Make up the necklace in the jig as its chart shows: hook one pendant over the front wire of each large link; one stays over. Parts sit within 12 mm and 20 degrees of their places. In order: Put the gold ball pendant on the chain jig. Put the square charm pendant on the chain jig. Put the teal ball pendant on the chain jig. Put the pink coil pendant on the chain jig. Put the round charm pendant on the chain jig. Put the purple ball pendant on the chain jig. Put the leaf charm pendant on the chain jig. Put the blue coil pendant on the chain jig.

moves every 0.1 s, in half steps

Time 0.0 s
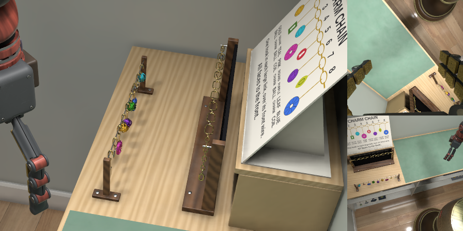C539 R460631375500600500432500574132e374502390

R497496500
B502501500
B509502500
B518504500
B526505499
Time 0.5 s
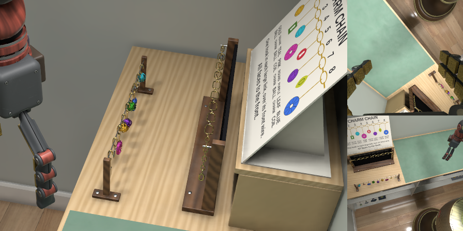C539 R462630378500600500432500574132e376502393

B532507499
B537508500
B539509500
B538508499
B535508499
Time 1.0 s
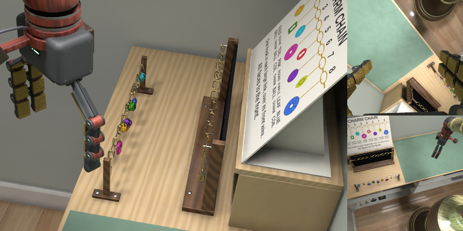C539 R474631395500600500433500574132e387502408

B530507500
B523505500
B514503500
hold
hold
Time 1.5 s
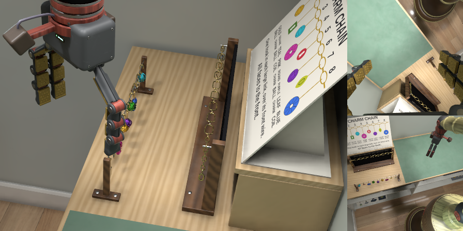C539 R479631402500600500433500574132e392502416

hold
hold
hold
hold
R497498503
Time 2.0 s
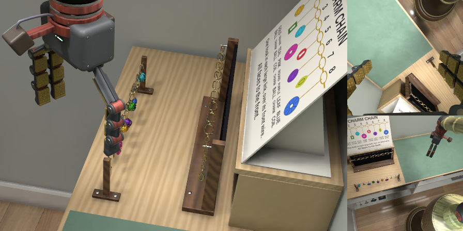C539 R479631402500600500433500574132e393502417

hold
hold
hold
R496502514499494496460
R494508528498484491460
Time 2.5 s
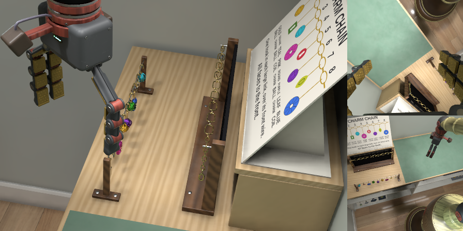C539 R478632403502600499430502572132e392502417

R490512539497476487460
R491512543496470485500
R489516547495466484500
R491516549493466482460
R490518554493466482460
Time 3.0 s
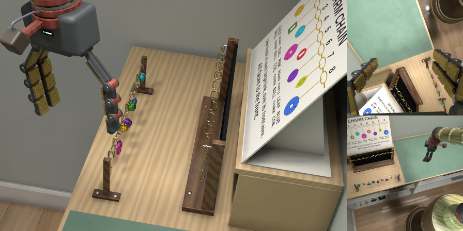C539 R477636415516599496414516549108e386501421

R490520560493466482460
R489522566492466484460
R487524567489468483460
R487526570489468483460
R487526573487468484460
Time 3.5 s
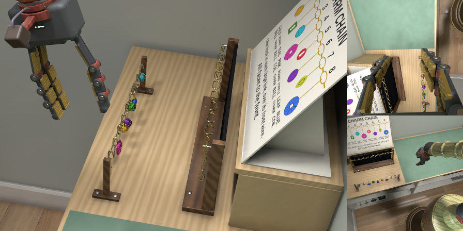C539 R475643433532595494407533519062e382501427

R487526575487468484465
R488528580486468483500
R486530581485468484500
R484530582485468484500
R487530583485470484500
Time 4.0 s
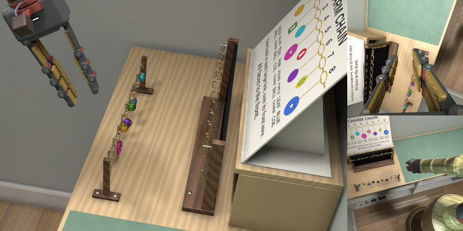C539 R472652454547588492412546487031e377510433

R487530583482470484500
R489530584480470485500
R489530584480472485500
R490530583480472485500
R489532581479472484500
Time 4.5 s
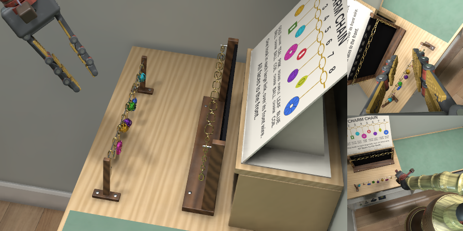C539 R469661477560579489426551456031e375524441

R489536578477472485500
R491540574476474486500
R493546568476474486500
R495552561475474485500
R498558551475476485500e527564574
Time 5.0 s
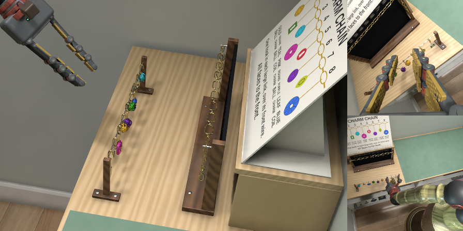C539 R467673496573568487445546430031e379538456

R500562544473476486500
R504566533473478486500
R505566525473478486500
R504564515471478487500
R506562508469480487500e528576563
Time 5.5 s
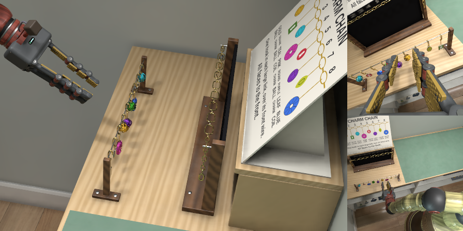C539 R467689504582556487463532413031e385557474

R508558501469482487500e531572567
R509556498469482487500
R507550497469482487500
R508544494469484487500
R506538492473488489500
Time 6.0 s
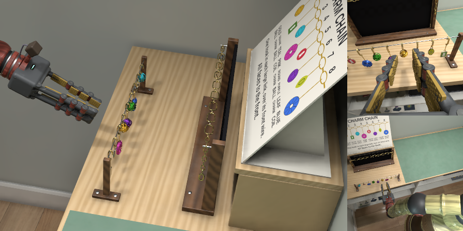C539 R470705505590541486482506402031e390575486

R505532493481492492500
R503518495491496495500
hold
hold
hold
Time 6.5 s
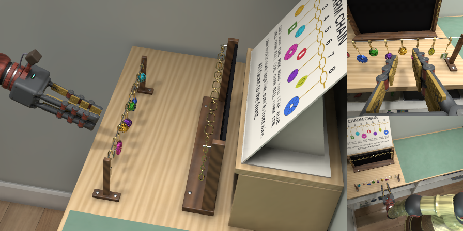C539 R470709505592537485484500401031e391583489

hold
hold
R500494497
hold
R501494494
hold
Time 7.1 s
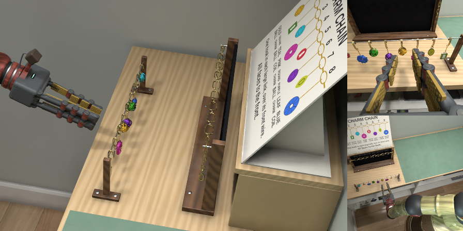C539 R470708505592537485484500401031e391582489

hold
hold
R507502499
R518506500
R534512501
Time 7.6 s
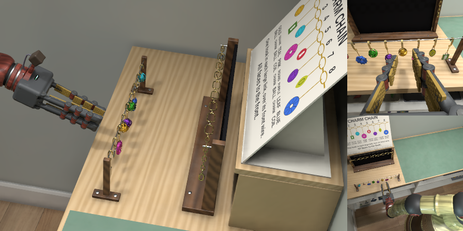C539 R473710505592537485484500401031e392583489

R545518502
R552522497500498500500
R551520492
R539514491
R526506494
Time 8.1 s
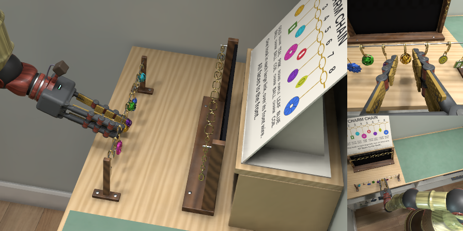C539 R485715504592537486485500401031e400590487

R512502496
hold
hold
R499496496501500502488
hold
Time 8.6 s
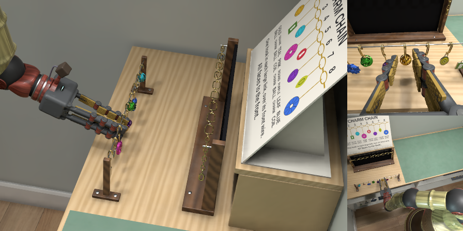C539 R486715504592538486485500401031e401590487

hold
hold
hold
hold
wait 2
R499490498500500500495
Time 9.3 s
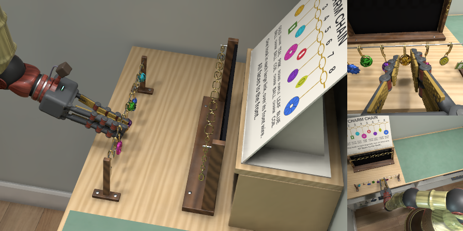C539 R486715504592538486485500401023e401590487

R499484498
R499482498
R497484497
R490490498
R482492500
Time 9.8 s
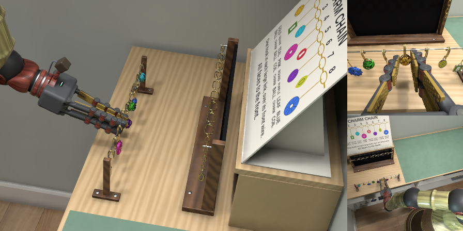C539 R485712504592538486485500401023e400587487

R468490502
R459482507
R466466509
R480446514
R497432518
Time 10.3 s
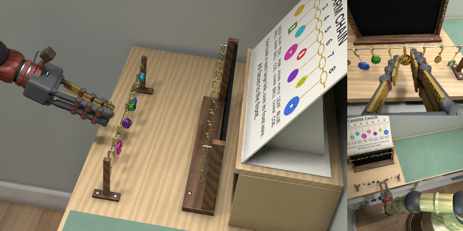C539 R477706507592538486485500401023e395581488

R512428524
R532438533
R548456541
R568476548
R580486554
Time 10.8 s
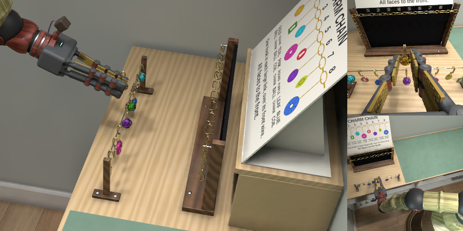C539 R484693515592538486485500401023e397573488

R587490553
R587490553
R587492553
R587494553
R587494553
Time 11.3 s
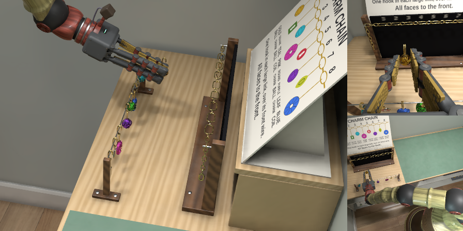C539 R510692532591538485484499401023e407581493

R586494549
R574496543
R561496533
R542494523
R526494513
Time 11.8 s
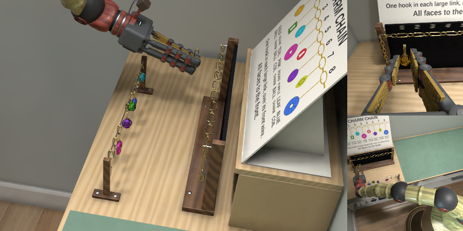C539 R527692542591538485484500401023e415590497

R510496502
hold
hold
hold
hold
hold
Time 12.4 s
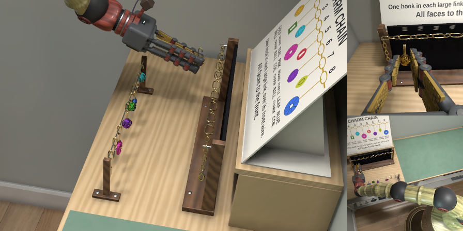C539 R529692544592537486485500401023e416591497

R516498495
R532498492
R542498489
R542496489
R532496489
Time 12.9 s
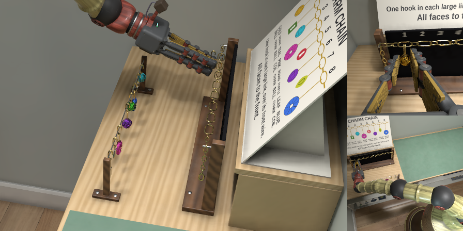C539 R538692542592538486485500401023e420594496

R522494492
R511500494
R503506497
R499510498
R499510498500500500510
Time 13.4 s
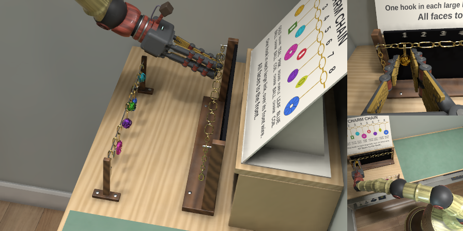C539 R540694542592537486485500401023e422597495

R497506497500500500508
hold
hold
hold
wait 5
R499494496
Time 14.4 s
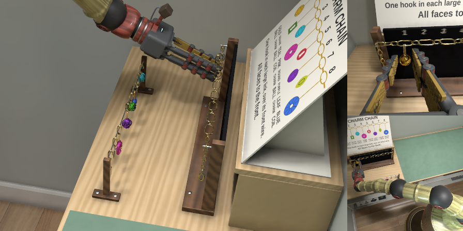C539 R540695542592537486485500401031e422598495

hold
hold
hold
R487498497e497516503
R476496499e488512502
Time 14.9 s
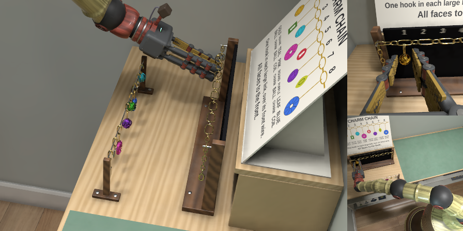C539 R539695542592538486485500401031e421598495

R456496500
R441494497500500500494
R435496478500500500500
R438494455
R438492430
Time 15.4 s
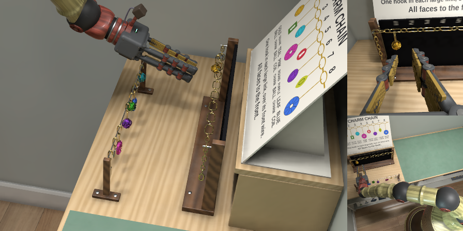C539 R525695538592537487486500401031e414590494

R436492415
R436492408
R434494409
R431494412
R429494413
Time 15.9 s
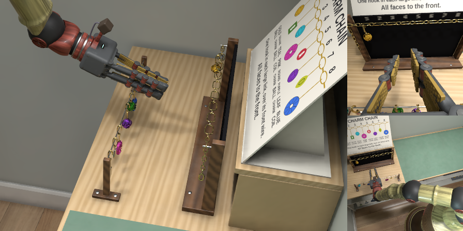C539 R505693515592538487486500401025e407577485

R425496414
R422498417
R418498422
R420498424
R421500425
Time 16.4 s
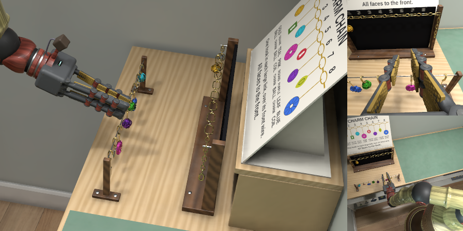C539 R487693497592538487486500401025e399569477

R426506428
R439520434
R454538440e508530509
R471562449e530554527
R487578456
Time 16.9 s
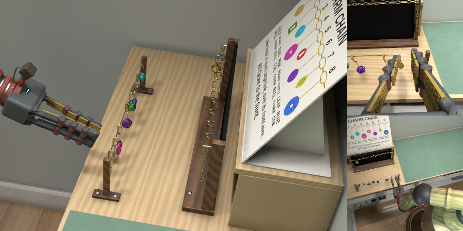C539 R472704480592538486485500401025e398572477

R494580464
R496566470
R495544475
R496526483
R497510493
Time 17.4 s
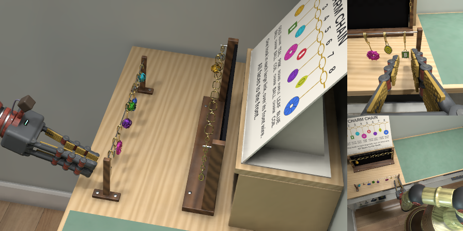C539 R471717474592537486485500401025e402587478

hold
R500498500
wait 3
R500498497
hold
R502498499
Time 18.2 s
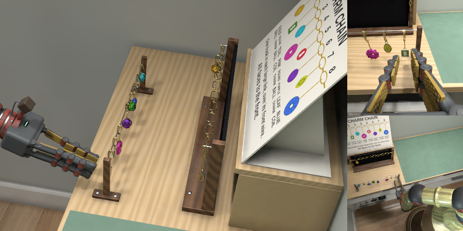C539 R471718474592538486485500401025e402588478

hold
hold
hold
R518504493
R535512492
R542516492
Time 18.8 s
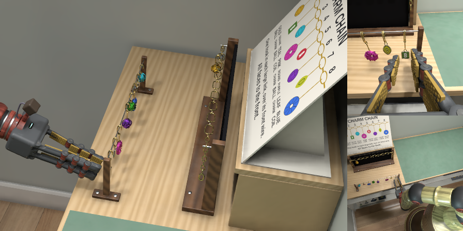C539 R475719474592537486485500401025e405589477

R535514492
R523506494
R513502494
hold
hold
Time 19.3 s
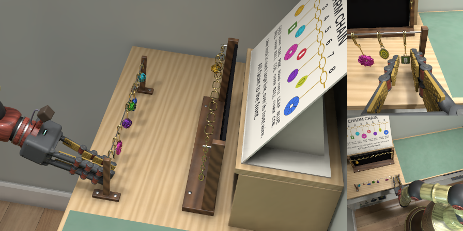C539 R481722473592538486485500401025e409592475

R500498497
R500498497500500500489
hold
hold
hold
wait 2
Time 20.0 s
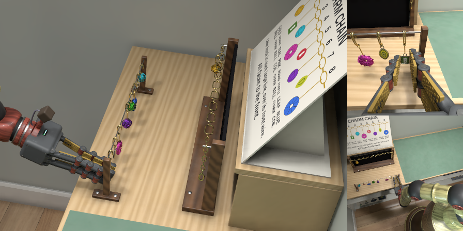C539 R481722473592538486485500401019e409592475

hold
R499496498500500500494
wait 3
R500490497
R500484497
R499482498
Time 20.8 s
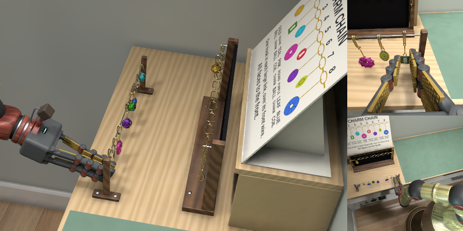C539 R481720473592538486485500401019e409591475

R497484500
R489490499
R480492501
R467488504
R461480509
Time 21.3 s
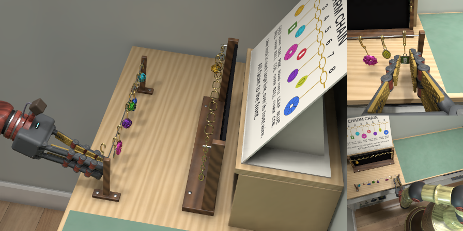C539 R476718474592538486485500401019e406588476

R466460512
R481438518
R495418522
R504408527
R519418536
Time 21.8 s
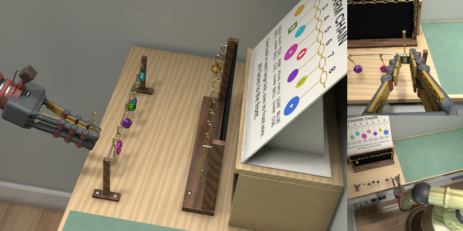C539 R473700480591538486485500401019e399572477

R534438545
R554464557
R570482570
R578494573
R580496576
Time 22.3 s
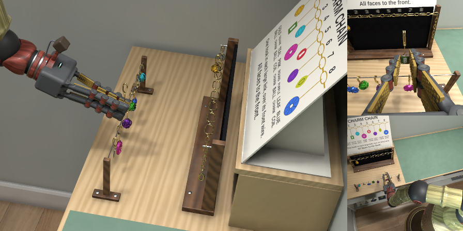C539 R489694498592537485484499401019e402569481

R580496576
R580498576
R582502575
R582506575
R583510574
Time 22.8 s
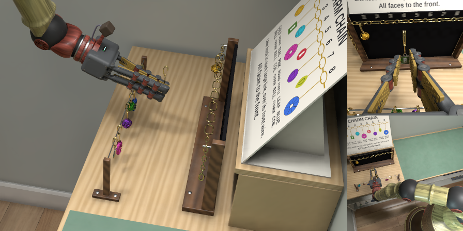C539 R508695516592537485484499401019e410578488

R581512571
R572510563
R559506553
R542502536
R525500521
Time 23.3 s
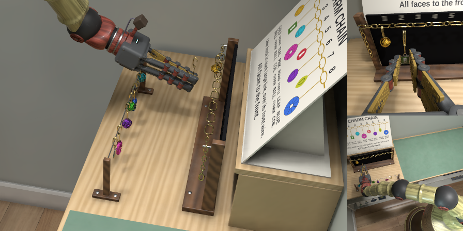C539 R526699532591537485484499401019e417590494

R511498507
hold
hold
hold
hold
R519496495
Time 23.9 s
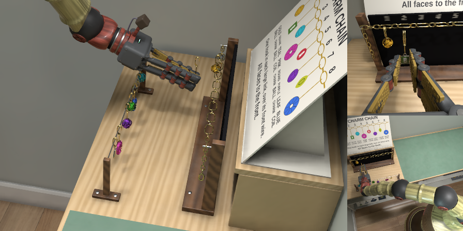C539 R527699534592537486485499401019e418591494

R535494492
R544496490
R540498488
R532494492
R522496492
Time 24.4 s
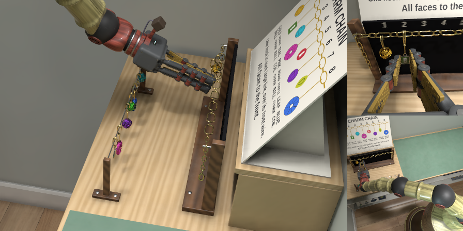C539 R537699532592538486485499401019e423594493

R512500496
R505508496
R499510498
R497510497502500499510
R497504497502500499507
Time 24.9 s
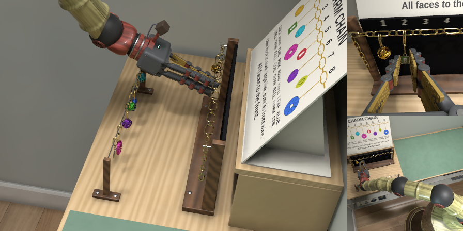C539 R539701532592537486485500401019e424597492

hold
hold
hold
hold
hold
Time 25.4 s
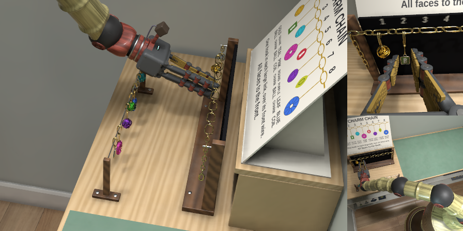C539 R539702532592537486485500401026e424597492

hold
R489496499
R473496501
R451494506
R433490513500500500504
R418480526
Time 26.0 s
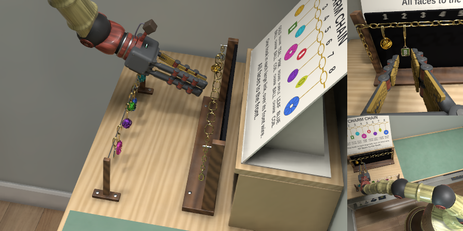C539 R530701534592537486485500401026e419594494

R409468540
R404464550
R402468551
R400478548
R400486545
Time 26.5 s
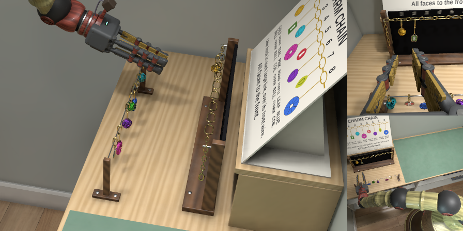C539 R505694546592537487486500401030e405584502

R405498541
R414506537
R433526529
R454546522
R479562515
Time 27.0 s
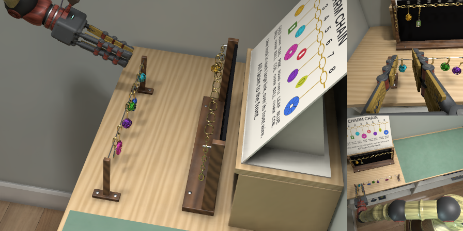C539 R485700555592537486485500401030e394588510

R493564511
R501552502
R502532499
R500512497e502526499
Re502516499
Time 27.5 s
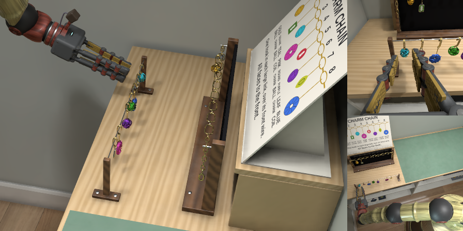C539 R484712557592537486485500401030e394600512

hold
hold
hold
hold
R519504495
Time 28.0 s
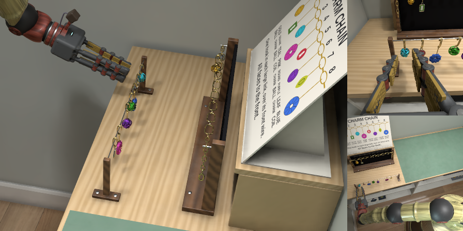C539 R484712557592537486485500401030e394600512

R536510491
R542512489
R535510492
R525504495
R513502494
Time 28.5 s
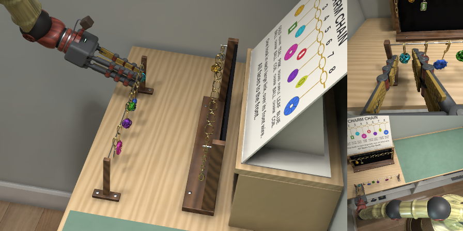C539 R493715556592537486485500401030e399604510

R507498497
hold
hold
R500496497500500500489
hold
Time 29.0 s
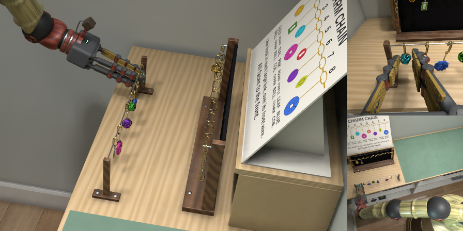C539 R494715556592537486485500401029e400605510

hold
hold
hold
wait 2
R500496497500500500495
hold
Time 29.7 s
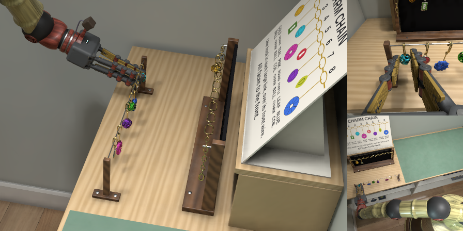C539 R494715556592537486485500401023e400605510

hold
R499490496
R499482496
R500480497
R497482497
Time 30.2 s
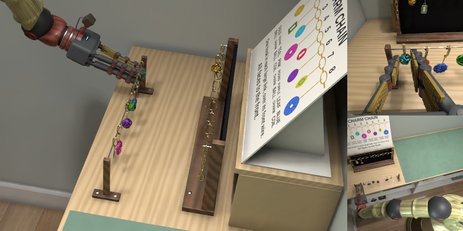C539 R494713556592537486485500401023e400603510

R490488498
R480492501
R467490504
R458480503
R465460498
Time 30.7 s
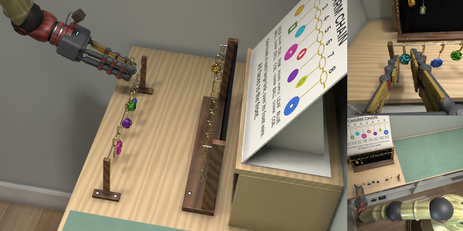C539 R488711557592537486485500401023e396599511

R477444491
R493430485
R508426475
R528440464
R546458455
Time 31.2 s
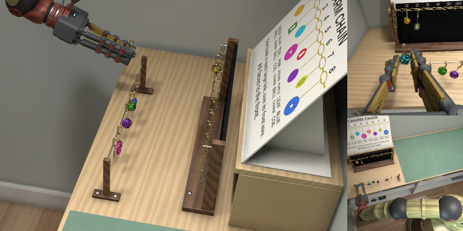C539 R488695551592537486485500401023e395583507

R565476444
R578486437
R584492432
R585494431
R585492433
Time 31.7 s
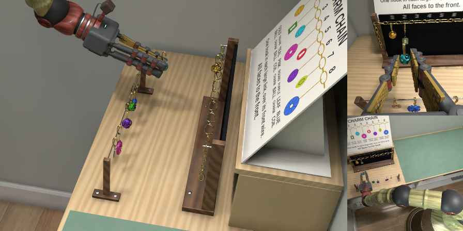C539 R507693537592537486485500401023e407580498

R582494436
R571494445
R557496453
R540494467
R524496478
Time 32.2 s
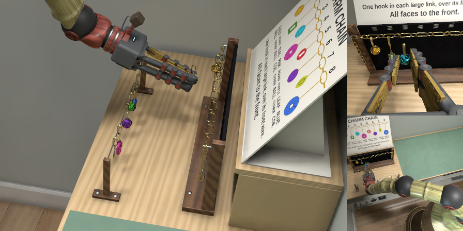C539 R525692524592537486485500401023e417581490

R510496490
R502496493
hold
hold
R516498495
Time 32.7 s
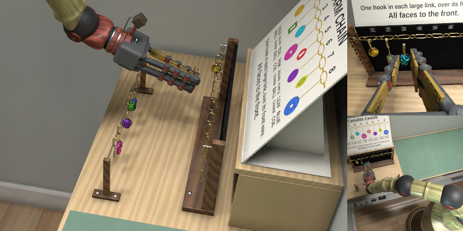C539 R526692523592537486485500401023e418581489

R532498492
R542498492
R539496491
R532496492
R525494493
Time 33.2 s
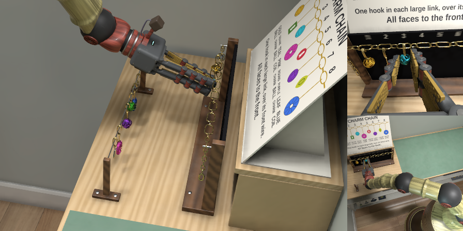C539 R536692522592537486485500401023e423584487

R512500496
R503508497
R499512498
R499510498500500500510
R497504497500500500508
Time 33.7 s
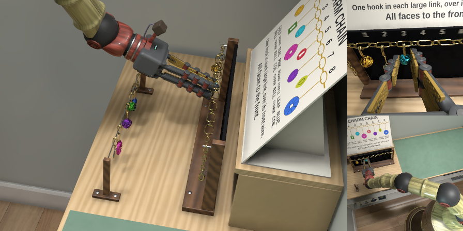C539 R537695522592537486485500401023e424587487

hold
hold
hold
hold
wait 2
R487496500
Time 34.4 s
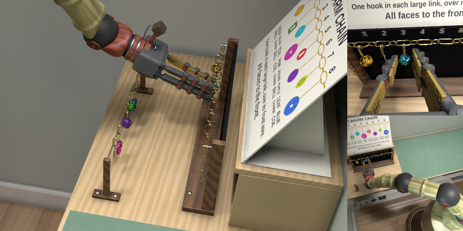C539 R537695521592537486485500401031e424587487

R473496501
R450496502
R431494497500500500509
R415492479e460480499
R408490459
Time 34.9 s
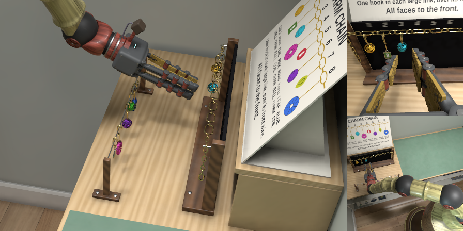C539 R523695521592537486485500401031e417582488

R402490443
R401490441
R398494444
R397496450
R397498455
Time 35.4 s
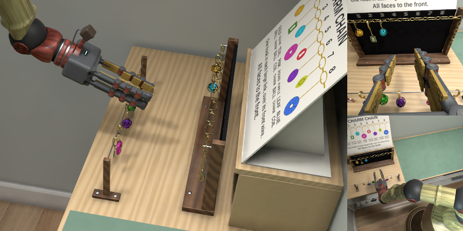C539 R496694508592538487486500401040e405571485

R399500458
R414514461
R433532465
R458556470
R477574475500500500500
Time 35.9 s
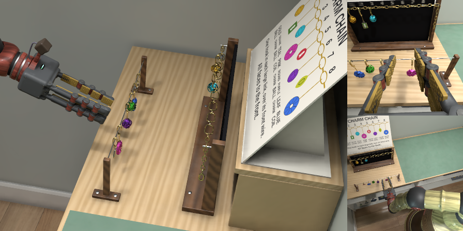C539 R476700499592537486485500401040e397573486

R491582479
R497574484
R497554487
R497532490
R499514493
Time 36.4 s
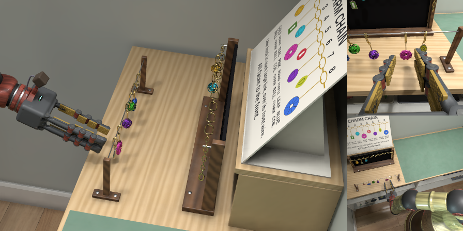C539 R475717496592537486485499401040e400589489

hold
hold
hold
R518504493
R534512491
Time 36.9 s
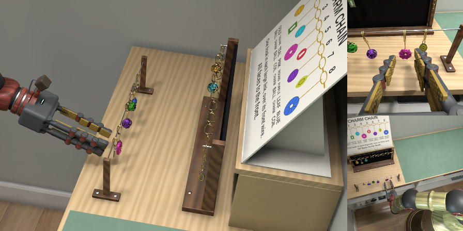C539 R477719495592537486485500401040e401590489

R541516490
R535512492
R525506495
R515502496
R505500496
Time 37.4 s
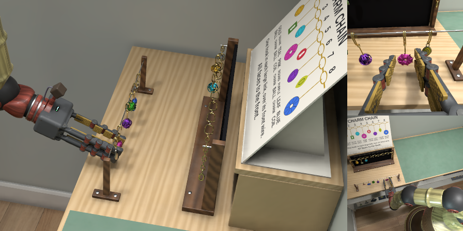C539 R485722494592537486485499401040e406594486

hold
hold
R500498497500500500488
hold
hold
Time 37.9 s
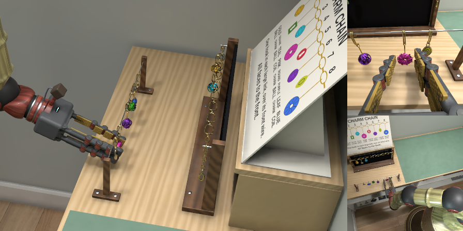C539 R484722494592537486485499401039e406594486

hold
R499496498
hold
hold
R500496497502500499495
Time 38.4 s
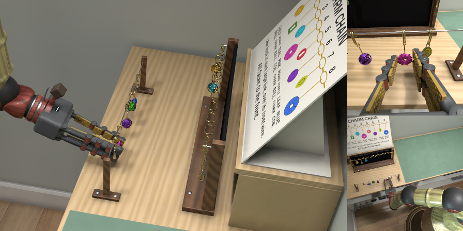C539 R484722494592537486485499401032e406594486

Re498504494
hold
hold
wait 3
R500490497
R500484497
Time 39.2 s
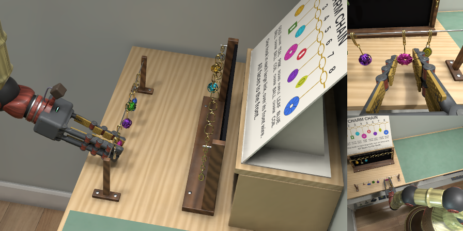C539 R484722494592537486485500401032e406594486

R499482498
R496484498
R489488499
R482492500
R468488502
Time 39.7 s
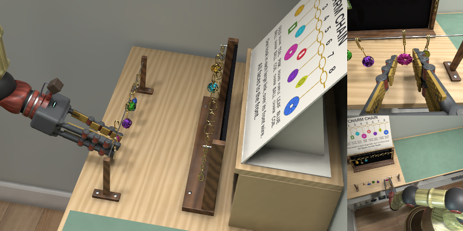C539 R482719494592537487485500401032e404591486

R460480504
R464460506
R479438506
R494416508
R506408508
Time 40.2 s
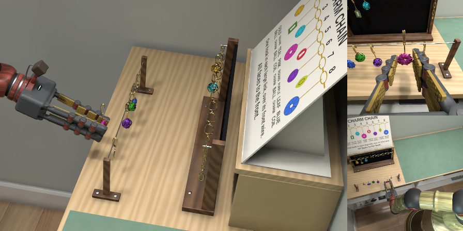C539 R475707496592537487486500401032e398579487

R524418514
R545438517
R571464524
R589482531
R601496532500500500500
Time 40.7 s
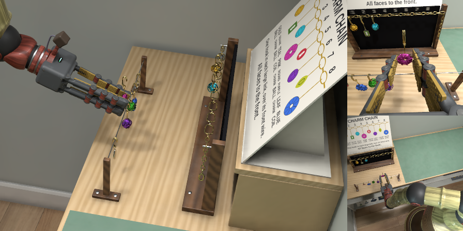C539 R489694502592537486485500401032e402570484

R606502532
R608506531
R604510529
R590512525
R575512522
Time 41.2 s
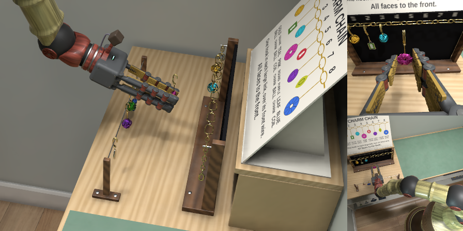C539 R516697511592537485484499401032e415580485

R553508514
R532502508
R514498501
hold
hold
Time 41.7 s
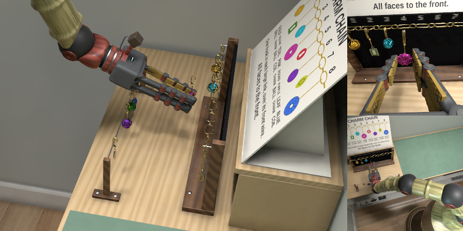C539 R524699513592537486485500401032e419584485

hold
R516498497
R533498496
R543498493
R541496490
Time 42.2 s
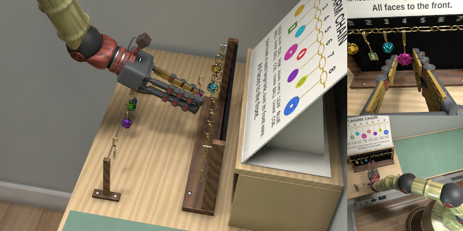C539 R530699513592537486485500401032e422586484

R532494489
R522496492
R510502497
R504508499
R499510498
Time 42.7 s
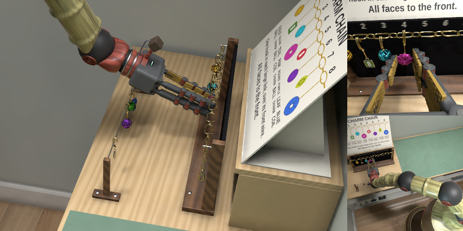C539 R535700512592537486485500401032e425588483

R497510497500500500510
R496504498500500500508
hold
R499496498
hold
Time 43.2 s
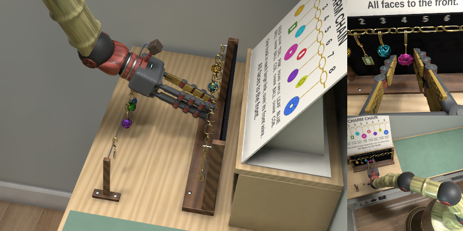C539 R535702512592537486485500401040e425589483

hold
hold
hold
R489496499
R476496502
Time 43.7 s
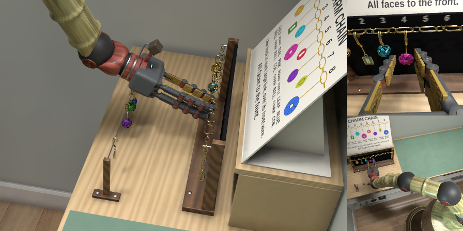C539 R535702512592537486485500401040e424589483

R455494505e480498511
R440492512500500500490e467496514
R427484528
R424476543
R422468556
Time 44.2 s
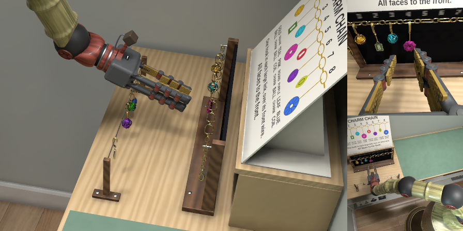C539 R519699518592537487486500401036e416584487

R421468562
R417472563
R414480559
R413488555
R414494552
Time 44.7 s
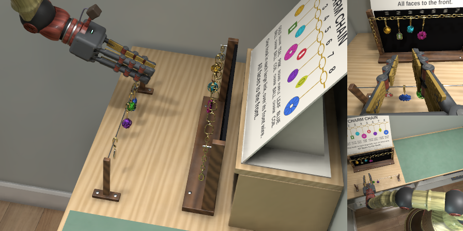C539 R497694534592537486485500401030e402579497

R421506546
R433520541
R455540534
R475556526
R491564518
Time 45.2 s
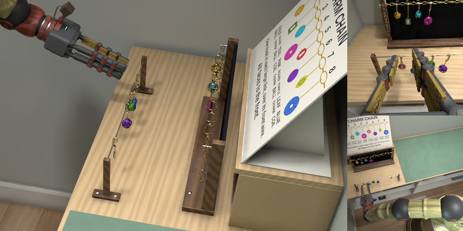C539 R482702545592537486485499401030e394586505

R498560510
R501544504
R501526502
R500510500
hold
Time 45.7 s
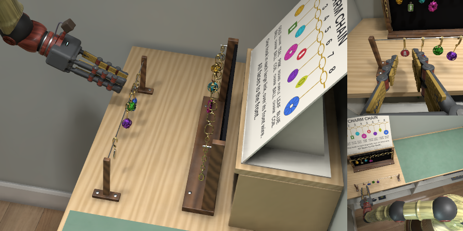C539 R483713547592537486485500401030e394597508

hold
hold
R519504495
R538510493
R544512490
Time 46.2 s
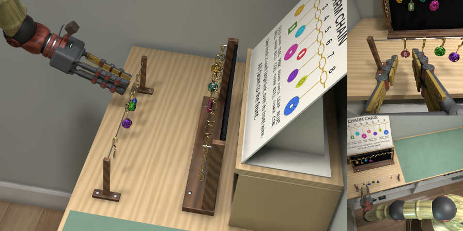C539 R486714547592537486485499401030e397599507

R535510492
R523506494
R515500496
R505498496
hold
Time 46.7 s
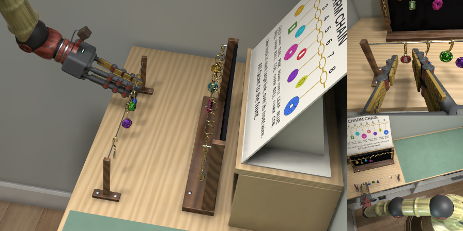C539 R492717546592537486485500401030e400602507

R500496497500500500488
hold
hold
hold
hold
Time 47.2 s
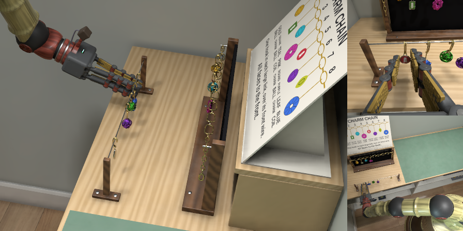C539 R492717546592537486485499401023e400602507

hold
hold
R499498496500500500495
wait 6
R500490497
R499484498
R499478498
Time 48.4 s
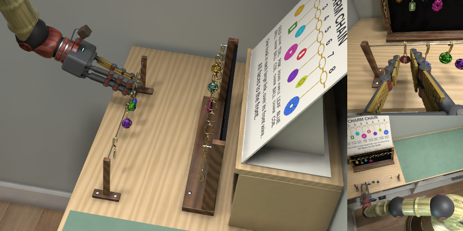C539 R492715546592537486485499401022e400601506

R497482497
R492486499
R480490501
R466488502
R459480500
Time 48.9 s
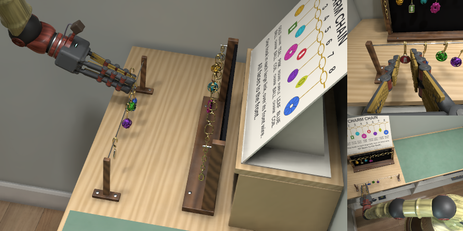C539 R488713546592537486485499401022e398597507

R465460495
R477440488
R494424479
R508422468
R530436455
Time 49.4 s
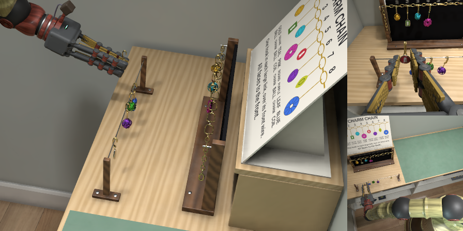C539 R484697542592537487486500401022e394582504

R547460441
R564482430
R575490424502500499500
R580496417
R580496417
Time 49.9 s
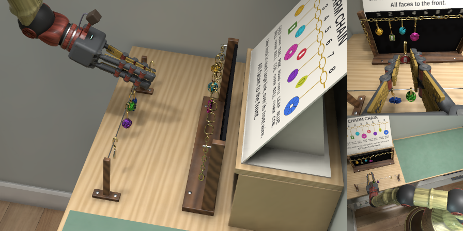C539 R500694526592537486485500401022e405576493

R580496417
R576496420
R568494429
R557494443
R540494460
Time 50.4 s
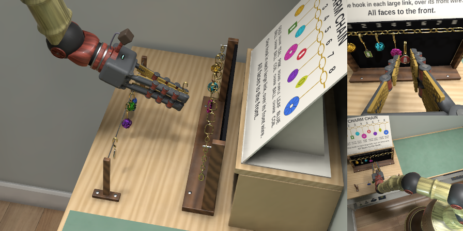C539 R519694507592537487485500401022e417576482

R524496473
R510496487
hold
hold
hold
hold
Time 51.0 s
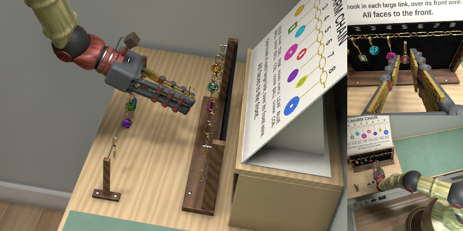C539 R523693504592537486485500401022e419576480

hold
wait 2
R515498496
R531498493
R542498492
R541498490
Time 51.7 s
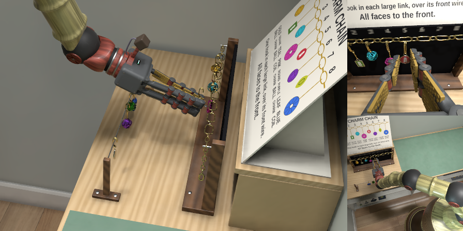C539 R529694503592537486485500401022e421578479

R532496492
R522496492
R512500496
R503506497
R497510500
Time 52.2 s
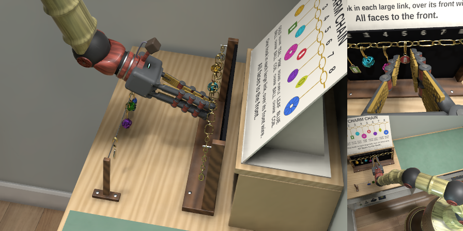C539 R534695502592537486485500401022e424580477

R497510500500500500510
R497504500500500500508
hold
hold
hold
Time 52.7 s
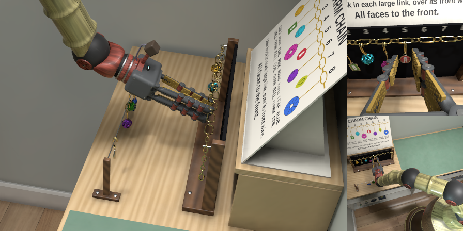C539 R533697502592537486485500401030e424582478

hold
hold
hold
R489498499
R473498501
R448496506e474500509
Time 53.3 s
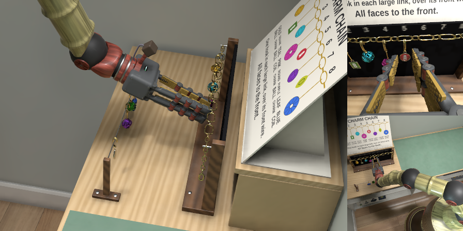C539 R531697503592538486485500401030e423581478

R426492511
R406490517
R397482525
R389484528
R386488528
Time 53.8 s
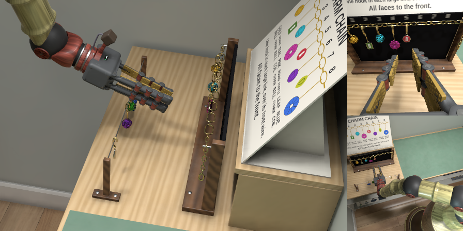C539 R507694508592537487486500401030e410575483

R388490527
R392496523
R408508520
R423526516
R448552512
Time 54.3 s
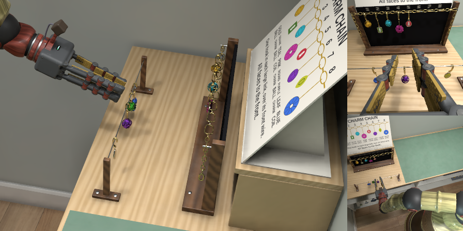C539 R481696515592537486485500401030e396573491

R471570508
R490578503
R498574501
R500556497
R500534497
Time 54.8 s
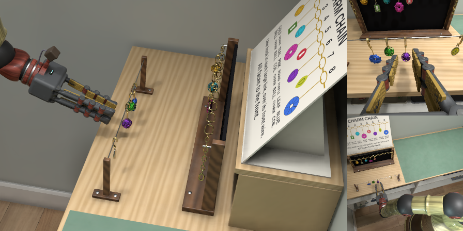C539 R478713516592537486485500401030e396589497

R500512497
hold
R500496497
hold
hold
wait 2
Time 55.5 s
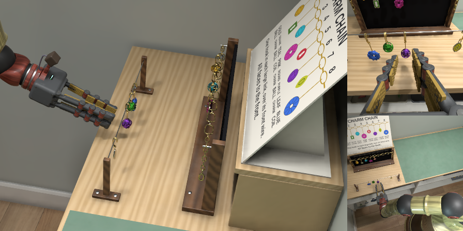C539 R478717516592537486485500401030e397591497

hold
hold
R519504495
R536512491
R541516490
R535512492
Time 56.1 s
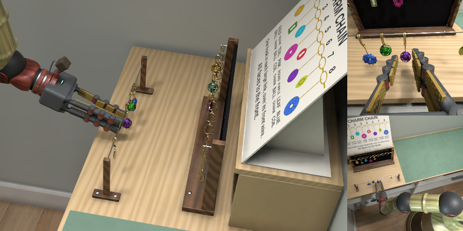C539 R485720515592537486485500401030e401594496

R523506494
R513502494
R506498495
hold
hold
R499498498500500500489
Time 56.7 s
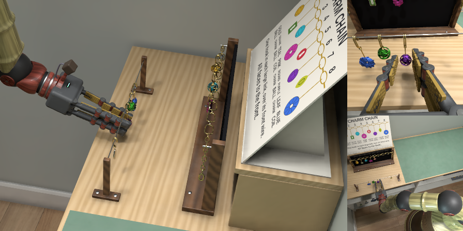C539 R488721515592537486485500401030e403596495

hold
hold
hold
hold
hold
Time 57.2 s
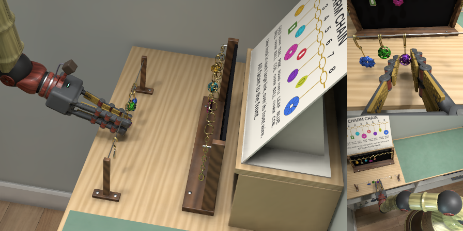C539 R487721515592537486485500401023e403596495

hold
R500496497500500500495
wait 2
R499490496
R499484496
R500480497
R497484497
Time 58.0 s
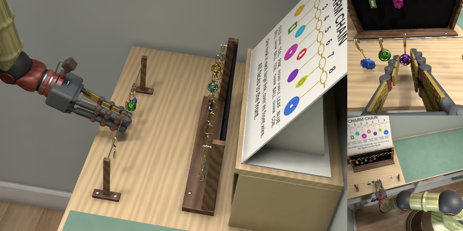C539 R487719515592537486485500401023e403594495

R490488500
R480492501
R468490502
R460482502
R464462501
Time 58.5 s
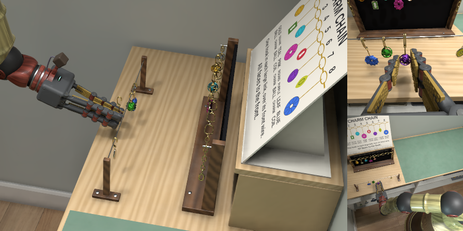C539 R481716516592537486485499401023e399591496

R477442498e477456491
R489424493
R500414487
R516422482
R537438475
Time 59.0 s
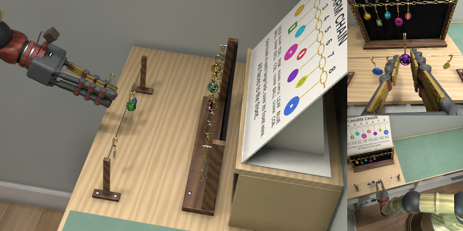C539 R479698514592538487486500401023e395574491

R560464466
R580484458
R591494454
R595498451
R596504450
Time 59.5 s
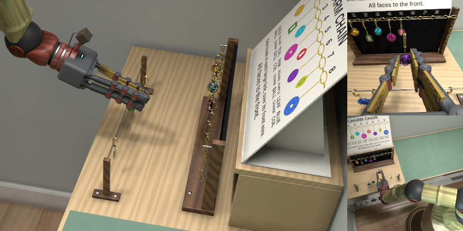C539 R500694504592538486485499401023e407572482

R592510451
R581510460
R566508467
R545506476
R527502483
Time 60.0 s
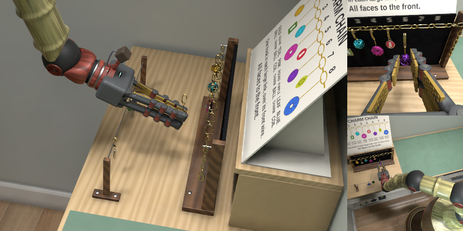C539 R518697495592537486485499401023e418577475

R511498491
hold
hold
hold
hold
hold
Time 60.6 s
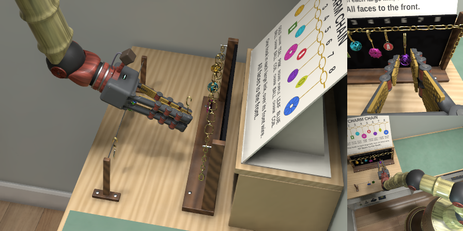C539 R521697494592537486485500401023e419578474

hold
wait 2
R513496497
R530496496
R542498494
R539498491
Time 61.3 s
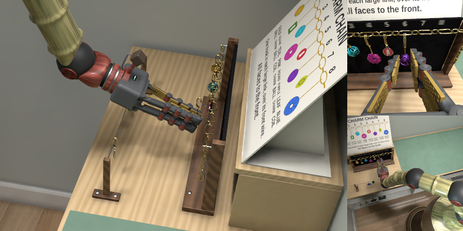C539 R528698493592537486485499401023e422579474

R534496491
R522496492
R510502497
R504506499
R499510498
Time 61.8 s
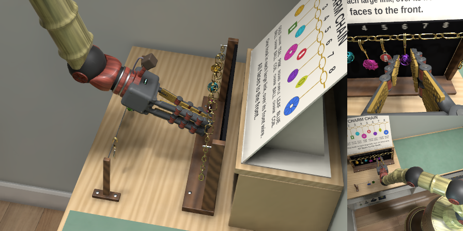C539 R532699493592537486485500401023e425582472

R496510498500500500510
R496504498500500500508
hold
hold
hold
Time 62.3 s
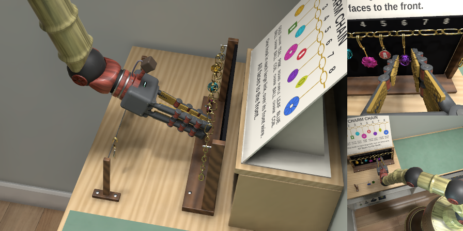C539 R532700492592537486485499401029e425583473

hold
hold
hold
R487496500
R473496501
R450496505
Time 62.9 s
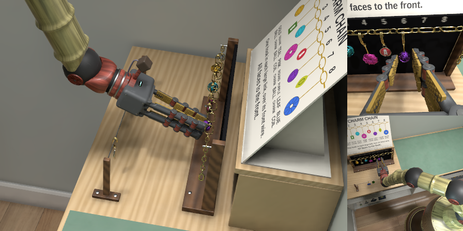C539 R530700493592538486485500401031e424582473

R427492505502500499495
R407482496
R398470485500500500500
R393468479
R390472479
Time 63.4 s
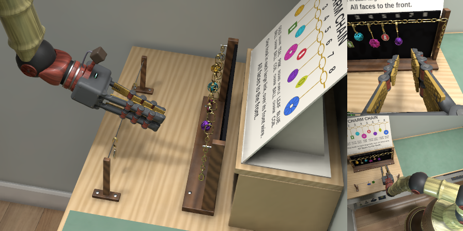C539 R506696491592538487486500401026e412572475

R388482480
R391490483
R398502485
R409514486
R433536487
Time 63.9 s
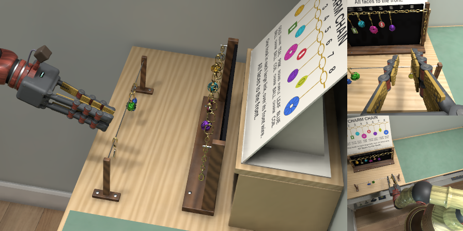C539 R477696487592538487486500401026e399567478

R456556487
R479570486
R493572488
R500554490
R499534493
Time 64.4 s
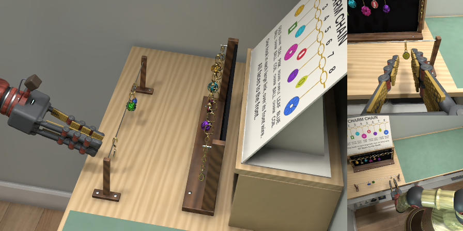C539 R473712485592537486485500401026e400582483

R499512496
R497502497
hold
hold
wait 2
R502498496
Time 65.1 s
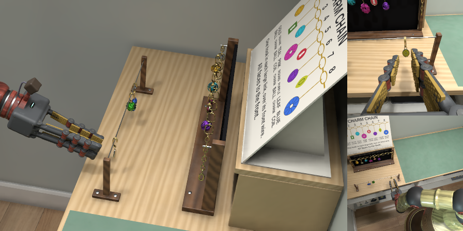C539 R473713485592537486485500401026e400584483

hold
hold
hold
R519504495
R536512491
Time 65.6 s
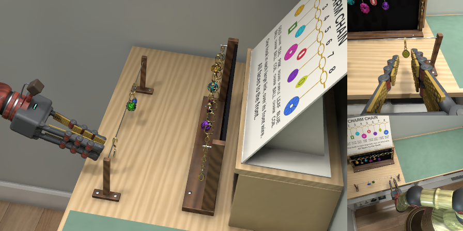C539 R474714485592537486485500401026e401585483

R542514489
R535512492
R523506494
R513502494
Re499510493
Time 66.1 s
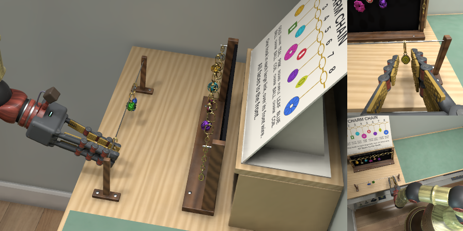C539 R483717483592537486485500401026e407588480

R500498497
hold
R502498499500500500488
hold
R500496497
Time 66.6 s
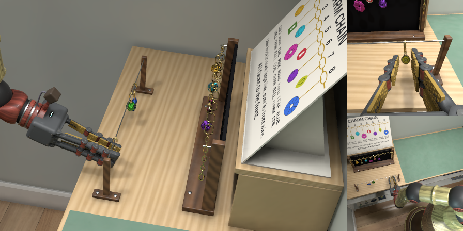C539 R483718483592537486485500401023e407589480

hold
hold
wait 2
R499498498500500500495
hold
hold
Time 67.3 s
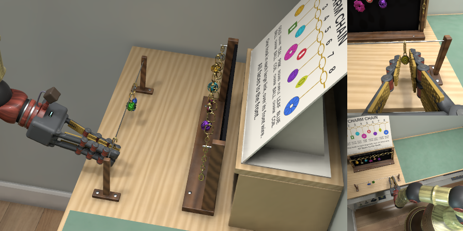C539 R483717483592537486485500401018e406588480

hold
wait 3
R500490497
R500484497
R500480497
R497484497
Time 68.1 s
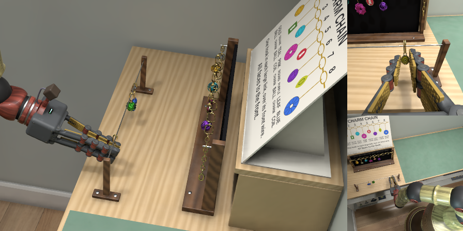C539 R483715483592538486485500401018e406586479

R489488499
R480492501
R467490504
R458480506
R464458503
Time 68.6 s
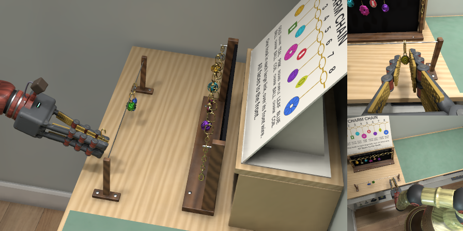C539 R475712485592538486486500401018e402583481

R478436502
R500422500
R519420498
R547438498
R573462498
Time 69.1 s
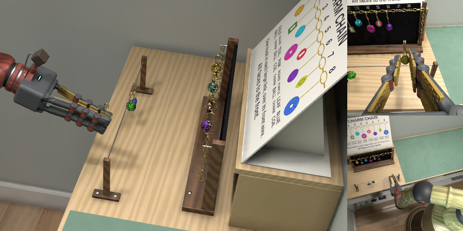C539 R480695485592538486485500401018e399567477

R596484497
R608492497
R613496493
R610496493
R597496493
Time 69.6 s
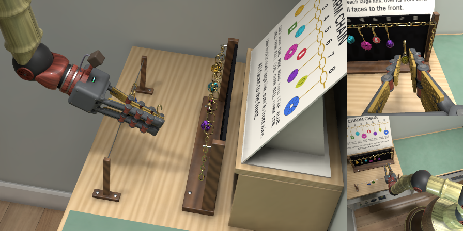C539 R508694485592537486485499401018e413570471

R580498494
R556498496
R536496497
R514496499
hold
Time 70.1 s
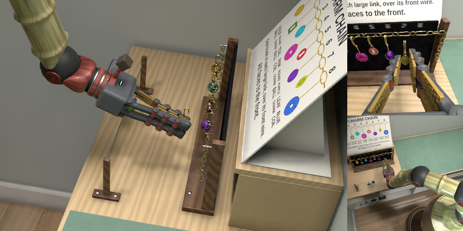C539 R520694484592538486485500401018e419573469

hold
hold
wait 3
R497496500
hold
hold
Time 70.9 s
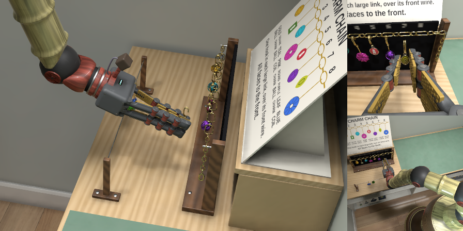C539 R520694484592537486485500401018e419573469

hold
R515498496
R531498493
R541498490
R539498491
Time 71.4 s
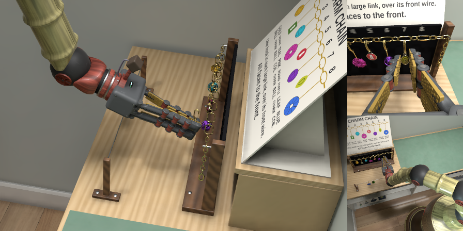C539 R526694483592537486485499401018e422574468

R533494493
R522496495
R509502498
R502508499
R496510498
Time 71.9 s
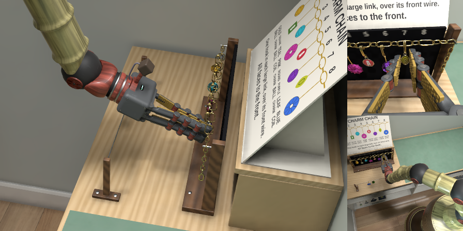C539 R531696482592538486485500401018e425577467

R496510498500500500510
R497504500500500500508
hold
hold
hold
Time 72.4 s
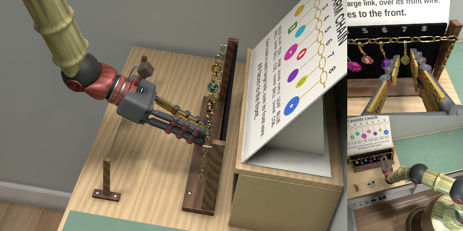C539 R531697482592538486485499401026e425578467

hold
hold
hold
R487496500
R474496503
R452496508e479498512
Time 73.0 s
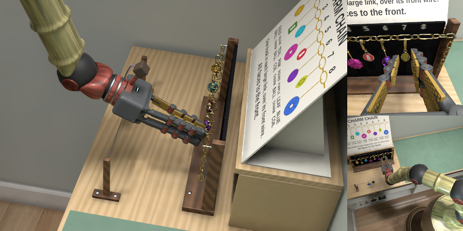C539 R527697483592538486485500401026e424577467

R439496516502500499514e470498517
R432492537
R436488560
R438486579
R438486589
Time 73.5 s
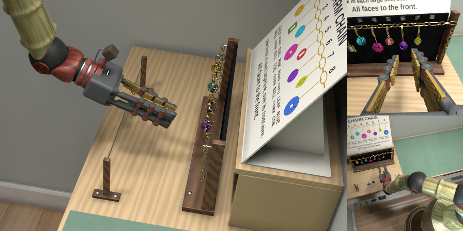C539 R512696494592537487485500401028e414575475

R435486589
R430488585
R426490581
R424494577
R426498573
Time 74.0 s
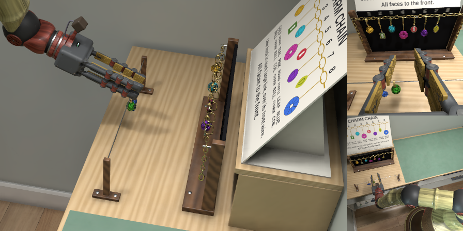C539 R494694517592537486485500401040e402573490

R430504570
R443518560
R459534551
R476558537
R490574529
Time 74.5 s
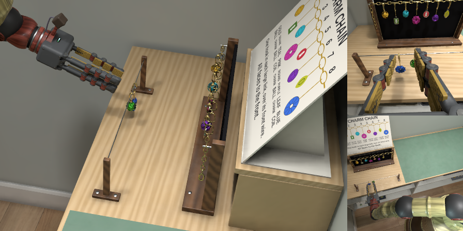C539 R480703533592537486485500401040e394582500

R501578520
R504570515
R502550509
R500530503
R501510502
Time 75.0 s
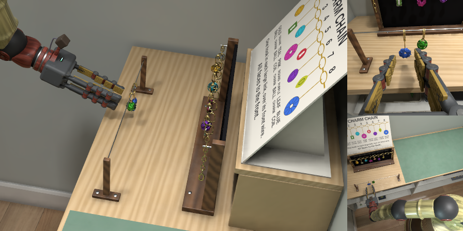C539 R481718537592537486485500401040e395598505

hold
R500496497
hold
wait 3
R501496494
hold
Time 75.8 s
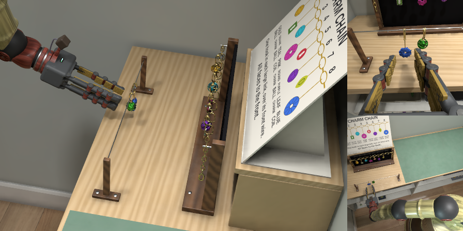C539 R481718537592537486485500401040e395598505

hold
hold
R519504495
R538510493
R544514490
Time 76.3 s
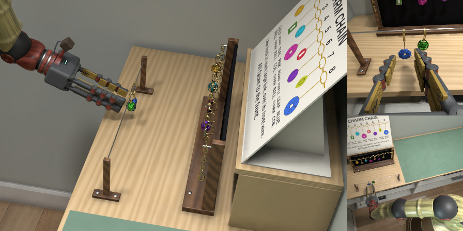C539 R484720536592537486485500401040e398600504

R535510492
R523506494
R515500496
hold
hold
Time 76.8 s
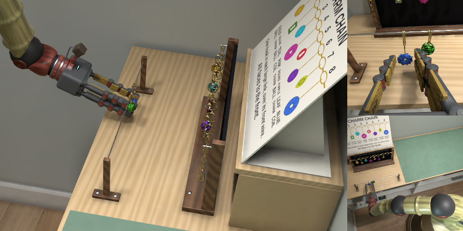C539 R491722535592537486485500401040e401603503

R500496497500500500488
hold
hold
hold
hold
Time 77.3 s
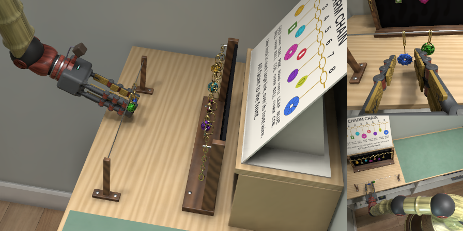C539 R491722535592537486485500401037e401603503

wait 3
R499498496500500500495
hold
hold
R499490498
R499484498
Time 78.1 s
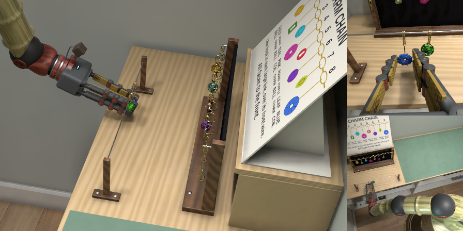C539 R491721535592537486485500401032e401602503

R499480498
R497484497
R492486499
R482490500
R467490501
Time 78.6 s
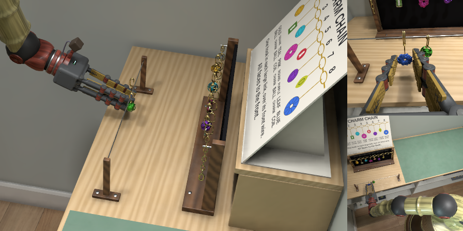C539 R488718536592537486485500401032e400599503

R459482500
R463462496
R476442489
R489422480
R497410474
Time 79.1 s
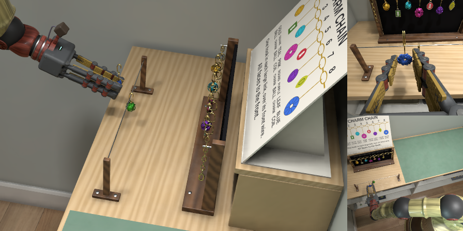C539 R481706534592537487486500401032e395587502

R505416465e496436467
R516432453
R531456436
R545476425
R554490415
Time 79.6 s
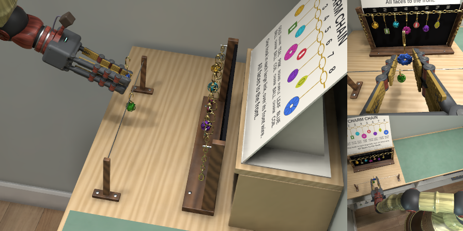C539 R488694519592537486485500401032e397573492

R558494409
R557498405
R556498408
R558504406
R559508408
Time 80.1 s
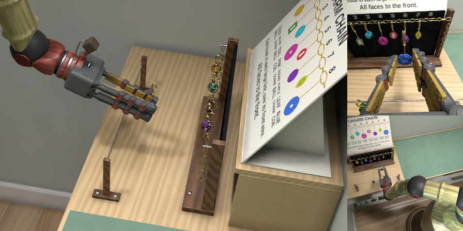C539 R503694496592537486485500401032e409572479

R558512409
R556514413
R549510424
R539508437
R526504456
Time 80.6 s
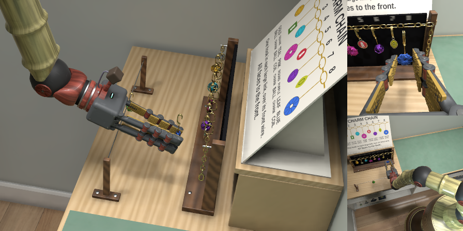C539 R516698476592537486485500401032e419575466

R516502472
R506498488
hold
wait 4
R497496500
hold
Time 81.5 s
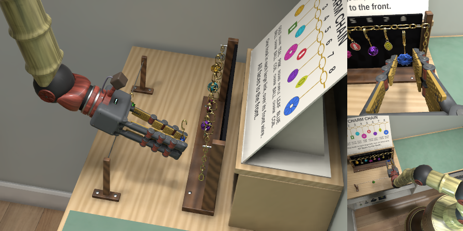C539 R518699474592537486485500401032e420575464

hold
hold
R516498497
R533498496
R543496493
R541496493
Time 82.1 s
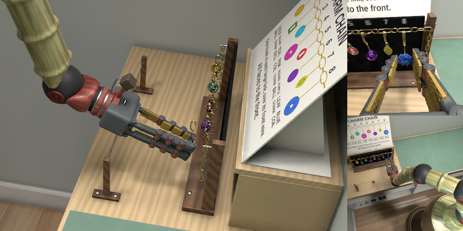C539 R523699474592537486485500401032e423577463

R531496493
R522496495
R510500497
R502506499
R497510500
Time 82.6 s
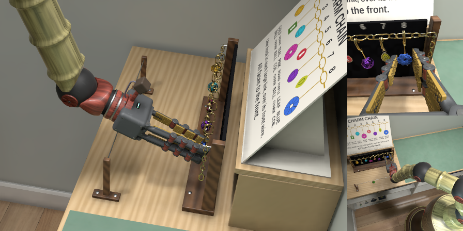C539 R529700472592537486485500401032e426579461

R497510500500500500510
R497506500500500500508
hold
hold
hold
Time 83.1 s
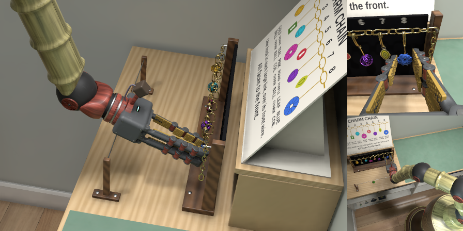C539 R529702473592537486485500401034e426581462

hold
hold
hold
R486496501
R470494504
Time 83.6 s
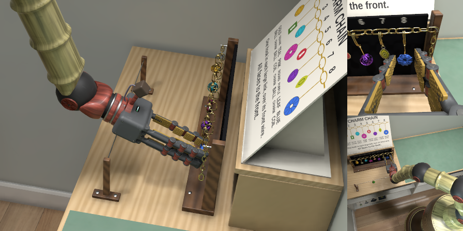C539 R529702473592537486485500401040e426580462

R445494509
R429490517500500500530
R416478533
R414462549
R420450563
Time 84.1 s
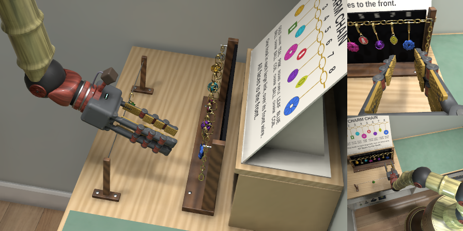C539 R511698479592538486485500401040e416573468

R428444567
R440446562
R449454552
R465466536
R478476523
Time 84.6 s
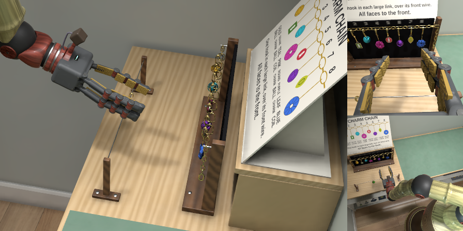C539 R496687493592538486485500401068e405563476

hold
R496496501
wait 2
R500496497
hold
R502496496
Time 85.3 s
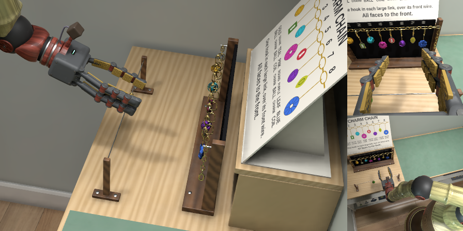C539 R494685496592538486485500401070e403562477

hold
R502496496
hold
hold
hold
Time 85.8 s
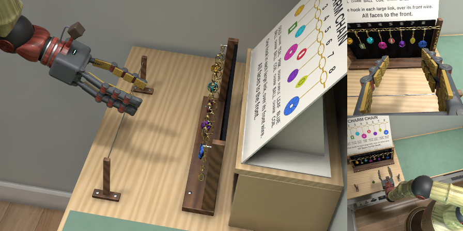C539 R495685495592538486485500401070e404562477

hold
hold
hold
hold
hold
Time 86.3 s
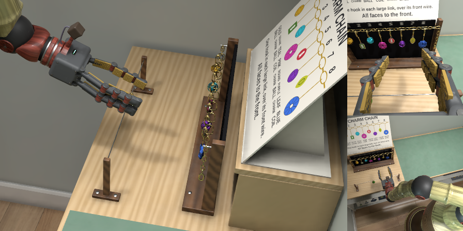C539 R495685495592538486485500401070e403562477

done
